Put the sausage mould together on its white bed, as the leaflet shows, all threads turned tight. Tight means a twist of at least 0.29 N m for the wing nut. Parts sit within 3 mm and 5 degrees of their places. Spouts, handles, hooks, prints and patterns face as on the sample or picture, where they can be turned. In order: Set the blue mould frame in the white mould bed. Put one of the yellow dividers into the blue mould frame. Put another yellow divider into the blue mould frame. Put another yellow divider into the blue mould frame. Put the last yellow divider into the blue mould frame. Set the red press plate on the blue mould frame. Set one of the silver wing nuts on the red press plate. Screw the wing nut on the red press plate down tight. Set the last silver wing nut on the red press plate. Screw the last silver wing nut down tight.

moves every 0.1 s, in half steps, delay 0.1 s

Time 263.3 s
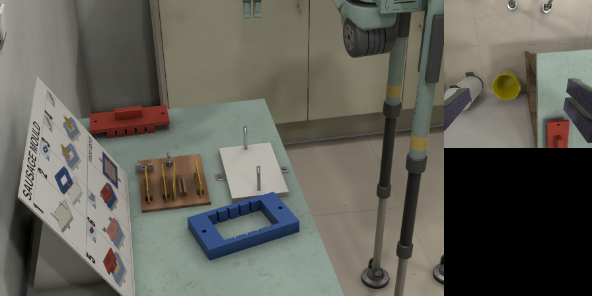C532 R505683719500600500507500400120e556662782

hold
B503503500
B509511500
B517521500
B522527500
B522527500
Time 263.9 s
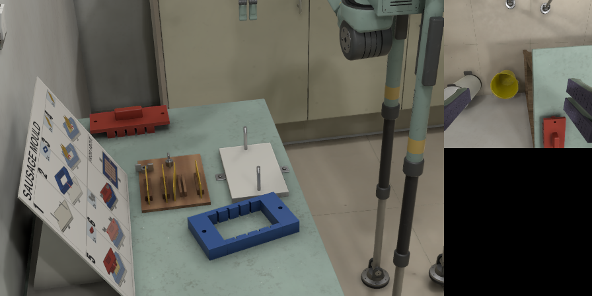C532 R501683714500600500507500400120e554662777

B516521500
B508510499
hold
hold
hold
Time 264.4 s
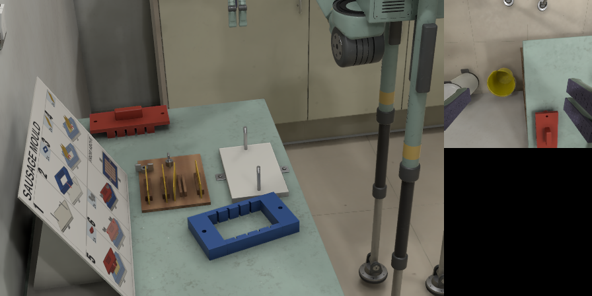C532 R496683706500600500507500400120e547662768

hold
hold
hold
R499502471500516500460
R498506440500536500460
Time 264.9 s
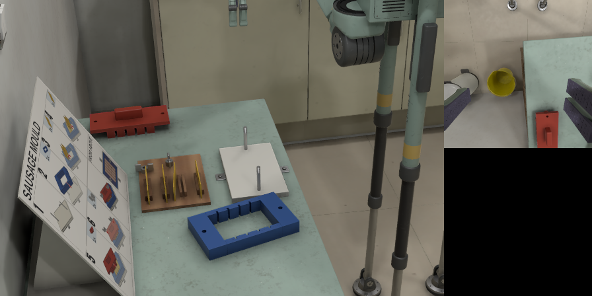C532 R496683706500600500506500400120e547662769

R499508412500550500460e469452463
R498510401500558500460e444468459
R496510395500562500460e432470450
R495512390498564501460e426478445
R497512389498564501460e418488441
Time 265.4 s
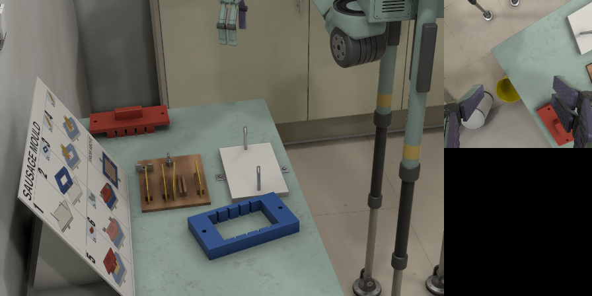C532 R495685682500600501459501409088e537652759

R497514389498564501460e409500435
R495514390497564500460e410504429
R497516389497566500465e412510423
R497516394498564501500e418514416
R496518392498564501500e420520409
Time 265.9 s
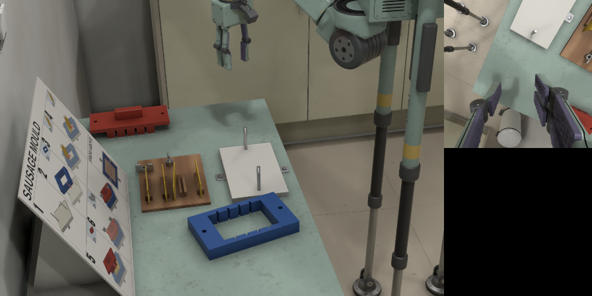C532 R494689653500600500415500447042e515651741

R496520392498564501500e430518405
R496520395498562501500e441516404
R496522392498564501500e452512402
R496524392498564501500e457516398
R496526392498562501500e468512400
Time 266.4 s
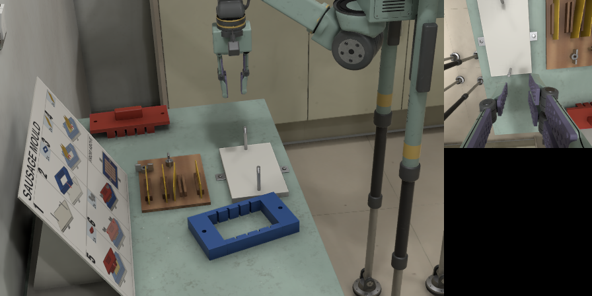C532 R493694625500600501400500501030e498655715

R496526395498562501500e473518401
R496530395498562501500e483512401
R494534396498562501500e491508405
R495536397498560501500e491522405
R497540399498560501500e494530406
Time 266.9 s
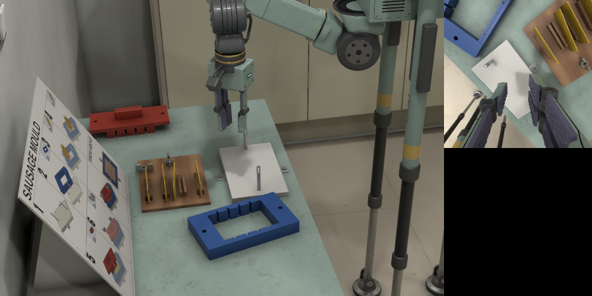C532 R493702598500600501416500554030e492658689

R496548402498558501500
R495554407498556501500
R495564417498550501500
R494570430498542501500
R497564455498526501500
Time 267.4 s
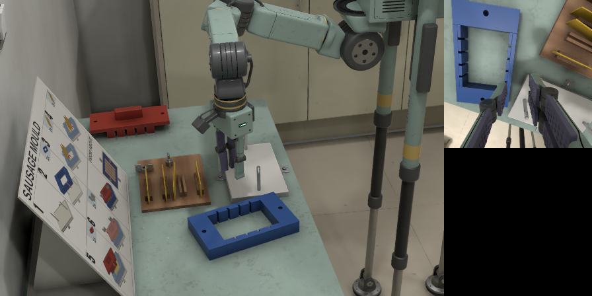C532 R492714576501600501447499585030e493664665

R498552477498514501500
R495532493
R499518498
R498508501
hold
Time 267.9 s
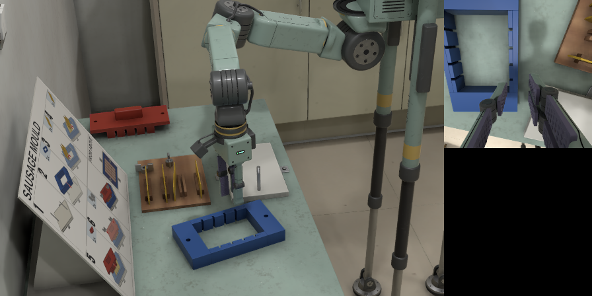C532 R492725570500600500459500591030e493669660

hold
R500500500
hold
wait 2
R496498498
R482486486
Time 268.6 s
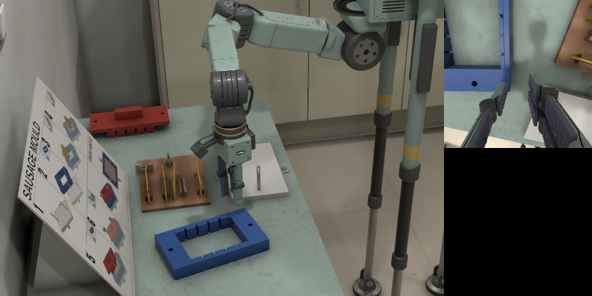C532 R492725570500600500459500591030e493669660

R462476471
R443482455
R430498447
R442516453
R461524469
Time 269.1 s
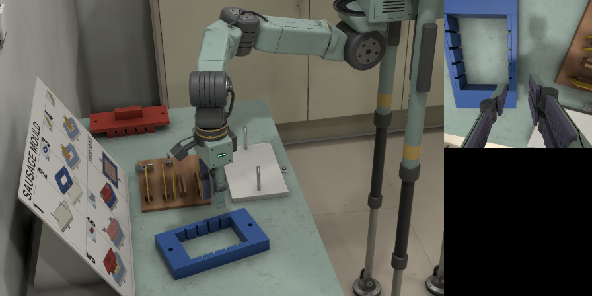C532 R481722561500600500459500591030e497671649

R480522485
R491514494
R499508498
R502504499
hold
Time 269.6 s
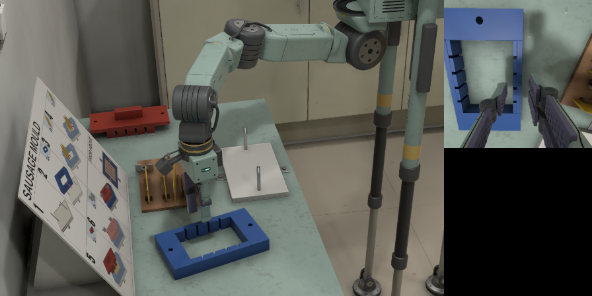C532 R475726557500600500459500591030e499674644

hold
hold
R496514498500502500500
R495530496
R495542496
R499542498
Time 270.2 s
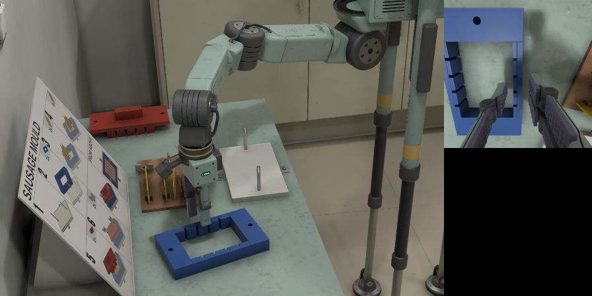C532 R475730557500600500460500591030e498676643

R500536500
R500524500498500501470
R500512500
hold
hold
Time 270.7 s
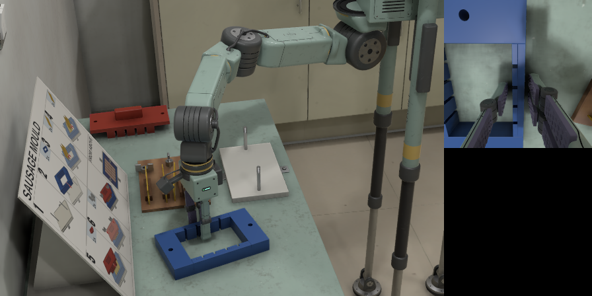C532 R475737556500600500459500591026e497679644

hold
hold
hold
hold
R501496502
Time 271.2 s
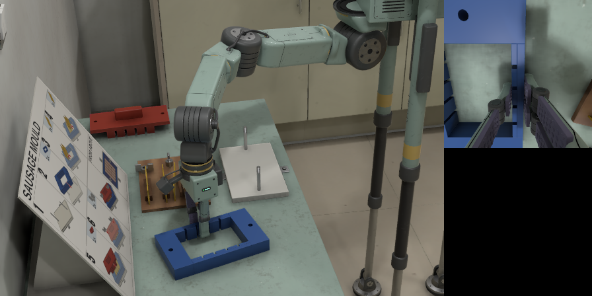C532 R475737556500600500459500591014e497679644

R501470504500498500500
R504440512500492500500
R511418536499474498500
R518418563499456498500
R521428584500442500500
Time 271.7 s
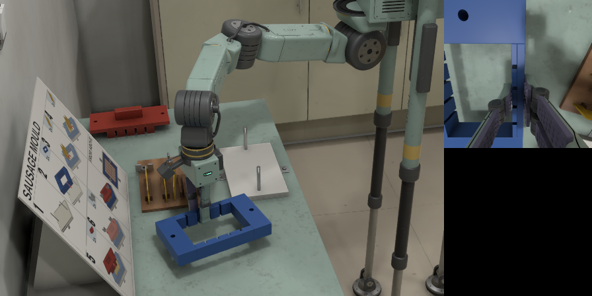C532 R476728560500600500452500588014e496674647

R525444593502434499500
R529462595502432499500
R529472595500432497500
R527478596500432497500
R527484596502432499500
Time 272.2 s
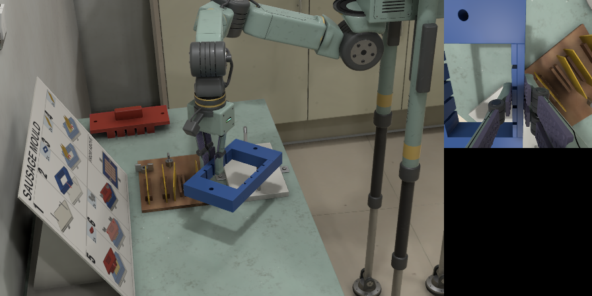C532 R482714583499600499412499548014e490666672

R528494593502434499500
R526502592502436499500
R521512574500448497500
R515518551500464497500
R509518526502482496500
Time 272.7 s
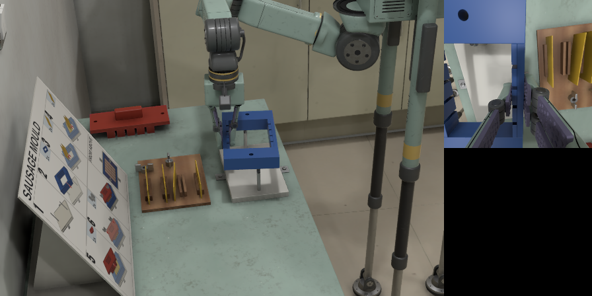C532 R488713606499600499400499494014e488668695

R504514509502492499500
R501508502
hold
hold
hold
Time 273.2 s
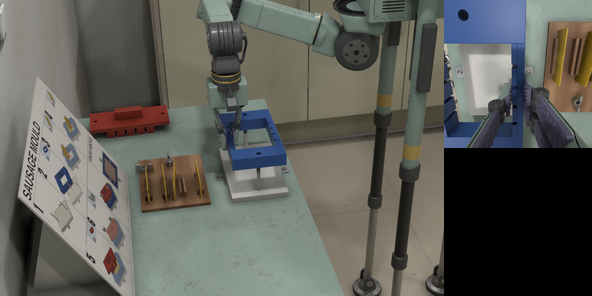C532 R490717609499600500401499485014e487670698

R500500500
R497502500500500497500
R497504500
R500508500
R503510500
R500510500e496512501
R500510500
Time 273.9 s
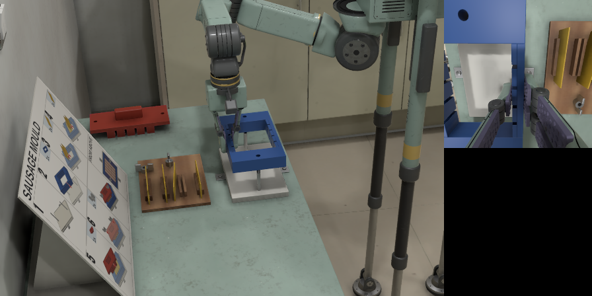C532 R489718609500600500401500485014e487671698

R500512500
R500510500
R500510500
R500510500
R501510502
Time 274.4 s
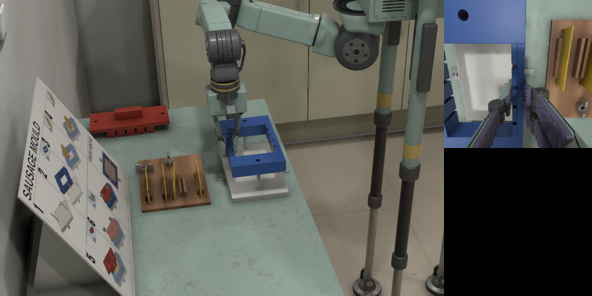C532 R489721609500600500401500485014e486673698

R500510500
R500510500
R500510500
R500510500
R500510500
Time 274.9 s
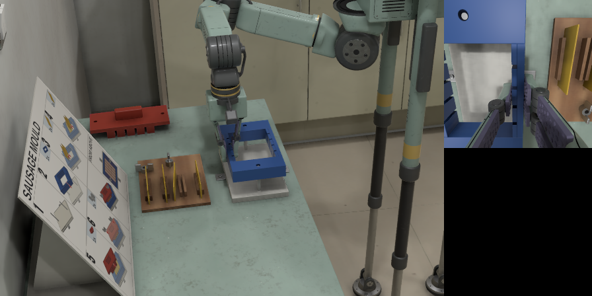C532 R489725609500600500401500485014e486675699

R500510500
R500510500
R500510500
R500510500
R500510500
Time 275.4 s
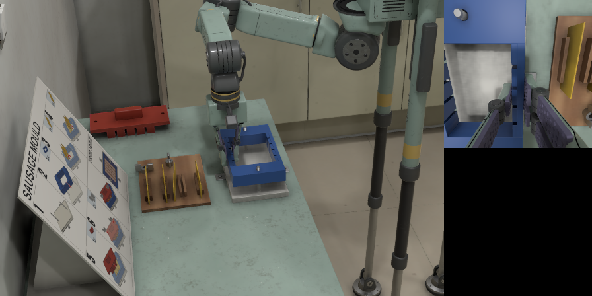C532 R489728609500600500401500485014e486676699

R500510500
R500510500
R500510500
R501510502
R501510502
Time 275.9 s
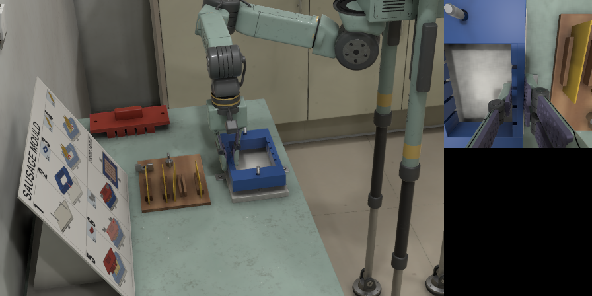C532 R489731609500600500401500485014e485678699

R500510500
R500510500
R500510500
R500508500
hold
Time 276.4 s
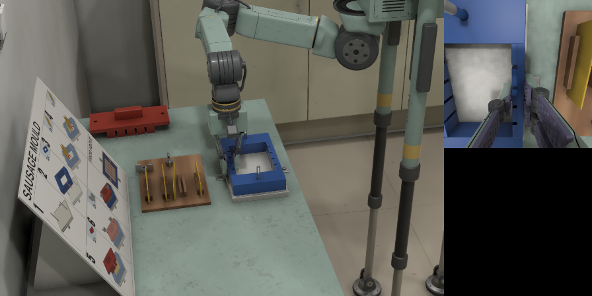C532 R489734609500600500401500485014e485679699

hold
R500502500500500500511
hold
hold
hold
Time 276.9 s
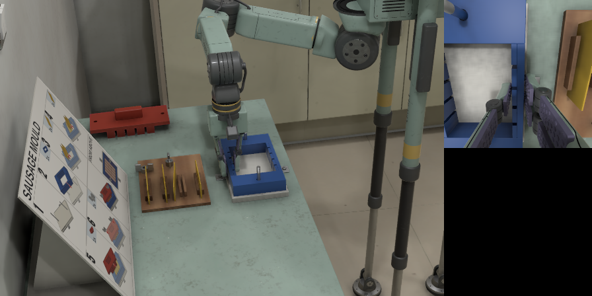C532 R489734609500600500401500485022e485679699

hold
hold
R502486499
R502458499
R491432487500500500488
R475424469
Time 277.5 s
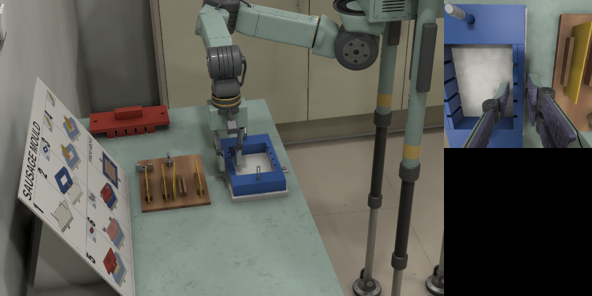C532 R489728609500600500401500485025e485678699

R450442455
R429476452
R423506462
R441524473
R466526487
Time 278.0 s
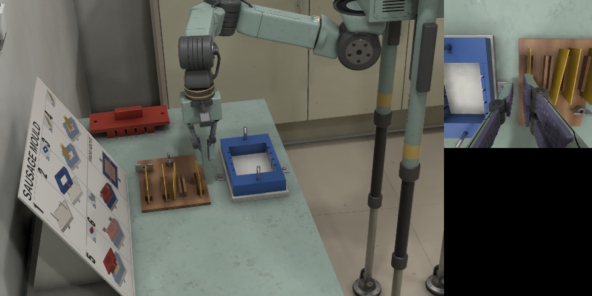C532 R475720598501600500401501485013e486673688

R484522494
R496514498
hold
hold
hold
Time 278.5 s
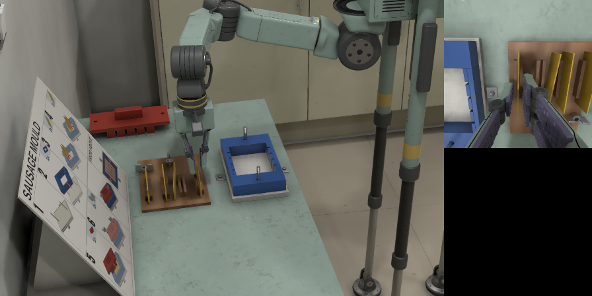C532 R472724597501600500401500485013e485676686

R500518503
R500534503
R498536501
R500526500500500500487
R500514500
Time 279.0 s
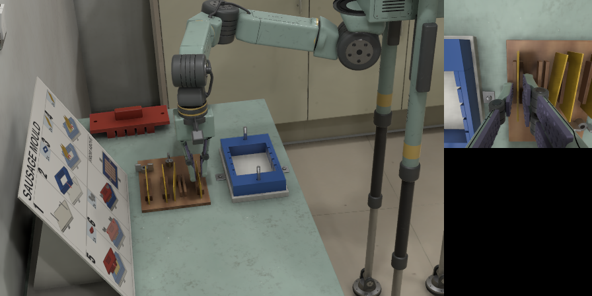C532 R472730597500600500401500485013e485678687

hold
R500500500
hold
hold
hold
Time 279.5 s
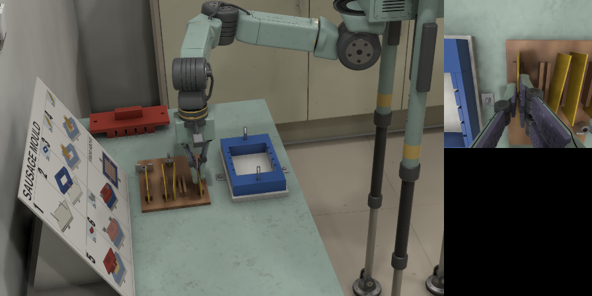C532 R472731598500600500401500485002e485679687

hold
R500494500
R503470500500504500500
R506444501500510500500
R522440504500530500500
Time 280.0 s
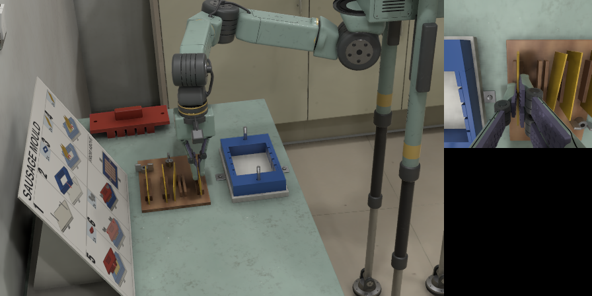C532 R472727598500600500401500487002e485678687

R538450505500552500500
R548466505502566499500
R548478505502566499500
R548486505502566499500e507480507
R546490506500566500500
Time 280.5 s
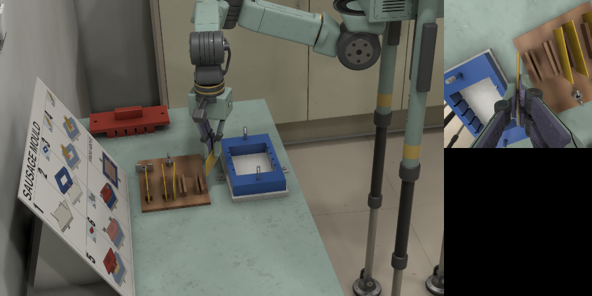C532 R482717599500600500407500536002e487669688

R546492506500566500500
R546494506500568500500
R546498506499568498500e499500506
R545502505499566498500e497508502
R545508505502564499500e500500500
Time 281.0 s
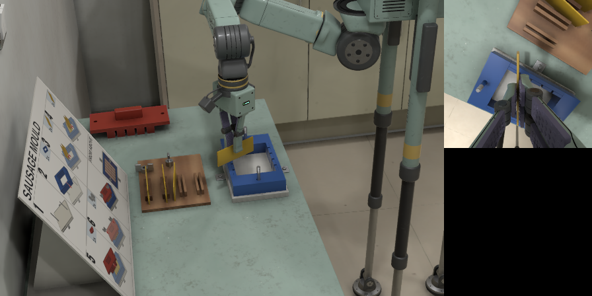C532 R495715600500600500443500582002e489664690

R545510505502562499500e496510498
R535516504500550500500e493518500
R522520504500534500500
R511518502500518500500
R506514501
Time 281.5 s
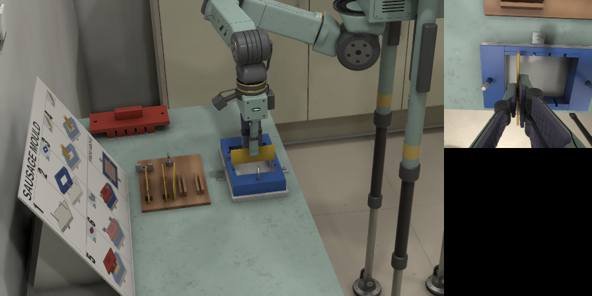C532 R503719602500600500484500599002e488666690

hold
R500504500
hold
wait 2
R500500500500502500500
R500502500
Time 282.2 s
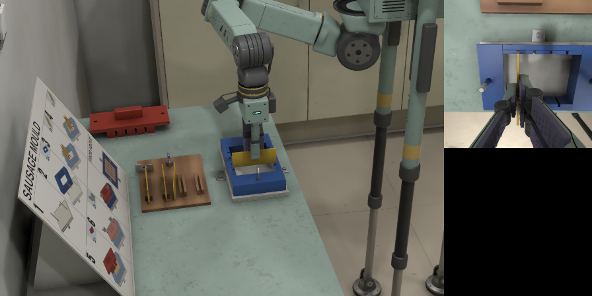C532 R504721602500600500485500599002e488666690

R500506500
R500510500
R500512500
R500512500
R500512500
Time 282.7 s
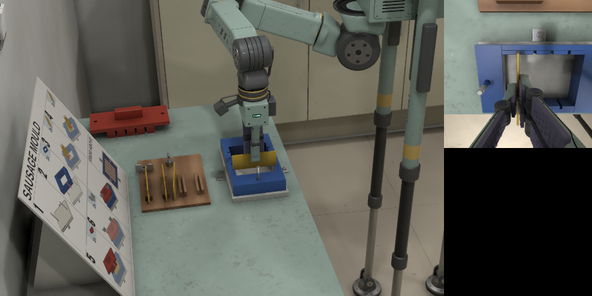C532 R504723602500600500486500599002e488667690

R500512500
R500510500
R500510500
R500512500
R500512500
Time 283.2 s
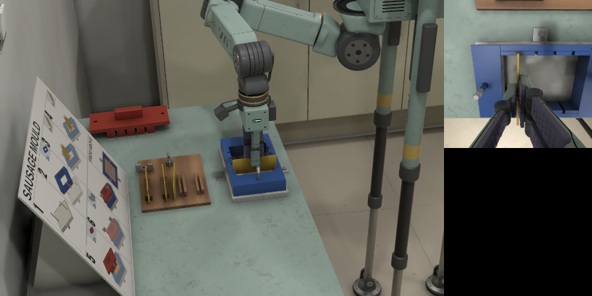C532 R504726602500600500486500599002e488668690

R500512500
R500512500
R500512500
R500512500
R500508500
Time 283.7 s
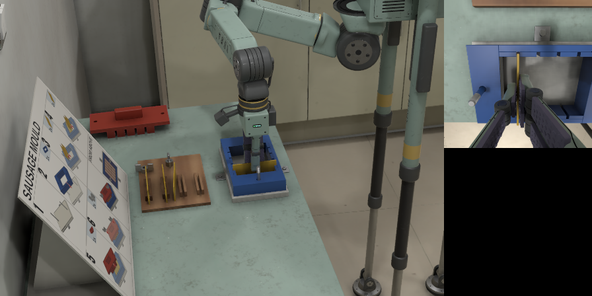C532 R504729602500600500486500599002e487670690

hold
hold
R500502500500500500510
R500502500500500500507
hold
hold
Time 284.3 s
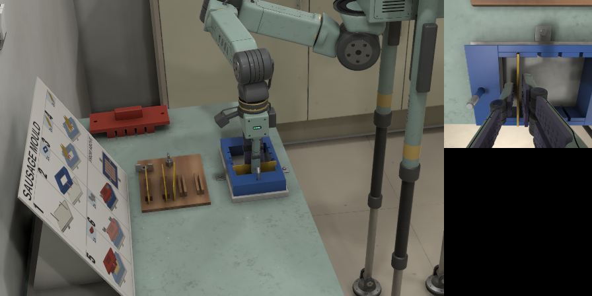C532 R504730602500600500486500599013e487670690

R497486500500498500500
R493460500500494500500
R477448499500480500497
R456458497500460500500
R438472495500442500500
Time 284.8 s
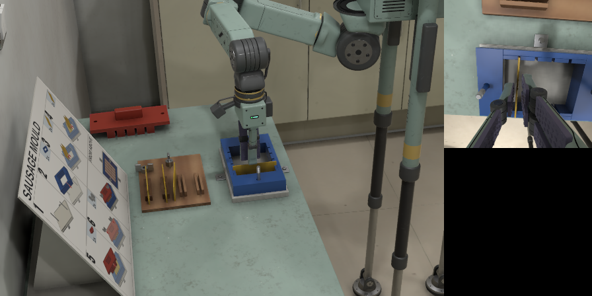C532 R502723601500600500479500598010e488668691

R430482496500436500500
R430488496500436500500
R432492495500436500500
R433496496500436500500
R433500496501438502500
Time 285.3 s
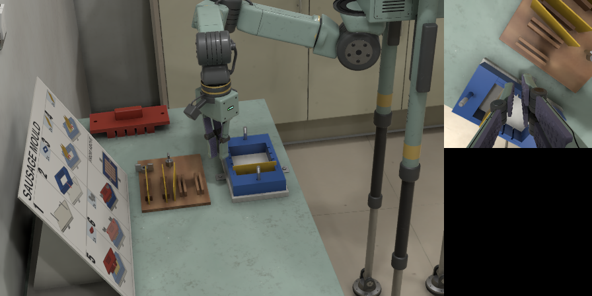C532 R483718600501600500427501569010e486672689

R433502496500438503500
R435504495498436501500
R436508497500438500500
R436512497501440502500
R448516496498450501500
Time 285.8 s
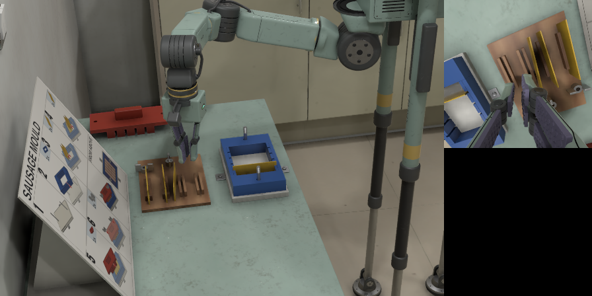C532 R466719599501600500402501520010e485677686

R460518496498462501500
R477518499498476501500
R490516500
R497510500
R500504500
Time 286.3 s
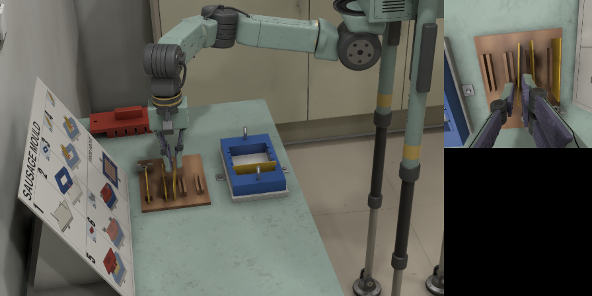C532 R458724599501600500400500495010e484680684

hold
hold
R500518500
R502534499
R500538500
R500528500500500500490e497520502
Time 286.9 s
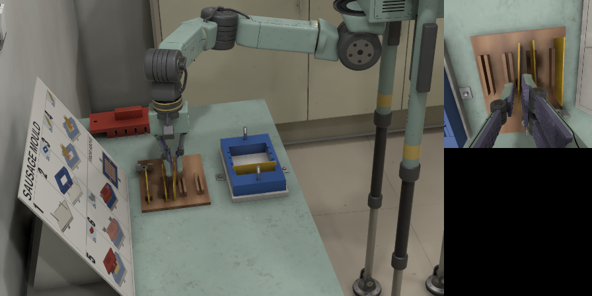C532 R458727599500600500400500495010e484682684

R501516502e498516504
hold
hold
hold
hold
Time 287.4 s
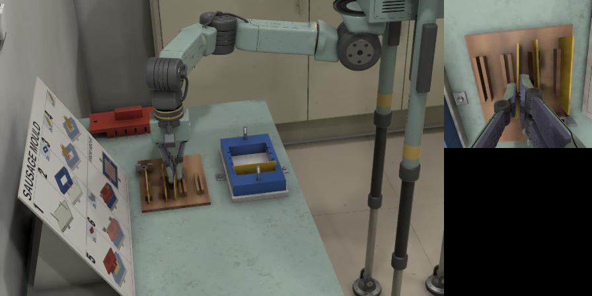C532 R459731599500600500400500495003e484685685

R500496500
R502472499501502502500
R507446500500506500500
R531438505500528500500e509452509
R555450512500550500500e512440523
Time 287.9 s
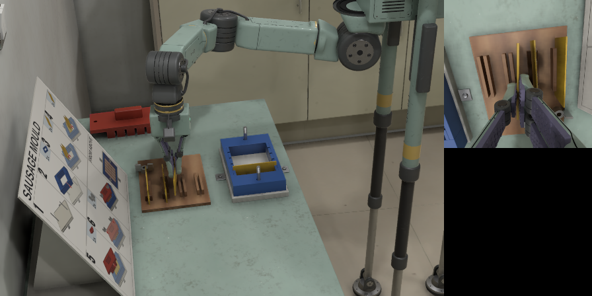C532 R459726599500600500400500497002e484682684

R568464515500560500500
R572476515502562499500
R572486515500564497500
R571490513500564497500
R572492515499566498500e506484518
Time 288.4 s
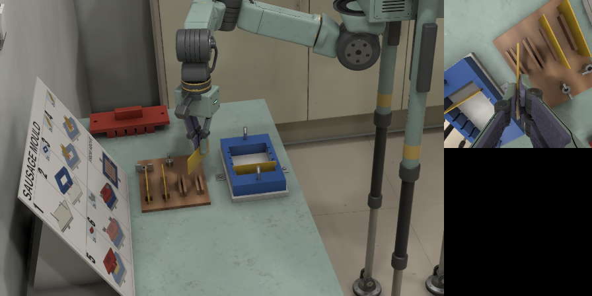C532 R476717602499600500411499546002e487670691

R572494515502564499500e504488516
R570500516502564499500
R571502513502564499500
R568506513499562498500e508484511
R563512512499556498500e504494509
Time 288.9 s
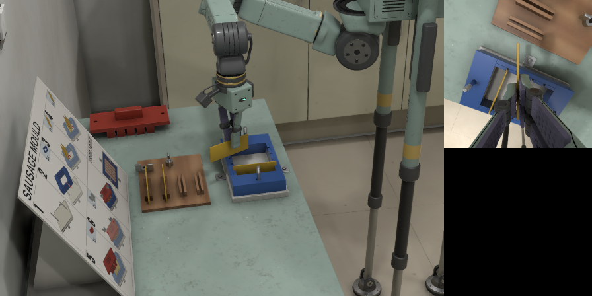C532 R494716606499600500452499588002e489665695

R549518509499544498500e500500507
R535520507502530499500e494512499
R518518504502518499500e489526495
R506512501500506500500e490526497
R500508500e493518497
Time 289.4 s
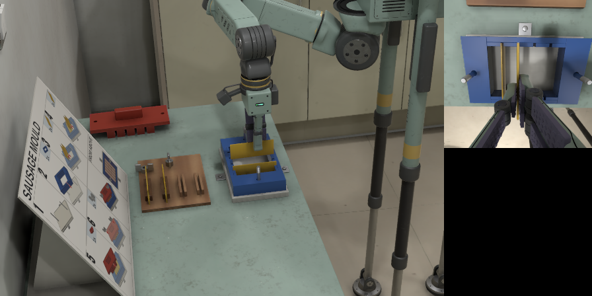C532 R506720608500600500485500599002e489666697

hold
hold
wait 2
R500502500
R500506500
R500510500
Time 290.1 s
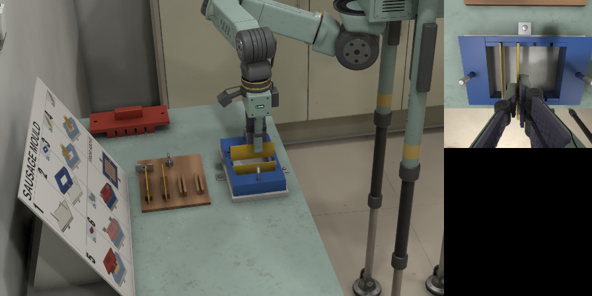C532 R506721608500600500485500599002e488668696

R500510500
R500510500
R500510500
R500510500
R500510500
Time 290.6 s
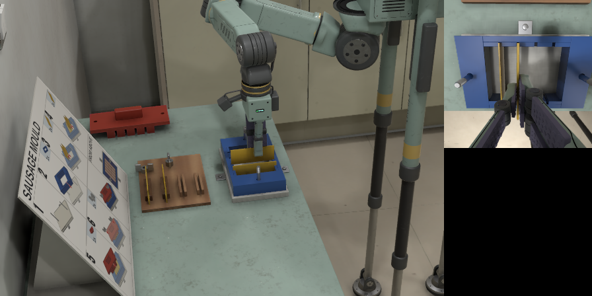C532 R506724608500600500485500599002e487670696

R500510500
R500510500
R500510500
R500512500
R500512500
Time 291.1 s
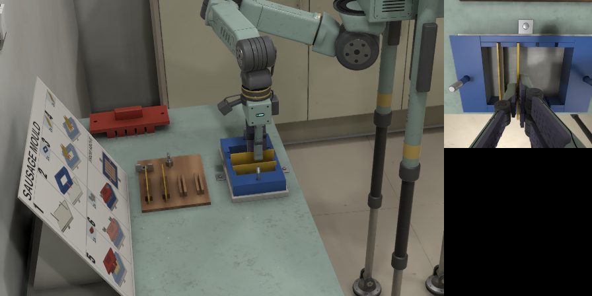C532 R506726608500600500485500599002e487671696

R500510500
R500510500
R500510500
R500510500
R500508500
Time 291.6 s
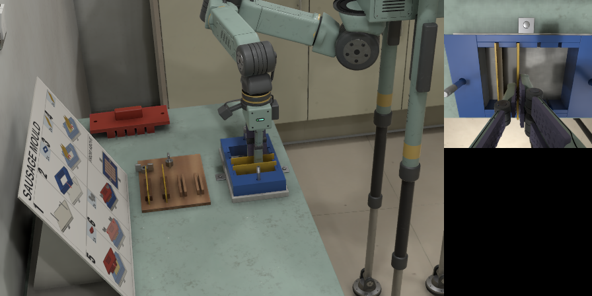C532 R506729608500600500485500599002e487672696

hold
hold
R500502500500500500510
R500502500500500500507
hold
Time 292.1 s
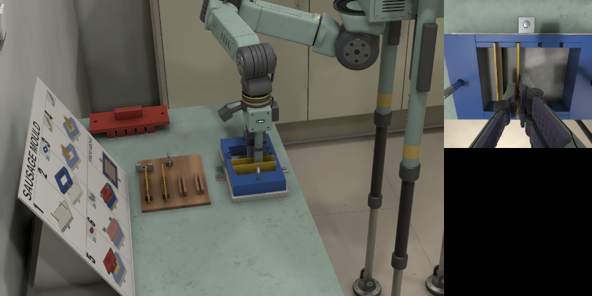C532 R506730608500600500485500599006e486672696

hold
R497484500500502500500
R493458497500506500500
R475444493500522500500
R449450487500544500500
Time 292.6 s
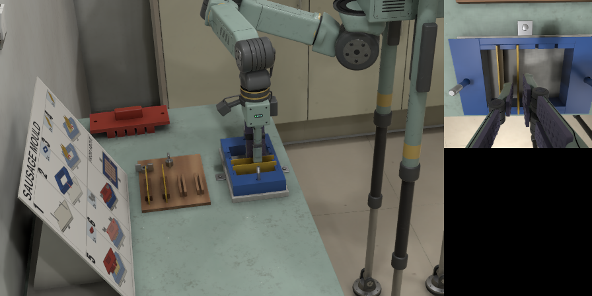C532 R505726608500600500487500599013e487670696

R428466482500560500500
R420478478500566500500
R422486480500566500500e503490480
R422492480500566500500e501496477
R422498480498566501500
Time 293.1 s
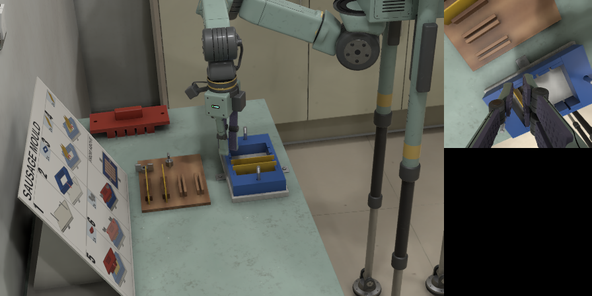C532 R486717603501600500542499591013e489664693

R420500478500566503500
R424504480501564502500
R423506479501566502500
R424512480500566503500
R426514482500562503500
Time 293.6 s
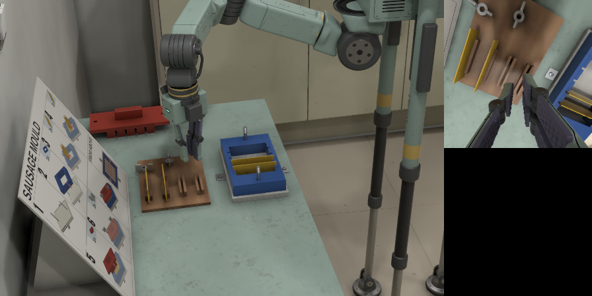C532 R465718598501600501586499551013e489664685

R437518484498552501500
R452522488498540501500
R471524491500526503500
R487518495
R496512498
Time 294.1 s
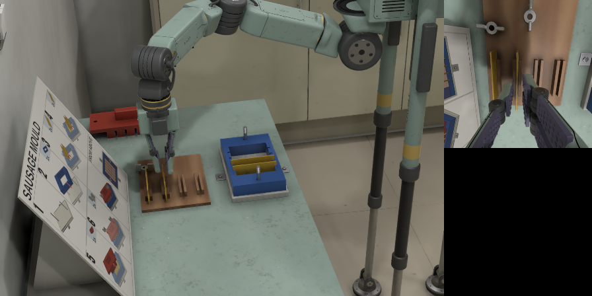C532 R453723594500600500599500515013e489667677

R500504500500500500500
hold
hold
hold
R500518500
R500534500
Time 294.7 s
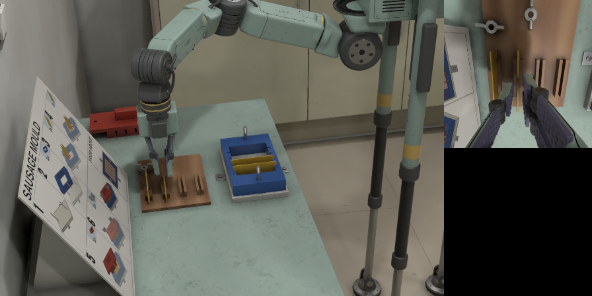C532 R453724594500600500599500515013e489668677

R500538500500502500500
R500528500500502500487
hold
R500504500
hold
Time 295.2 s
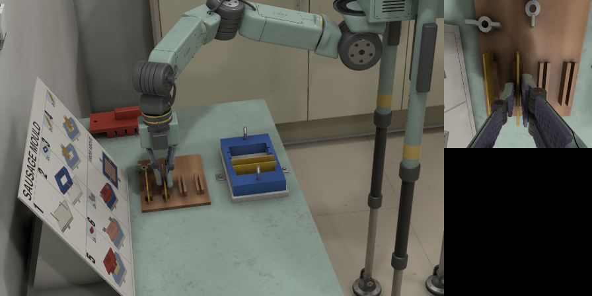C532 R453731594500600500599500514006e488671677

hold
hold
hold
hold
R500496500
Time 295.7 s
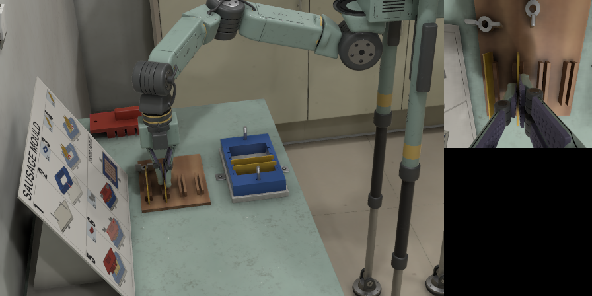C532 R453731594500600500599500514002e488671678

R503472500500496500500
R510444503500490500500
R535438514500470500500
R559448524500448500500
R570468529500436500500
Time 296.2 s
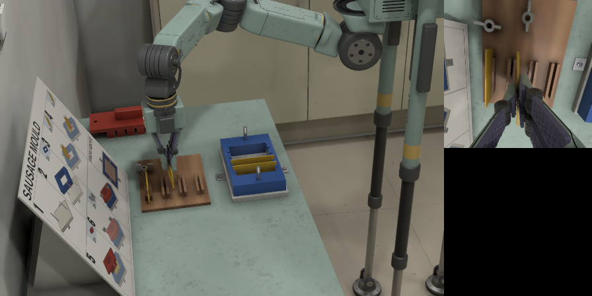C532 R457721596500600500596500529002e489666679

R574478531500432497500e501492549
R574486531500432497500e498500546
R574490531502432499500e500502542
R573494529502432499500
R573496529502432499500
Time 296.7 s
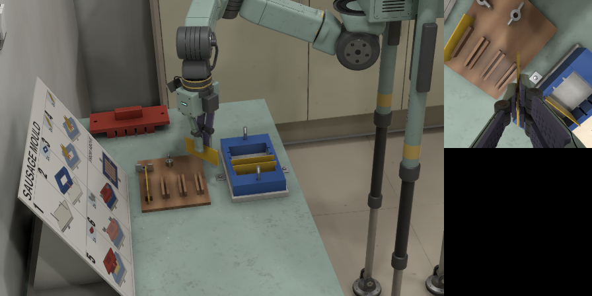C532 R476716604499600500562501578002e489663692

R571498530500434497500
R573502529500432497500
R573506529502434499500
R566512527500440500500
R552518522499450498500
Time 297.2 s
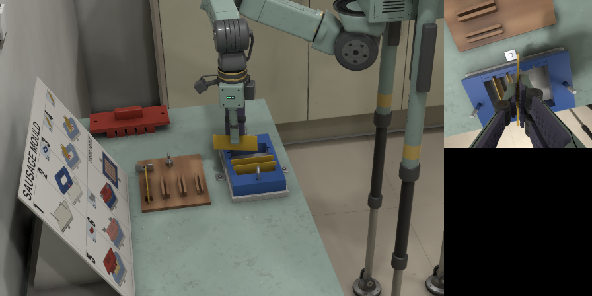C532 R495716611499600500507500600002e490665700

R537520513500466497500
R519518506502482499500
R507514503
R501508502
R500504500
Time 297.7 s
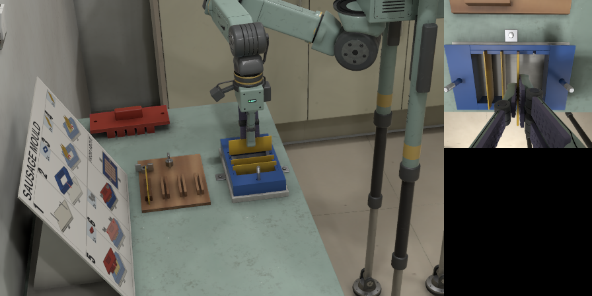C532 R502720614500600500485500599002e489668703

hold
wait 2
R500502500
hold
R500506500
R500510500
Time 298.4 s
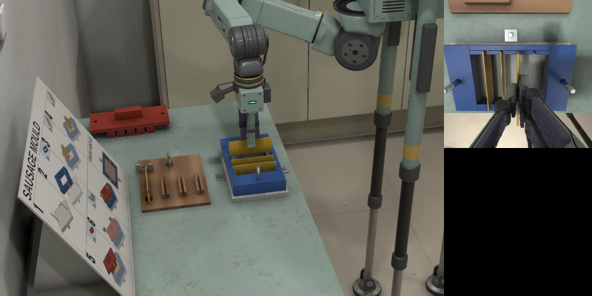C532 R502721614500600500485500599002e489668703

R500512500e496512501
R500510500
R500510500
R500512500
R500512500
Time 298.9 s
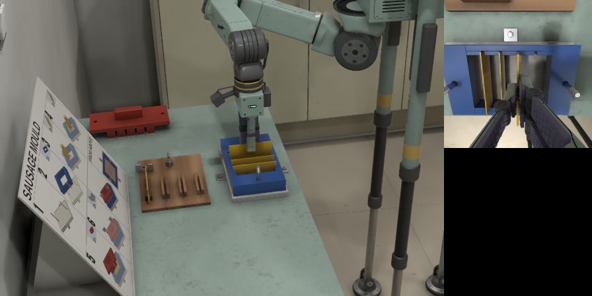C532 R502724614500600500485500599002e488670703

R500512500
R500510500
R500510500
R500510500
R500512500
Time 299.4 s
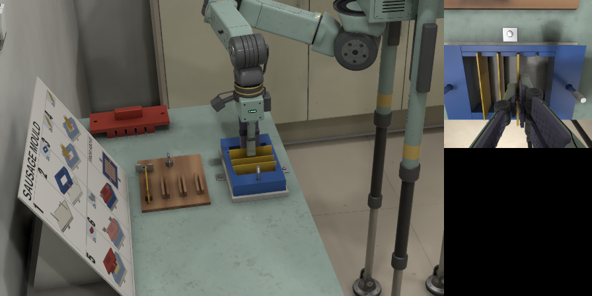C532 R502727614500600500485500599002e488671703

R500512500
R500512500
R500508500
R500504500
hold
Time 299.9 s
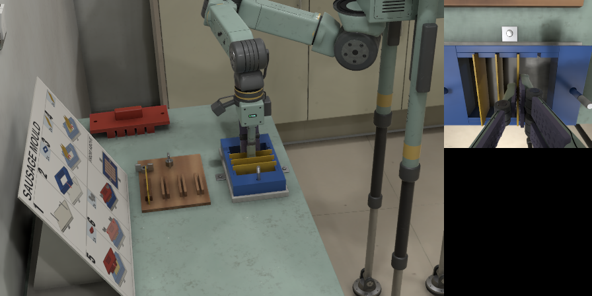C532 R502729614500600500485500599002e487673703

hold
R500500500
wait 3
R500500500500500500510
R500500500500500500507
hold
hold
R497490500
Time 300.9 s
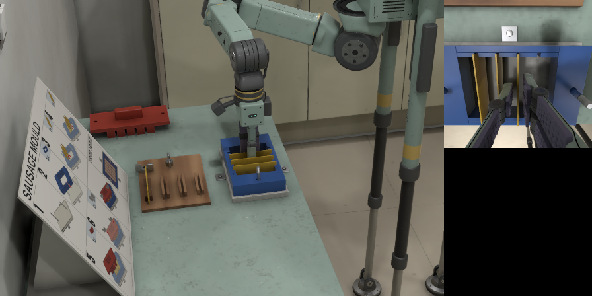C532 R502729614500600500485500599013e487673703

R494464499500504500500
R481444494500516500500
R451442483500538500500
R427456474500556500500
R415472470500564500500
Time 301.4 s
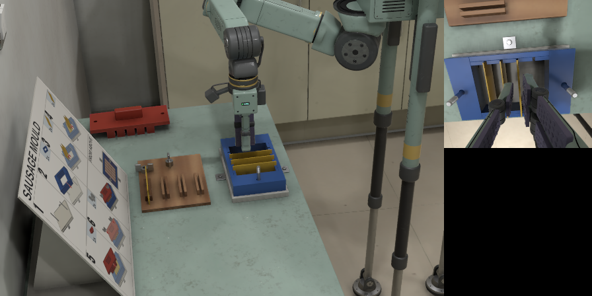C532 R497720612500600500498500600013e489668702

R413484469500566500500
R413494469500566500500
R412500467498566501500
R411504468500568503500e497504455
R411506468500568503500
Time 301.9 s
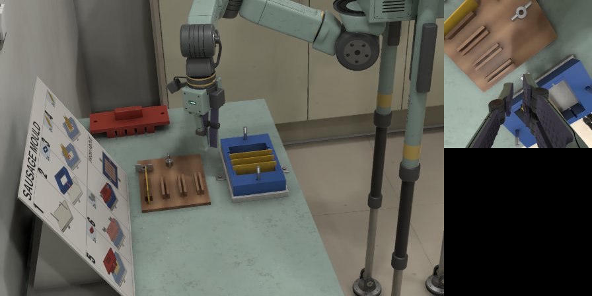C532 R475716604501600500554499584013e489664693

R412512467500568503500
R412514467500568503500
R416520469500564500500
R426524472498556501500
R440528479500546503500
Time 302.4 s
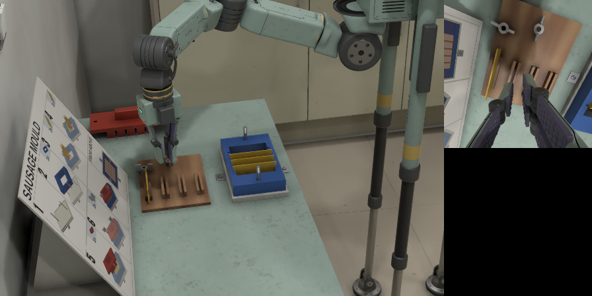C532 R452718596501600500592499539013e489667678

R461526486500530503500
R481522494500514503500
R493514497
R500506500
R500502500500500500500
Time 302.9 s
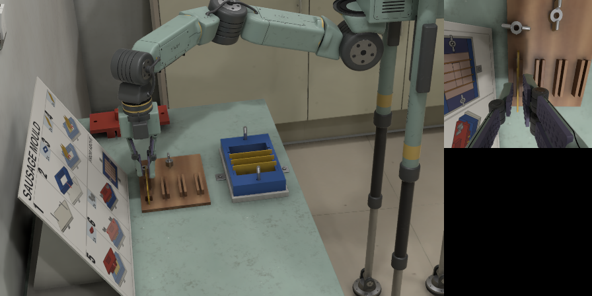C532 R443724593500600500599500515013e489671671

hold
hold
R500518500
R500534497500502500500
R499538498
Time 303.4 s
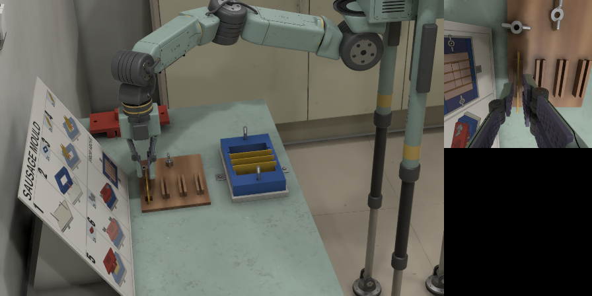C532 R443725593500600500599500515013e489671671

R499528498500500500487
R500514500
hold
hold
hold
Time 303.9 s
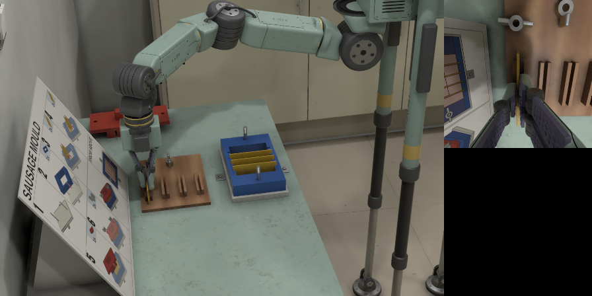C532 R443731593500600500599500515003e488674671

hold
R500496500
R504470502500498500500
R512444506500492500500
R538438519500470500500
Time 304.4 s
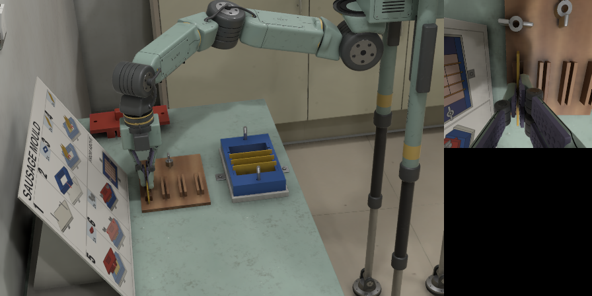C532 R443729593500600500599500515002e488673671

R567450531500448500500
R582466539500436500500
R586478541502434499500
R586486541502432499500
R585490540500432497500e500498559
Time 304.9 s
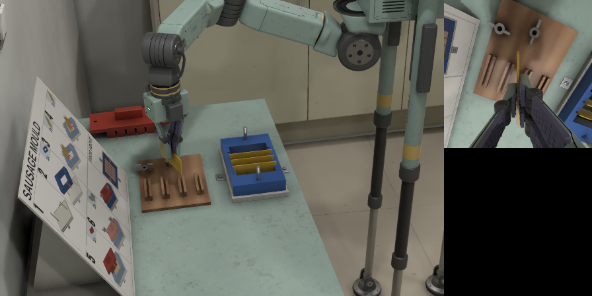C532 R460717601499600500583501556002e489664686

R589492542500430497500e500504559
R587496543500432497500
R589500542502432499500
R585502540502432499500
R582506539502434499500
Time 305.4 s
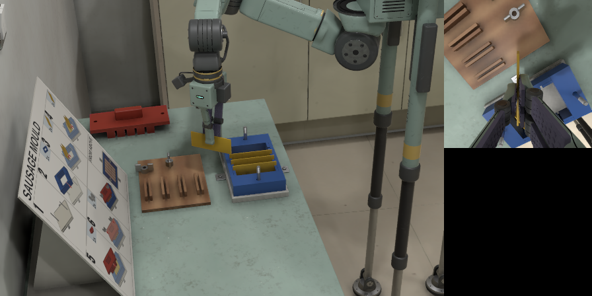C532 R482716611499600499536501593002e490664702

R580512539500436497500
R564518531500450497500
R547520521502464499500
R524518510502482499500
R510514503
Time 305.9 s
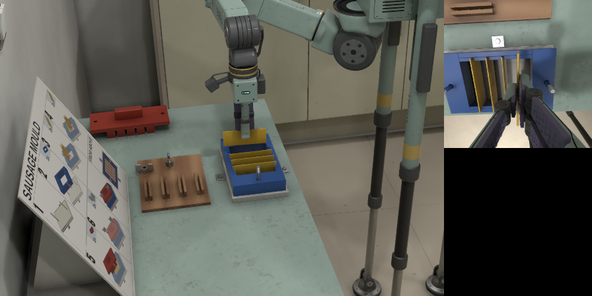C532 R500719620499600499488500599002e490667710

R500510500
hold
hold
hold
R501502502
R503504500
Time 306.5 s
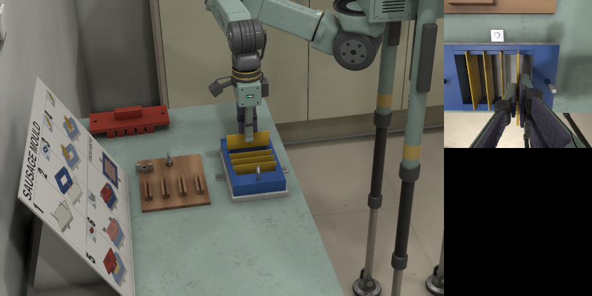C532 R501721620500600500486500599002e490668710

R503506500
R500508500e496512498
R500510500
R500510500
R500510500
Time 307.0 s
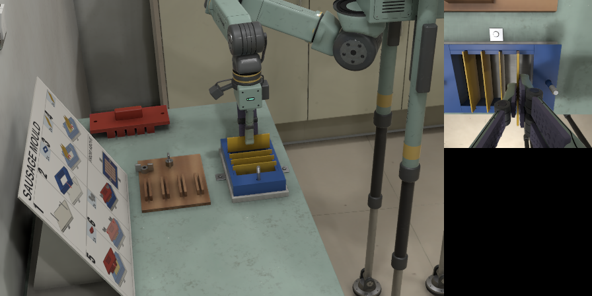C532 R501723620500600500486500599002e489670710

R500510500
R500510500
R500510500
R500510500
R500510500
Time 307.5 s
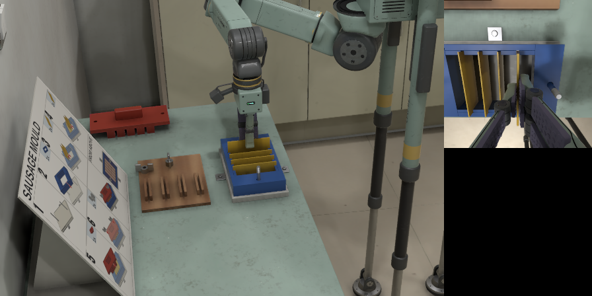C532 R501726621500600500486500599002e489671710

R500510500
R500510500
R500510500
R500510500
R500510500
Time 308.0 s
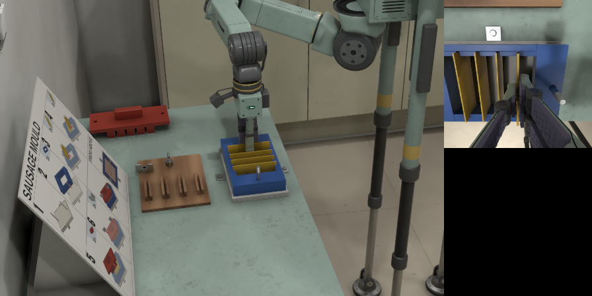C532 R501728620500600500486500599002e489672710

R500510500
R500508500
hold
hold
R500502500500500500510
R500502500500500500507
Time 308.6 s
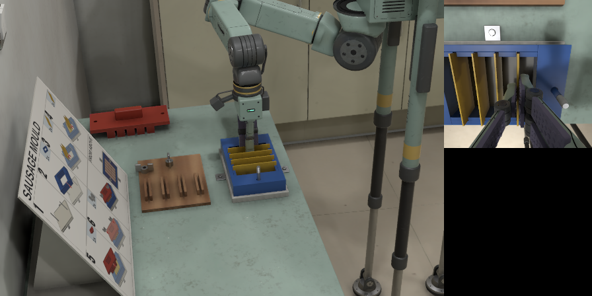C532 R501730620500600500486500599002e489673710

hold
hold
R497486500
R492460499
R471446508500500500523
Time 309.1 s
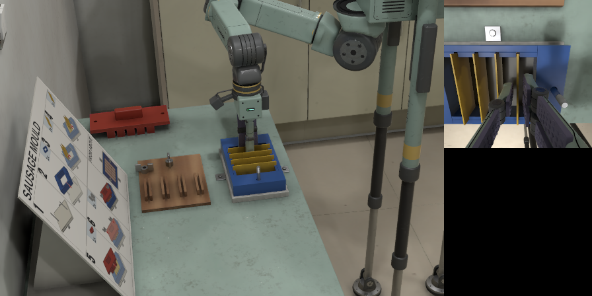C532 R501728620500600500486500599013e489673710

R443446526500498500500
R420460543
R413474550
R411482554
R409488558
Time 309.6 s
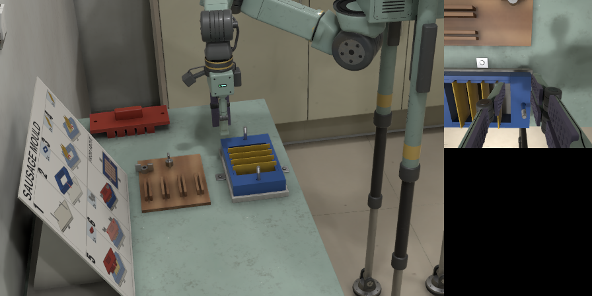C532 R484717629500600500485501599036e491670717

R407490559e507516534
R412494559501498502500
R413496557
R411498561
R413500560500500500500e509492513
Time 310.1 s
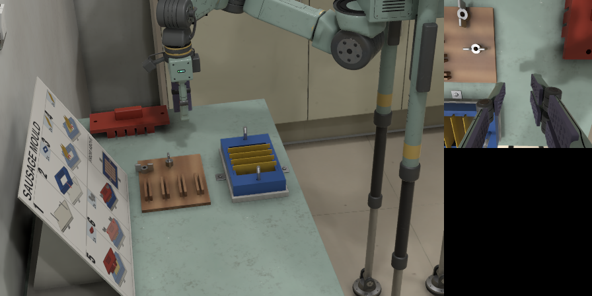C532 R460715645500600500484500599036e494674726

R411502561e513480511
R413504560501498502500
R412506563
R415510561
R419514555
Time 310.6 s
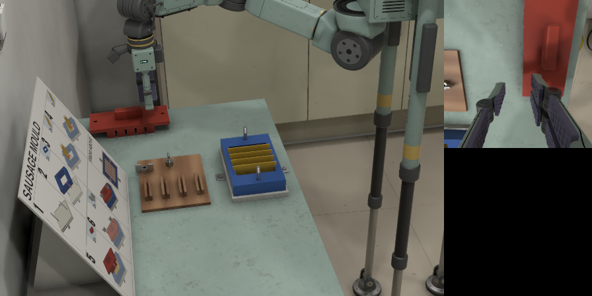C532 R437716661501600500483500599036e495673728

R431516547
R448520535
R471518518
R487514507
R497508502
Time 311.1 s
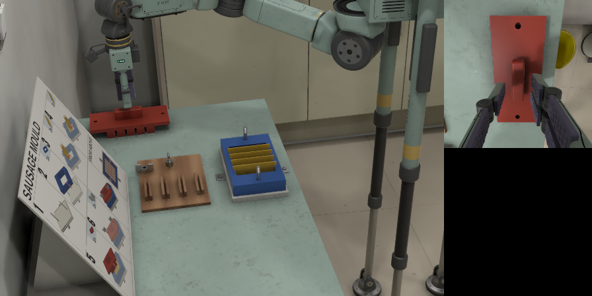C532 R424720670501600500483500599036e493676725

R500506500
hold
hold
hold
R502518499
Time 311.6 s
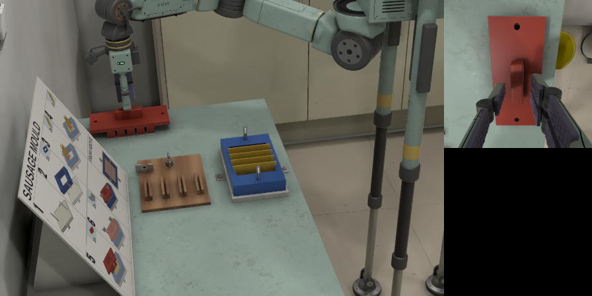C532 R423721671500600500483500599036e493676726

R502536496
R503542498
R502534499500500500464
R500518500
hold
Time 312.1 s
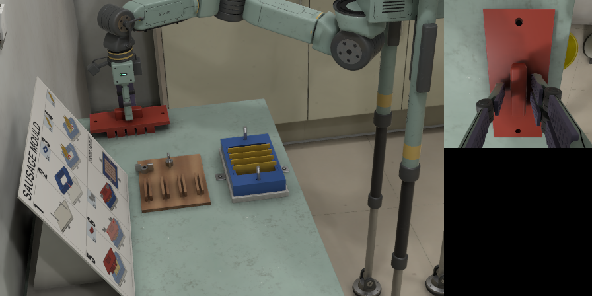C532 R424729670500600500483500599035e493680727

hold
hold
R500500500
hold
hold
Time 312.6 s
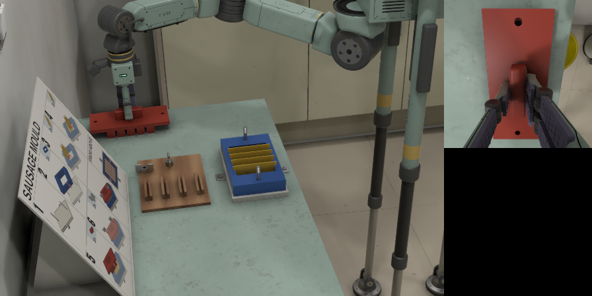C532 R424729670500600500483500599020e493680727

R502496499
R508472494500496500500
R518446487500490500500
R543434467500476500500
R567442449500462500500
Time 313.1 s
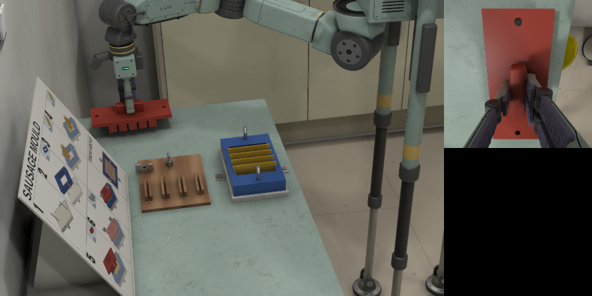C532 R426722668500600500478500598020e493677727

R580452440500454500500
R583462438499452498500
R588470434499450498500
R588474434499450498500
R591478432499448498500
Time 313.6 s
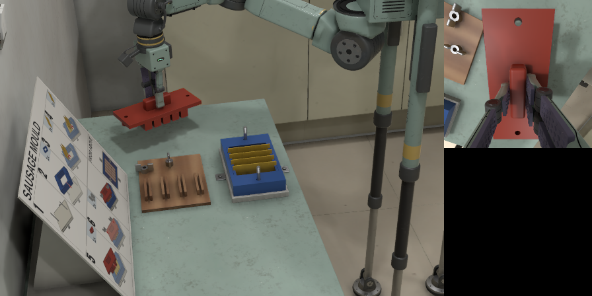C532 R448712652500600500440500580020e495672727

R590480430500450500500e489498474
R589484431500450500500
R590486433500448497500
R590488433500450497500
R589490431499450498500
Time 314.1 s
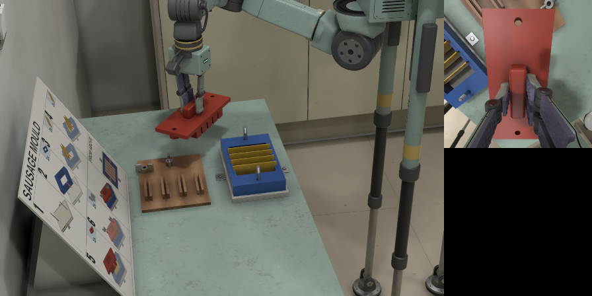C532 R471708635500600500411500545020e493670720

R590494430500450500500
R588496434500450500500
R588500434499450498500
R580504440499454498500
R564510452499464498500
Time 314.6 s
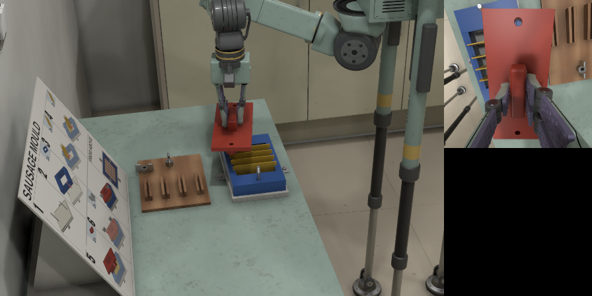C532 R494708617500600500400500501020e489669706

R544512466500476500500
R523514484500486500500
R508512494
hold
hold
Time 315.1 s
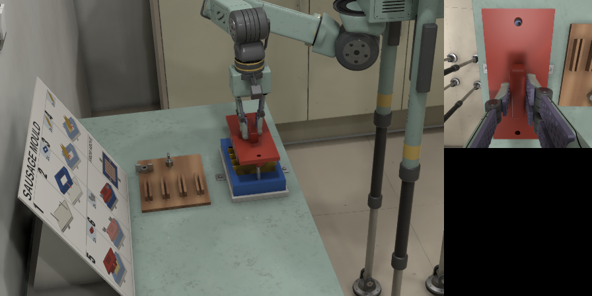C532 R502711611500600500401500484020e487670698

R500498500
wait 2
R500500500
R499500498500502500500
R499504498
R499506498
R500508500
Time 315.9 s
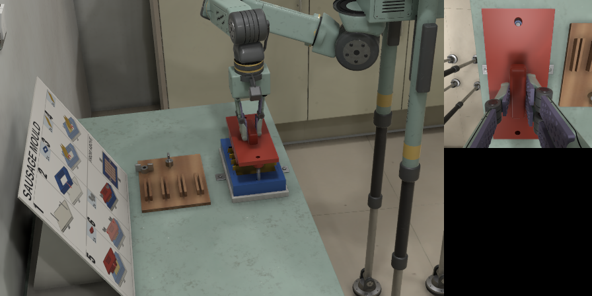C532 R502712611500600500401500485020e487671697

R500508500
R500508500
R500508500
R501508502
R501508502
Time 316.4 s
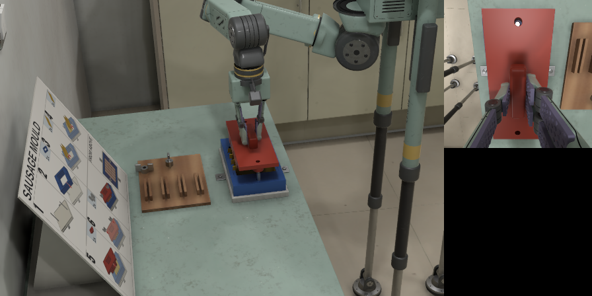C532 R502715611500600500401500486020e487672698

R500508500
R499508498
R500508500
R500508500
R500508500
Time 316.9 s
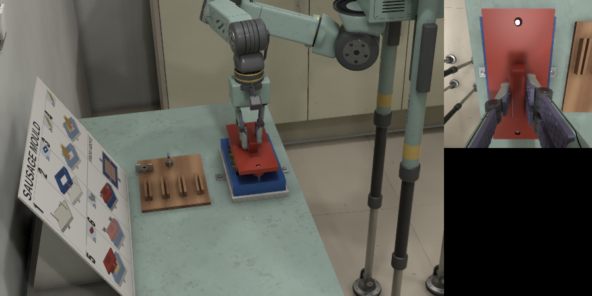C532 R502717611500600500401500486020e486673698

R500508500
R501508502
R501508502
R500510500
R499510498
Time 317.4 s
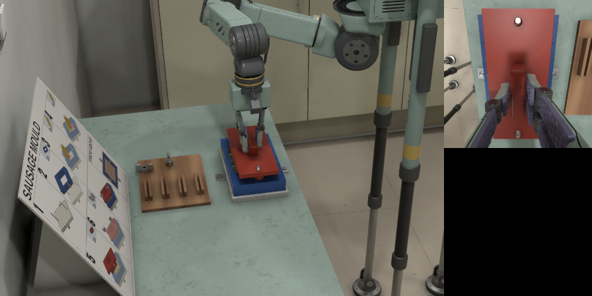C532 R502720611500600500401500486020e486674698

R500506500
hold
hold
hold
R500498500
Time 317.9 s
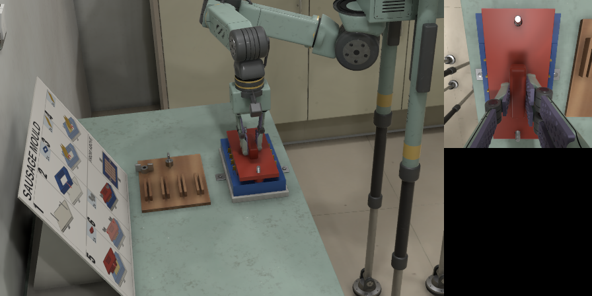C532 R502721611500600500401500486020e486675698

hold
hold
hold
R500500500500500500512
hold
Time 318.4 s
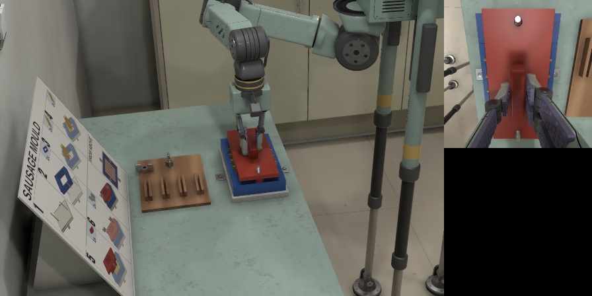C532 R502721611500600500401500486020e486675698

hold
hold
hold
hold
R500490500
R500466500
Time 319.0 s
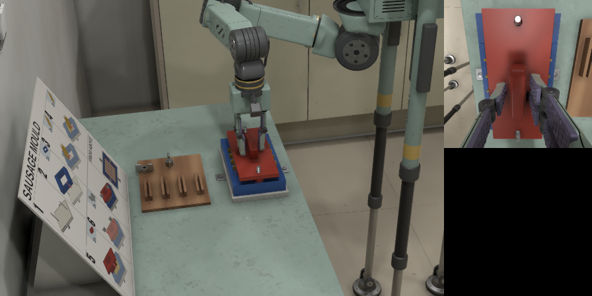C532 R502721611500600500401500486032e486675698

R488442501500500500496
R460434509
R429442514
R408470519
R396494520500498500500e506490523
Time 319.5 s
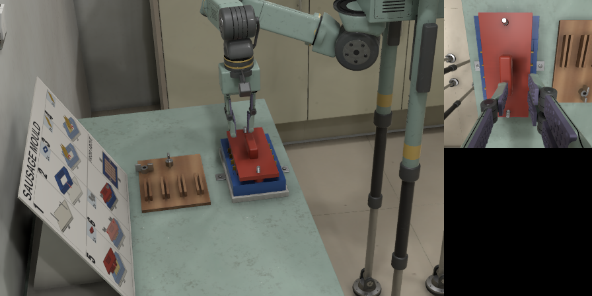C532 R495708612500600500401500486028e488670699

R396516520e505492521
R398526522e500506514
R401538519
R405548519
R417560515
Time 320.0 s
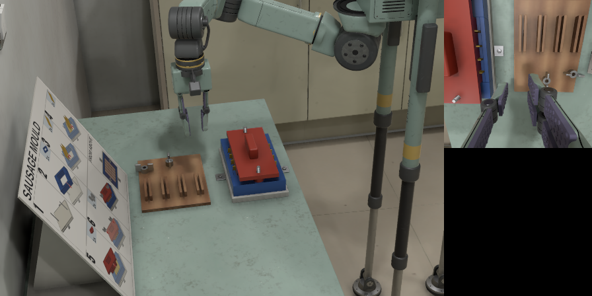C532 R468712618501600500401501485028e488671703

R437564511500498503500
R459560508
R481544504
R494528502
R500514500
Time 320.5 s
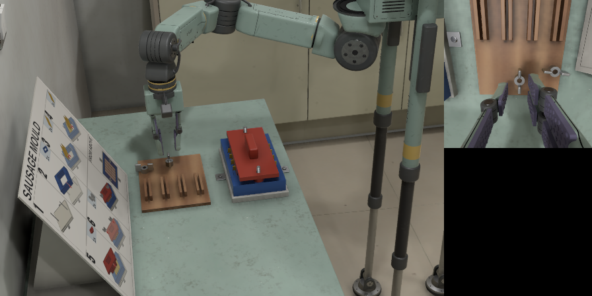C532 R454726620500600500401500484028e486679704

hold
R500502500
hold
hold
R502518499
R502536499
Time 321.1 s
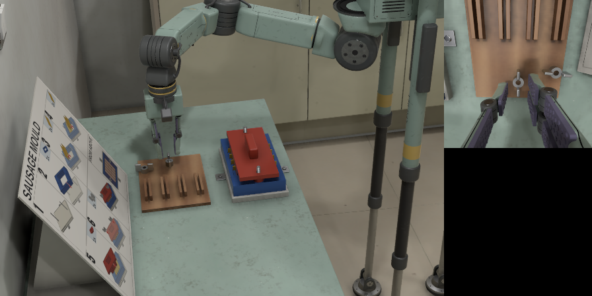C532 R453728620500600500401500484028e486680704

R500540500
R497528500500502500472
R500514500
R500506500
hold
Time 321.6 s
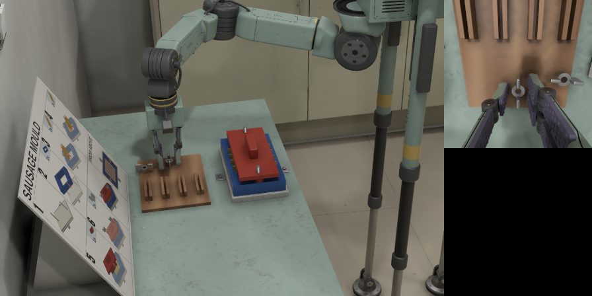C532 R453735620500600500401500485024e485683705

hold
hold
hold
hold
R502496499500498500500
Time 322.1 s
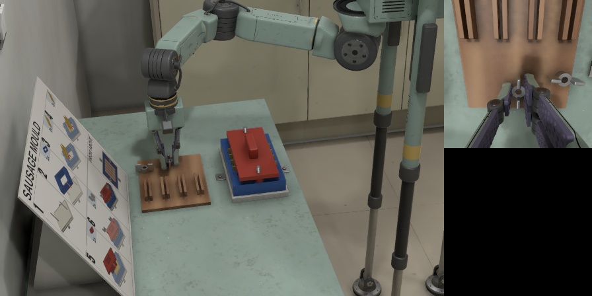C532 R453736620500600500401500485016e485683705

R503472498500494500500
R511446495500488500500
R526436484500468500500
R541442475500448500500
R551456468500436500500
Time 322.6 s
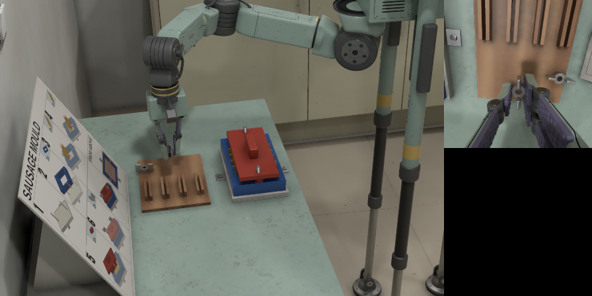C532 R456727619500600500404500473015e486679703

R554466469500434500500
R553474467502434499500
R551478468502436499500e504476478
R551480468499434498500e505472479
R551482471499436498500
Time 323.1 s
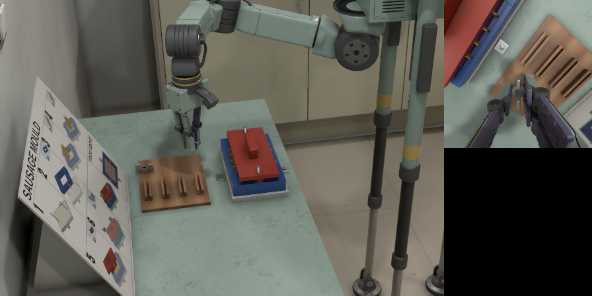C532 R470718611500600500435500424015e486675697

R552486470499434498500
R551490468500436500500
R554490469500434500500
R554492469500436500500
R551494468500436500500e504490468
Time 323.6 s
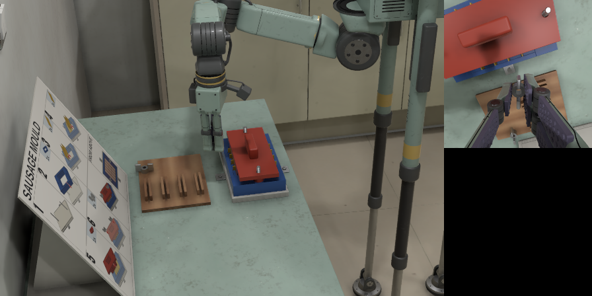C532 R483714603500600500488500401015e486673691

R551496468500434500500e508478470
R552496470500436500500e505486469
R552498470499434498500e502500464
R549504469499438498500
R546508472500442500500
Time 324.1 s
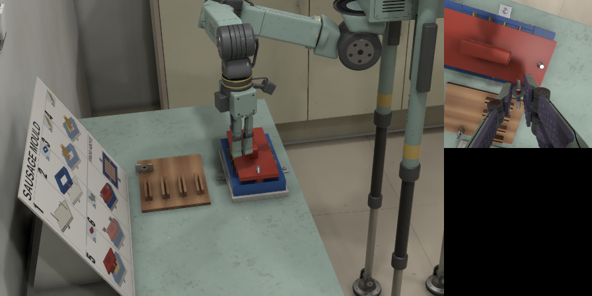C532 R497713594500600500546500411015e487671682

R538510478500452500500
R526514484500468500500
R514514492500482500500
R505512497
R500508500
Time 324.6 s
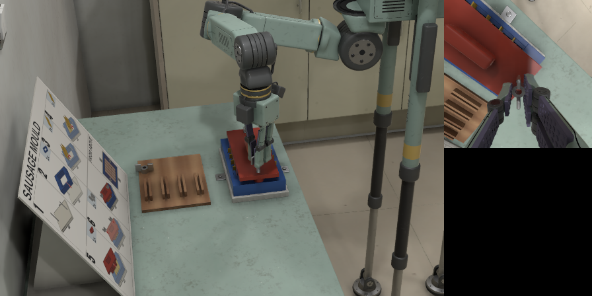C532 R505716589500600500575500434015e487674676

hold
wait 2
R500500500
R501502502500498500500
R500506503
R498510501
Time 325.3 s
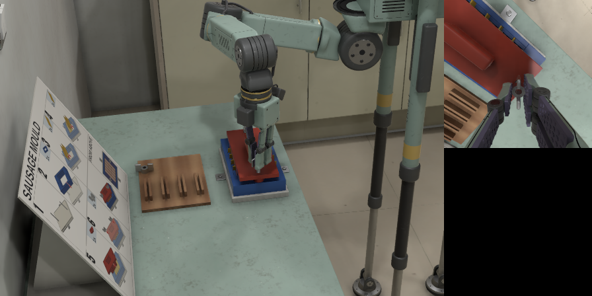C532 R505717589500600500575500434015e487675676

R500512500
R500512500
R500508500
R500506500
R500506500
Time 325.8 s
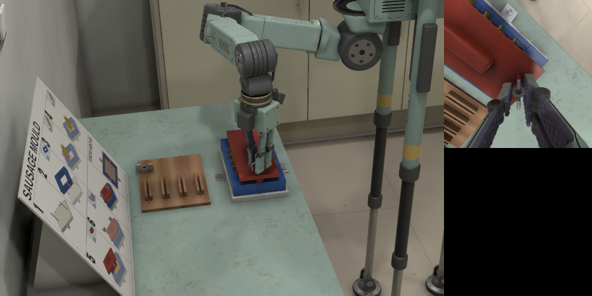C532 R505720590500600500576500435015e486676676

R500506500
R500506500
R500506500
R500500500
hold
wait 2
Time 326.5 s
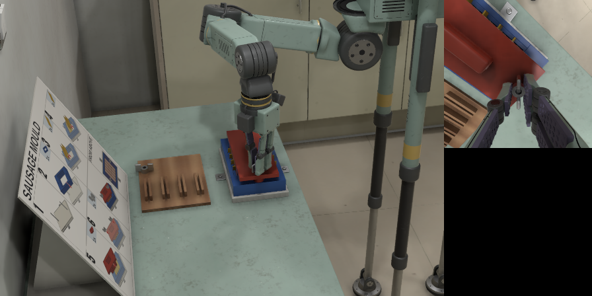C532 R505721590500600500576500435015e486676676

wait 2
R500502500500536500500
R500504500500572500500
R500504500500596500500
R500504500500594500510
R498504501500564500507
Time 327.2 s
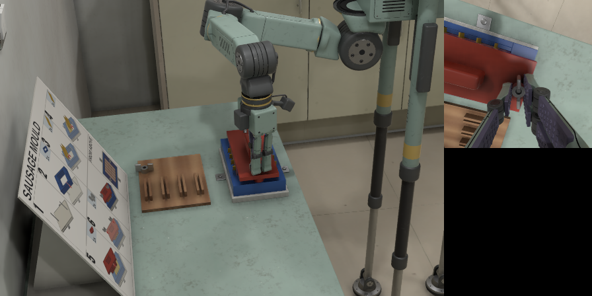C532 R505721590500600500534500406015e487673677

R498504501500528500500
hold
R502496499
R502478499
R501460502500500500477
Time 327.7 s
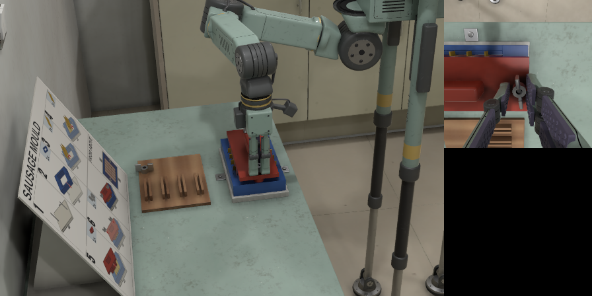C532 R505721590500600500515500401023e487672678

R500466520
R494486536
R493510535
R501520522
R527518510
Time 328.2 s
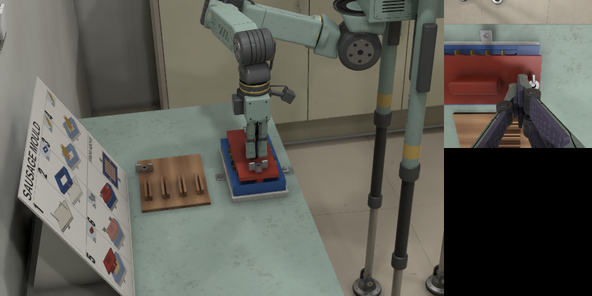C532 R505717596500600499514499401000e487669683

R549508499
R550502477
R533500454
R501502443
R475500441
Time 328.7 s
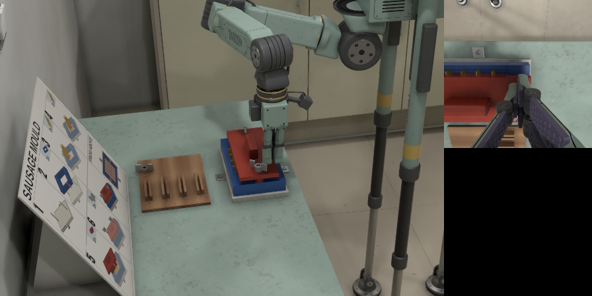C532 R514718590500600500514500401000e488669678

R452500458
R439502477
R437502505
R442500529
R459500549
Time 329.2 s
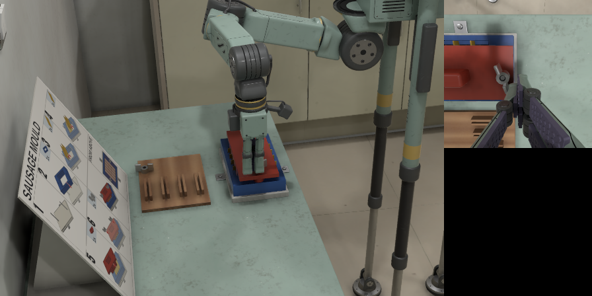C532 R501719584500600500514500401000e489671672

R482500557
R519500548
R549500534
R566500519
R567500508502498499500
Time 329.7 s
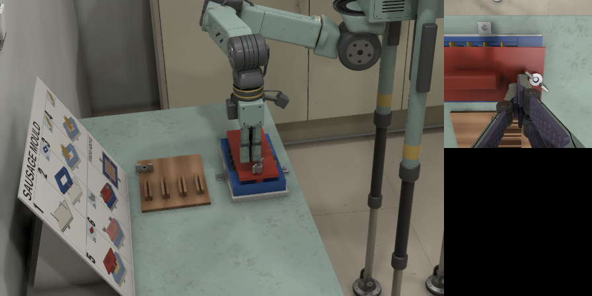C532 R503719596500600499514500401000e487671684

R556500485
R540500464
R513500449
R486500443
R459502450
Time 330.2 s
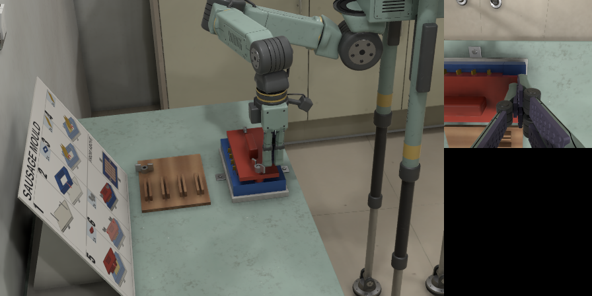C532 R513719589500600501515500401000e488669676

R445502468
R439500494
R440500519
R453500541
R471500553
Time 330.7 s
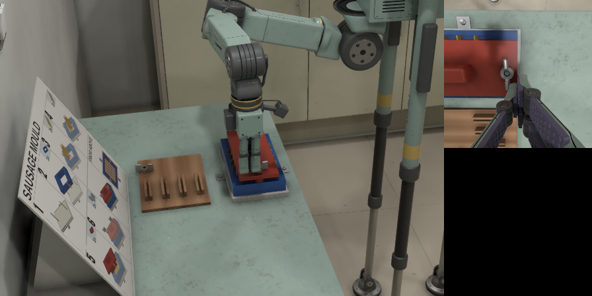C532 R499719586501600500515500401000e488671673

R506500550
R536502540
R559500527
R567500514
R564500493
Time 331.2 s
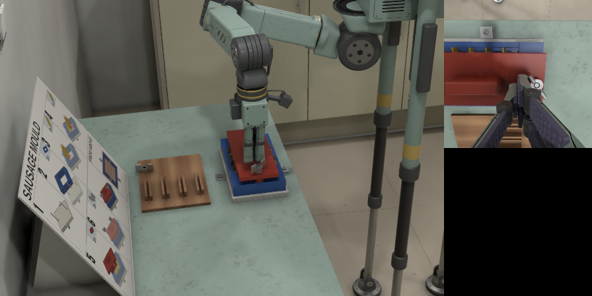C532 R505719596500600500515500401000e487671684

R552500473
R525500455
R495500445
R468500449
R456502463
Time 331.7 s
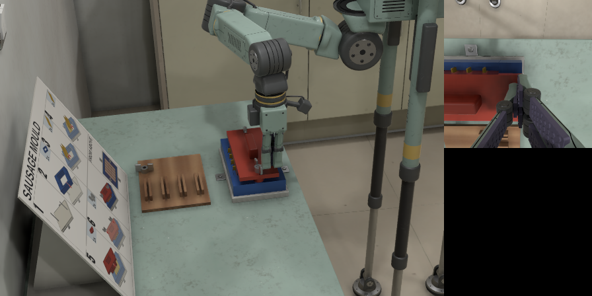C532 R513719588500600500515500401000e489669675

R466502480
hold
R497500500
hold
R496500501
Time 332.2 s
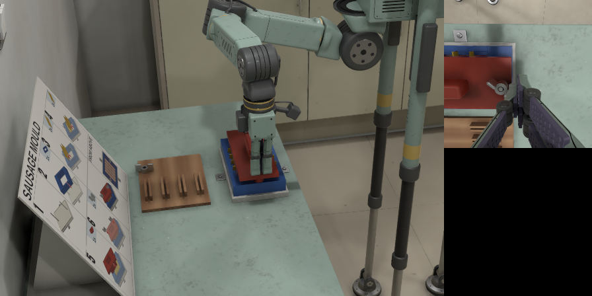C532 R507719583500600500515500401000e489670671

R475498506
R454498511
R448500527
R461502542
R487500551
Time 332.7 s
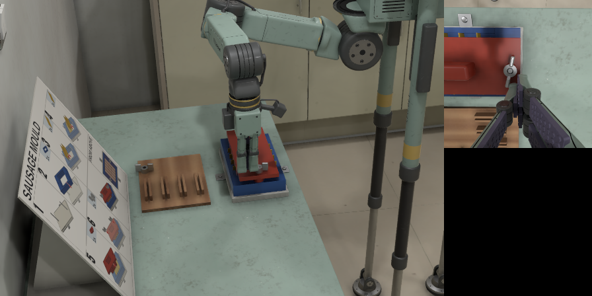C532 R498719587500600500515500401000e488671674

R515500548
R542500534
R557500518
R566500507
R562500497
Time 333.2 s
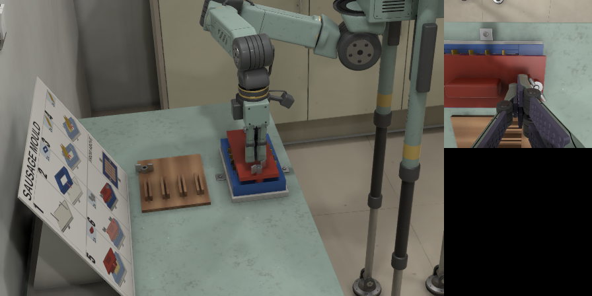C532 R506719596500600500515500401000e487670684

R543500474
R522500452
R495500442
R473500445
R452502461
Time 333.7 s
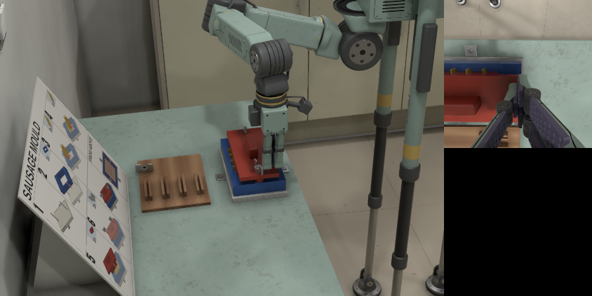C532 R512719587500600501515501401000e489669674

R442502480
R442502505
R449498525
R466488522
R485480510500502500528
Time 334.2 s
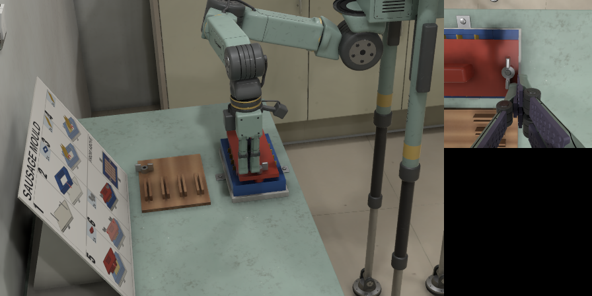C532 R499719586501600500515500401000e488671674

R516482508500506500500
R539490514500510500500
R539498516501512502500
R527502513500512500500
R513502508500508500500
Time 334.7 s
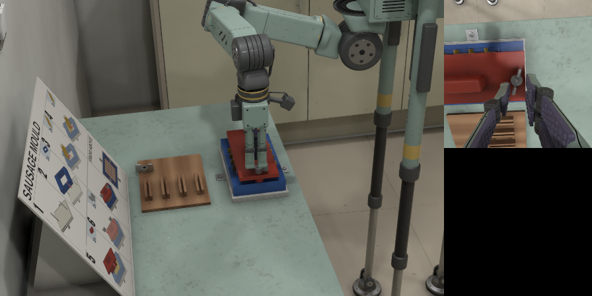C532 R504716589500600500508500400026e488668677

R504500502500504500500
R502500499
hold
hold
hold
R500500500500524500500
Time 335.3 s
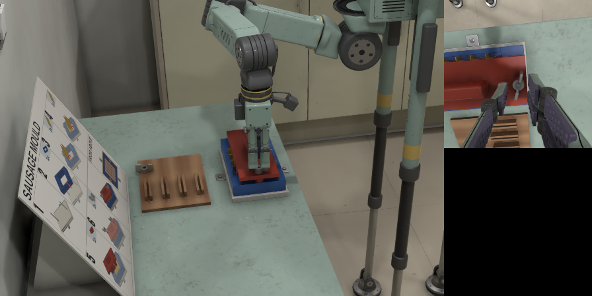C532 R506716589500600500505500400028e489668677

R500502500500544500500
R500512500500534500500
R500524500500514500494
R500526500
R500520500500500500472
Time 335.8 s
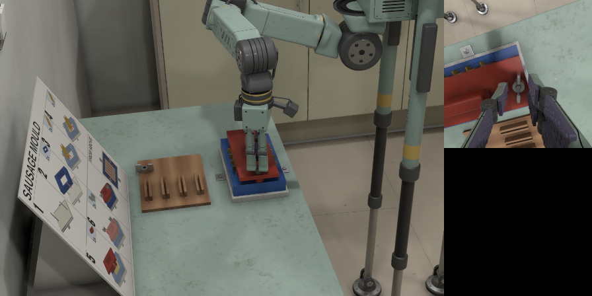C532 R506719589500600500483500401028e489667678

R500510500500506500500
R500504500500518500500
R500502500500550500500
R500502500500580500500e502492503
R500502500500598500500e500500503
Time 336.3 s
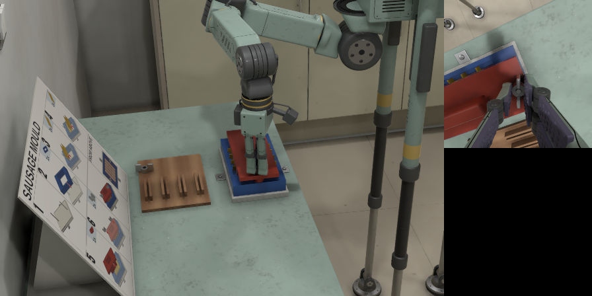C532 R506721589500600500474500403016e489667678

R500502500500600500500
R500502500500590500500e500500503
R500502500500574500500e496512501
R500502500500564500500
R500502500500556500500
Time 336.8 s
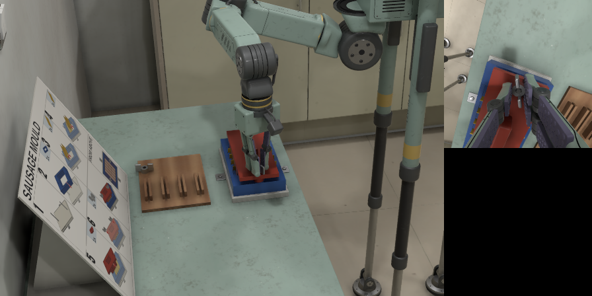C532 R506721589500600500410500457016e489667678

R500502500500546500500
R501502502500538500500
R501502502500526500500
hold
hold
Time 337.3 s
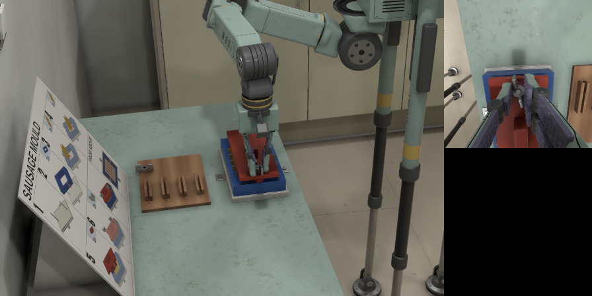C532 R506721589500600500400500491016e490665678

R500500500500500500500
hold
hold
hold
R500500500500500500510
hold
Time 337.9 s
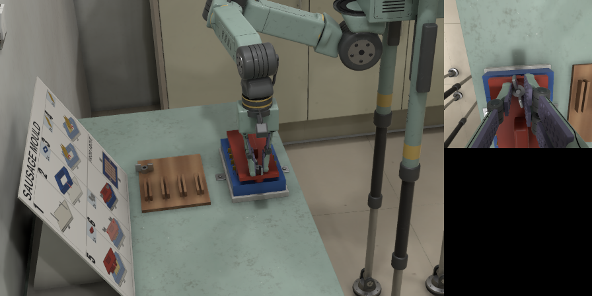C532 R506721589500600500400500492016e490665678

hold
hold
R500498500
R497476502502502499500
R491450504502498499500
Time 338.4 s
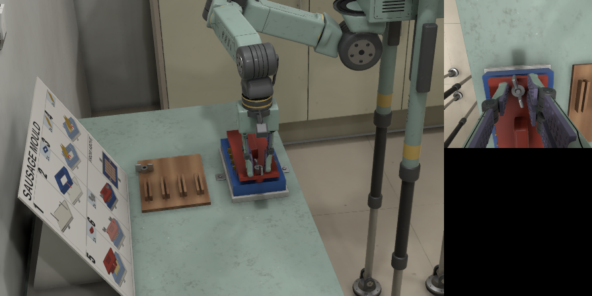C532 R506721589500600500400500492026e490665678

R460446516500476500500
R425462529500450500503
R402482536500436500500
R398494536500432500500
R401504537500432500500
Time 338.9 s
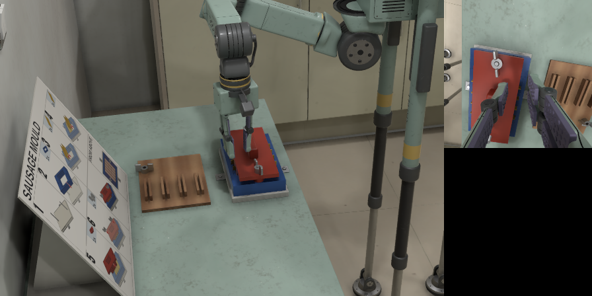C532 R495711593500600500405500469028e489665684

R398508539500430500500
R398514539500430500500
R399516538501430502500
R401522537500430503500
R399526538500430503500
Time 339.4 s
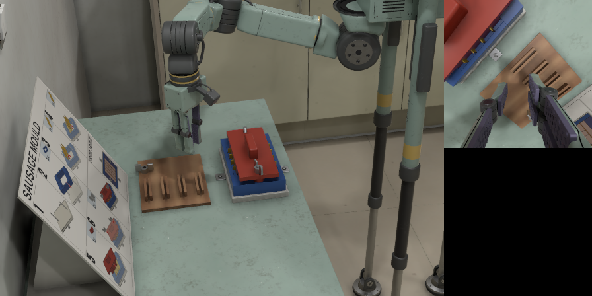C532 R466713604501600500445501416029e486673690

R401536537501434502500
R408542534501438502500
R430546526500450500500
R454542515498466501500
R479532505500484503500
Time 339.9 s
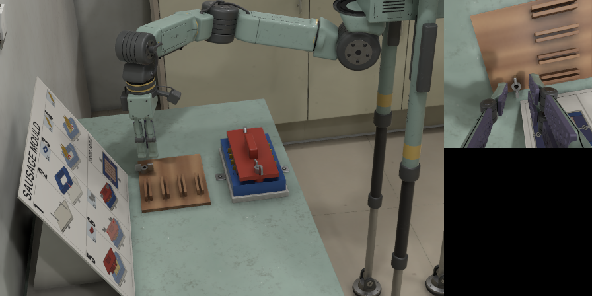C532 R442723613501600500498500400029e484680690

R491520501500494503500
R497510500
R500504500
R502502499
hold
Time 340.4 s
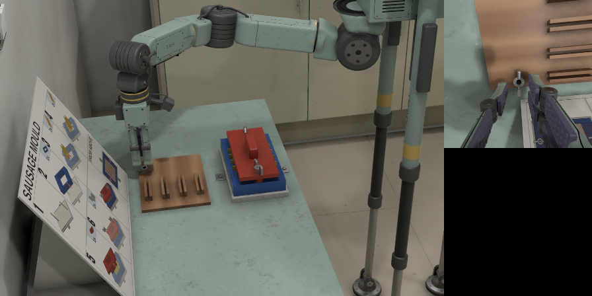C532 R439728614500600500506500400029e484683691

hold
R502518499
R502536499
R499538498
R500530500500500500471
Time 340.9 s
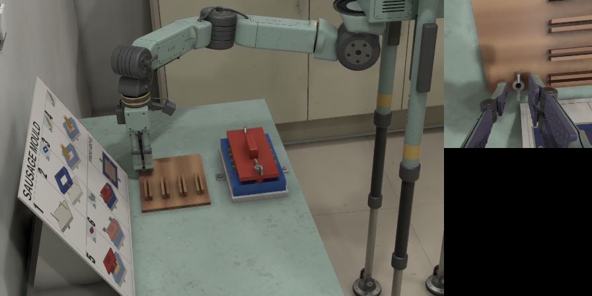C532 R439731614500600500506500400029e484685692

R500516500
R500506500
hold
hold
hold
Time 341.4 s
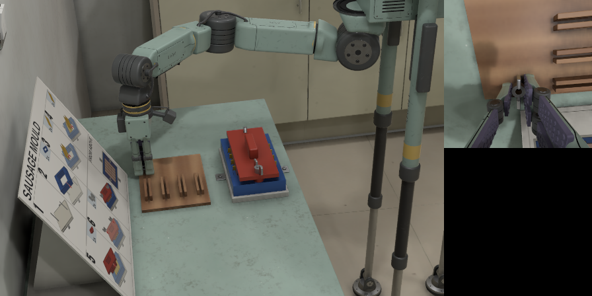C532 R439736614500600500506500400016e483687692

hold
hold
R500494500
R506470501500498500500
R515442504500494500500
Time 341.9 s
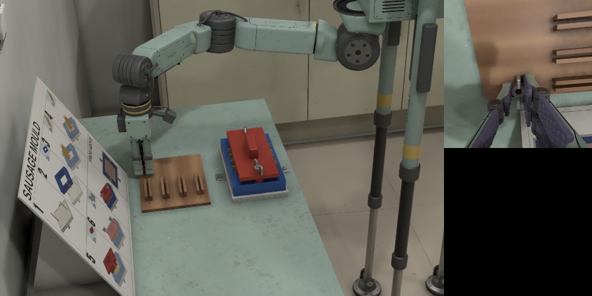C532 R439735614500600500506500400015e483687692

R542428514500484500500
R572430525500474500500e513444545
R594444531502464499500e518448563
R602458533502462499500
R607470532500460497500
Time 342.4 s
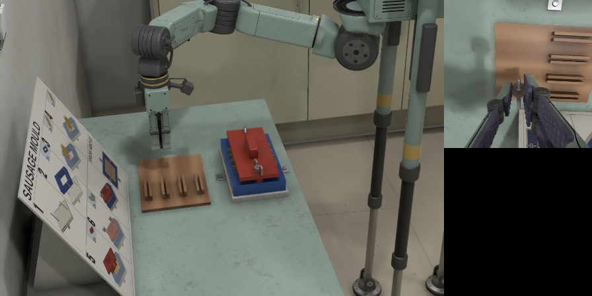C532 R452719618499600500523500403015e486676701

R609474535500458497500
R612480536502456496500
R609486535502458496500e522472548
R608496534500458497500e524472547
R604500531500460497500e517488537
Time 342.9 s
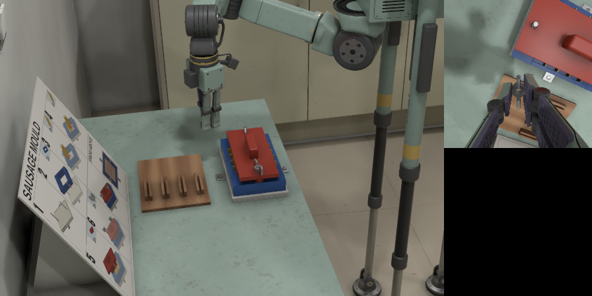C532 R477713626499600500554500416015e490671715

R585510525500468497500
R554518518500480497500
R531520509500488497500
R512514503
R503508500
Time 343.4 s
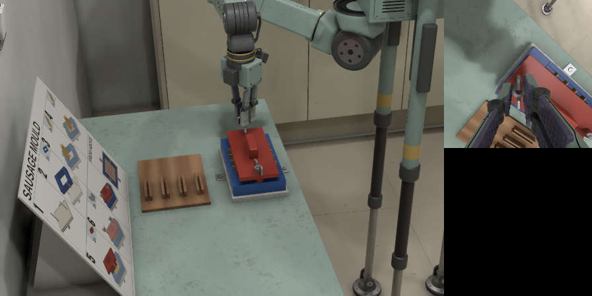C532 R499716633500600500575500434015e493671721

R500504500
hold
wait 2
R497502500500502500500
R497504500
R500508500
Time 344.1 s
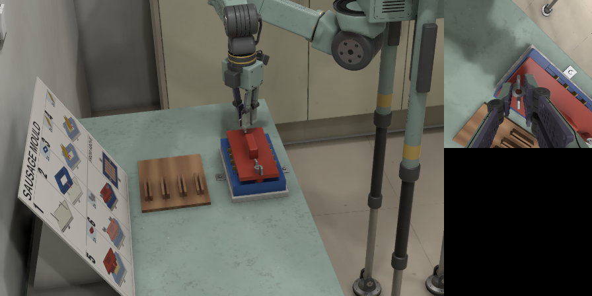C532 R499717633500600500575500434015e492672721

R500510500
R500510500
R500508500
R500508500
R500508500
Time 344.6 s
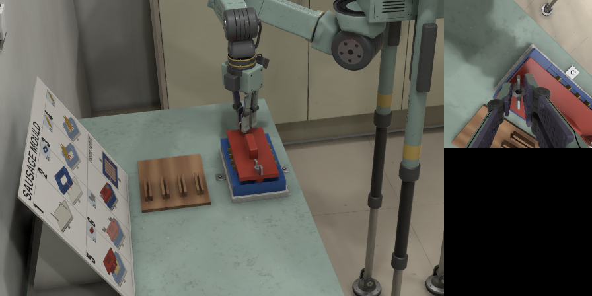C532 R499719633500600500575500433015e492673722

R500508500
R500506500
R500504500
R498506501
hold
R500500500
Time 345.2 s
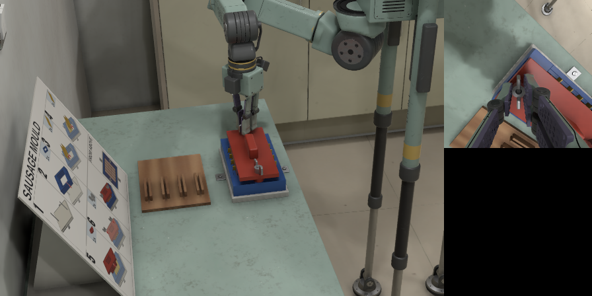C532 R499721633500600500575500433015e492674722

hold
hold
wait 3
R498502501500534500500
R498504501500570500500
R498504501501596502500
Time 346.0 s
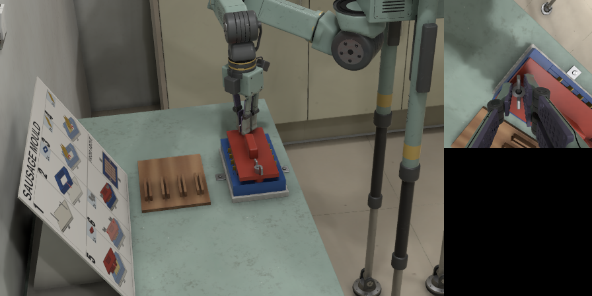C532 R499721633500600500569500428015e492673722

R498504501500596500510
R497504500500562500507
R499504498500526500500
hold
R501496502
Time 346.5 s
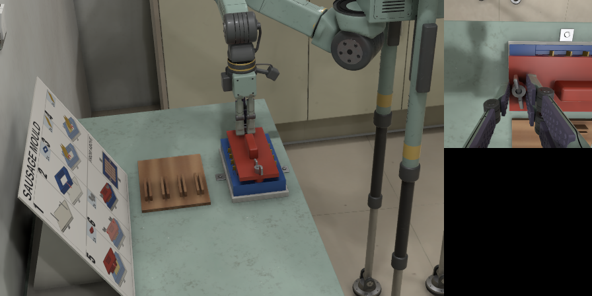C532 R499721633500600500515500401023e495666723

R501476502
R501458504500500500477
R500466520
R496486535
R496508535
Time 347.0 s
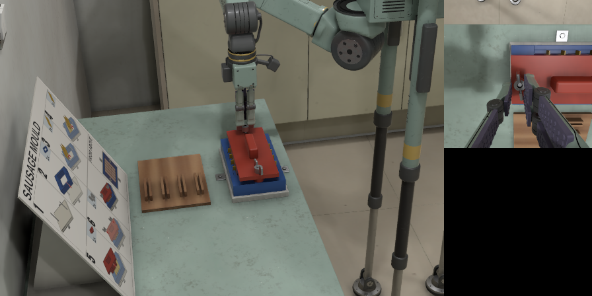C532 R499715634500600500514500401013e497664724

R501520522
R526518509
R549508499e506486498
R551502478e497478475
R532502455e475500449
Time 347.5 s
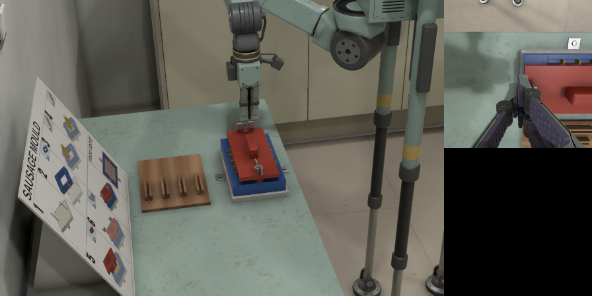C532 R503718639500600500514500401000e499665729

R501502443e462524436
R475502441e467524440
R452500458e480514462
R439500477
R437500505
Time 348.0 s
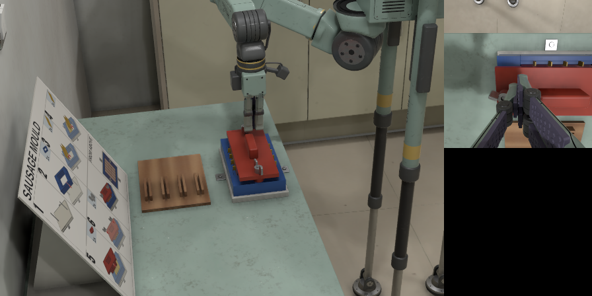C532 R504718628501600500514500401000e492667716

R441500528
R461500548
R485502555
R519502548
R546500533501498502500
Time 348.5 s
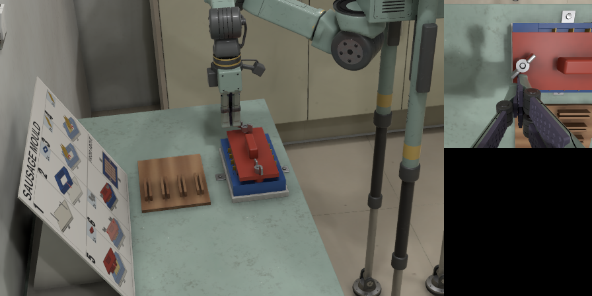C532 R491718633501600500514499401000e494671724

R564500521
R567500508
R557500486
R542500462
R514500448
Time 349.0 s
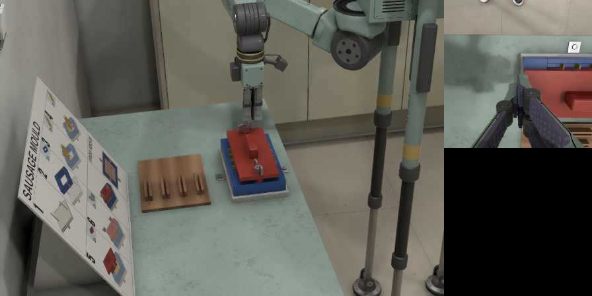C532 R505719638499600500515500401000e496669728

R487500441
R461500452
R446502470
R439502494
R440500519
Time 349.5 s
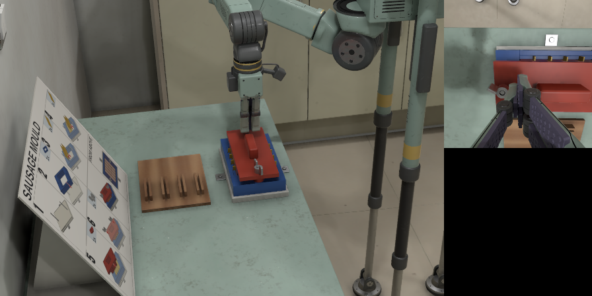C532 R500719627500600501515501401000e492668716

R453500541
R471500553
R506500550
R538500539
R559500527
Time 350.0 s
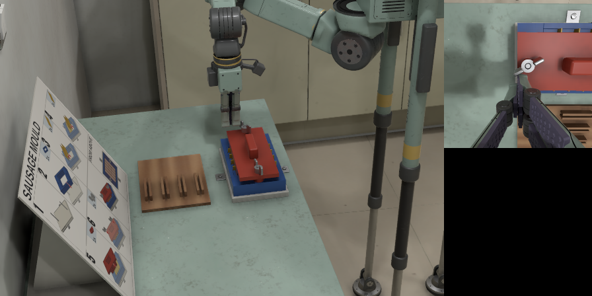C532 R491719636500600500515500401000e495671725

R567500514
R561500493
R550502474e495478472
R525502455
R496500446
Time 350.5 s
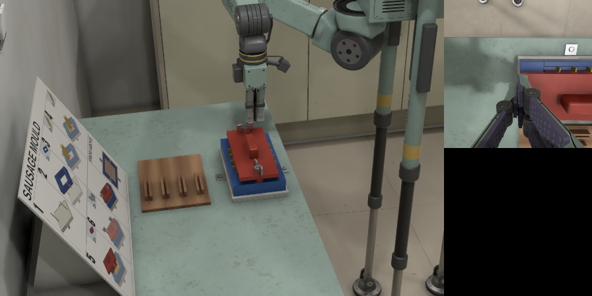C532 R506719637499600500515500401000e496668726

R468500449
R455500461
R466500480
hold
hold
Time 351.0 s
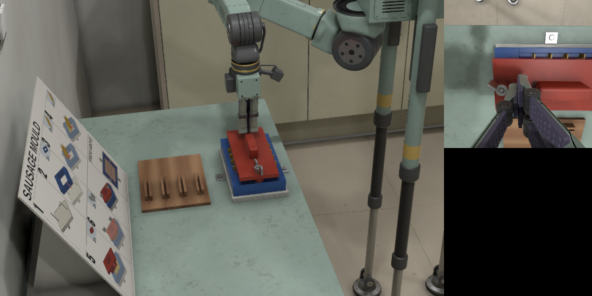C532 R501719627500600501515500401000e492667716

R498500501
hold
hold
R476502505
R452502512
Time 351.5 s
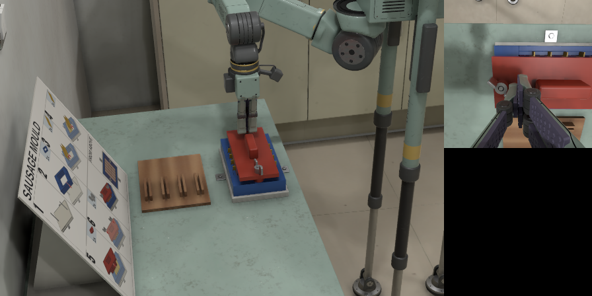C532 R500719626500600500515500401000e492667716

R447502528
R460500541
R489500550
R515500548
R543500536
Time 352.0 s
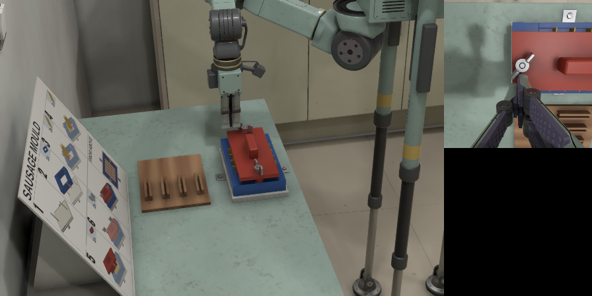C532 R491719634500600500515500401000e494670724

R557500518
R566500507
R562500497
R543500474
R522500452
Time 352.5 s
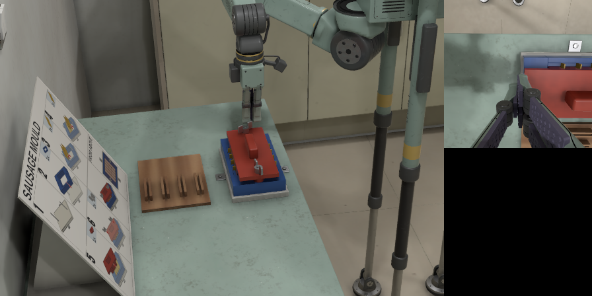C532 R504719639499600500515500401000e497668728

R495500442
R473502445
R453500462
R442500480
R442500505
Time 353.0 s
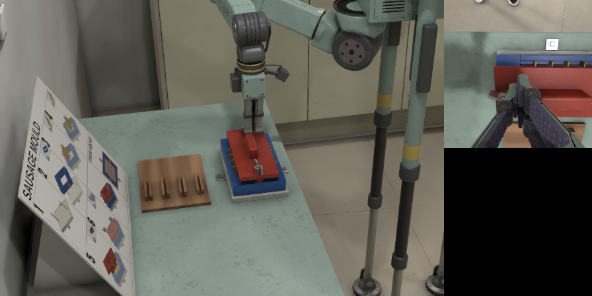C532 R502719627500600501515501401000e493667716

R449500525
R466490522
R487480509500502500528
R517482510500506500500e511480509
R539490516500510500500
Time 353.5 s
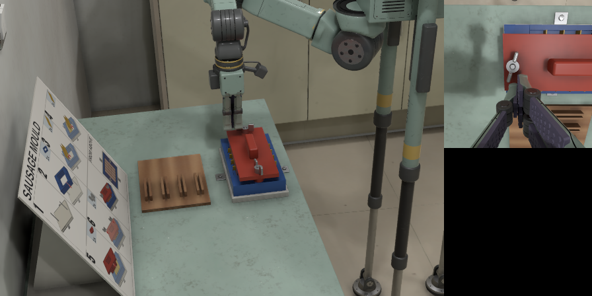C532 R492717630500600500515500401000e493668719

R539498516501512502500
R527500510500512500500
R513502505500510500500
hold
hold
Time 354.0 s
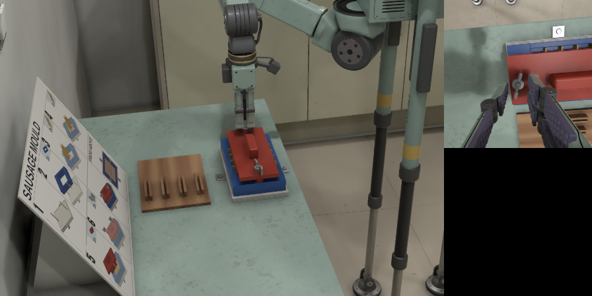C532 R499716633500600500505500400028e496665722

hold
R500500500500522500500
R500502500500542500500e500500500
R500514500500534500500e490524500
R500526500500512500494e486534500
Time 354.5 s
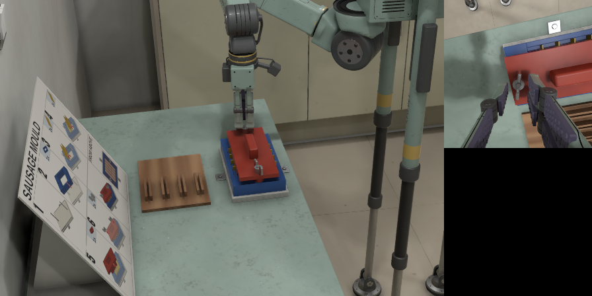C532 R499716633500600500490500401028e496664723

R500526500
R500518500500500500472
R500510500500506500500
R500504500500518500500
R500504500500554500500
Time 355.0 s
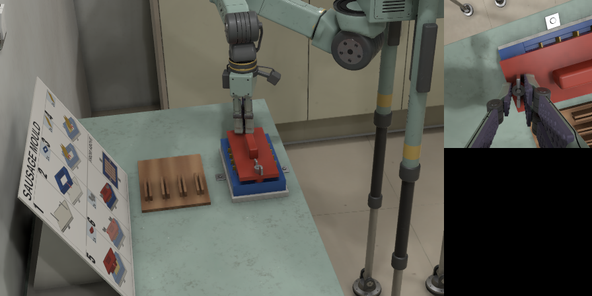C532 R499721633500600500483500402016e494669722

R500504500500588500500e504492502
R500504500500606500500e503494500
R500504500500606500500e497506500
R500504500500594500500e500502503
R500504500500580500500
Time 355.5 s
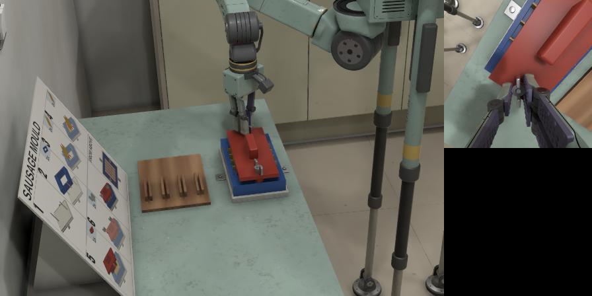C532 R499721633500600500428500430015e495666723

R498504501500566500500e507486503
R498502501500558500500e496510501
R498502501500548500500
R498502501500540500500
R500502503500526500500
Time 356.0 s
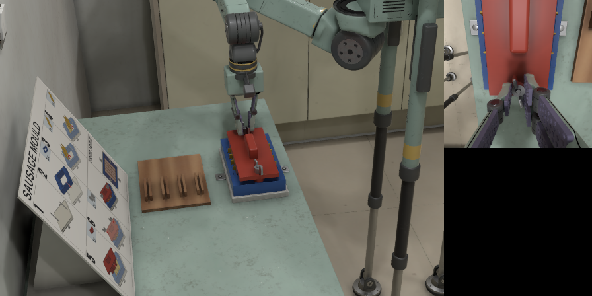C532 R499721632500600500401500488016e495666723

hold
hold
R500500500500500500500
hold
hold
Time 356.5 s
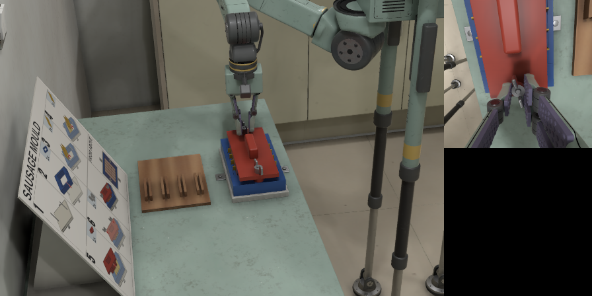C532 R499721632500600500400500497016e495665723

hold
hold
R500500500500502500510
hold
hold
hold
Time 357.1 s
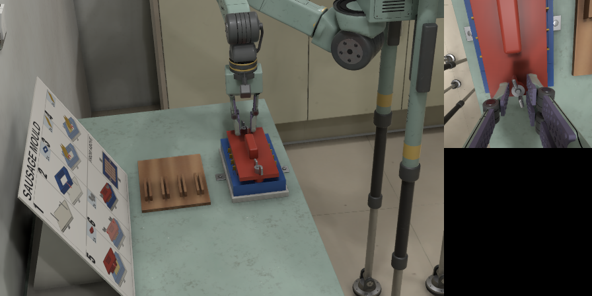C532 R499721632500600500400500497026e495665723

R500490500500500500540
R500464500500500500540
R501434504500500500540
R509410516500500500540
R515402528500500500540
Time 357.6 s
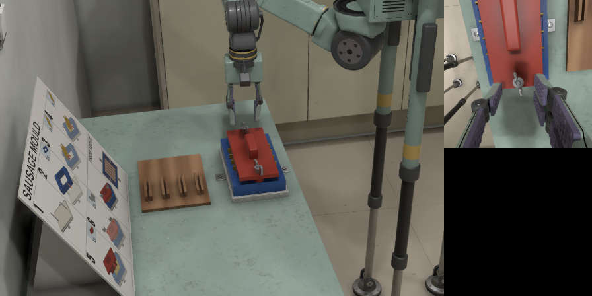C532 R499712633499600500400499497049e497662723

R523416543500500500537
R524434547
R520458538
R514476522
R507490510
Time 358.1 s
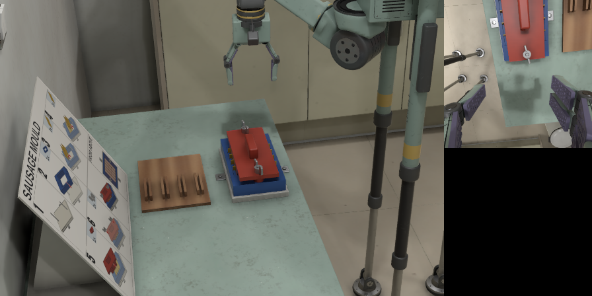C532 R504694643499600499400499497090e504656730

R502498503
hold
hold
hold
hold
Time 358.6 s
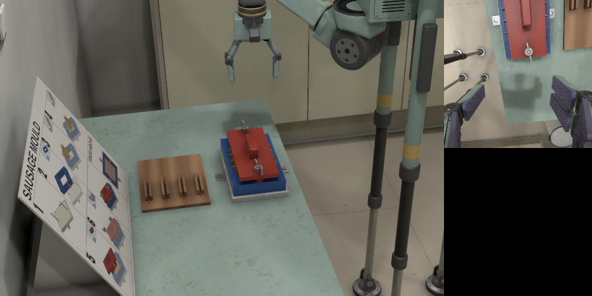C532 R505693643499600500400499497090e505656731

hold
hold
hold
hold
hold
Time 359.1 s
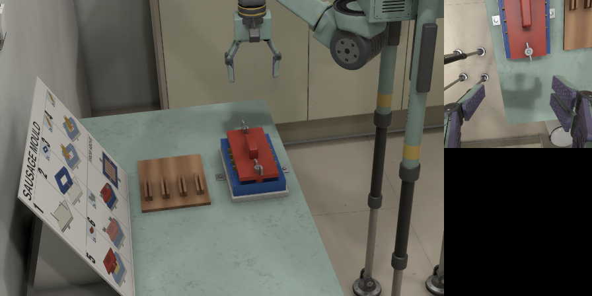C532 R505693643499600500400499497090e505656731

done
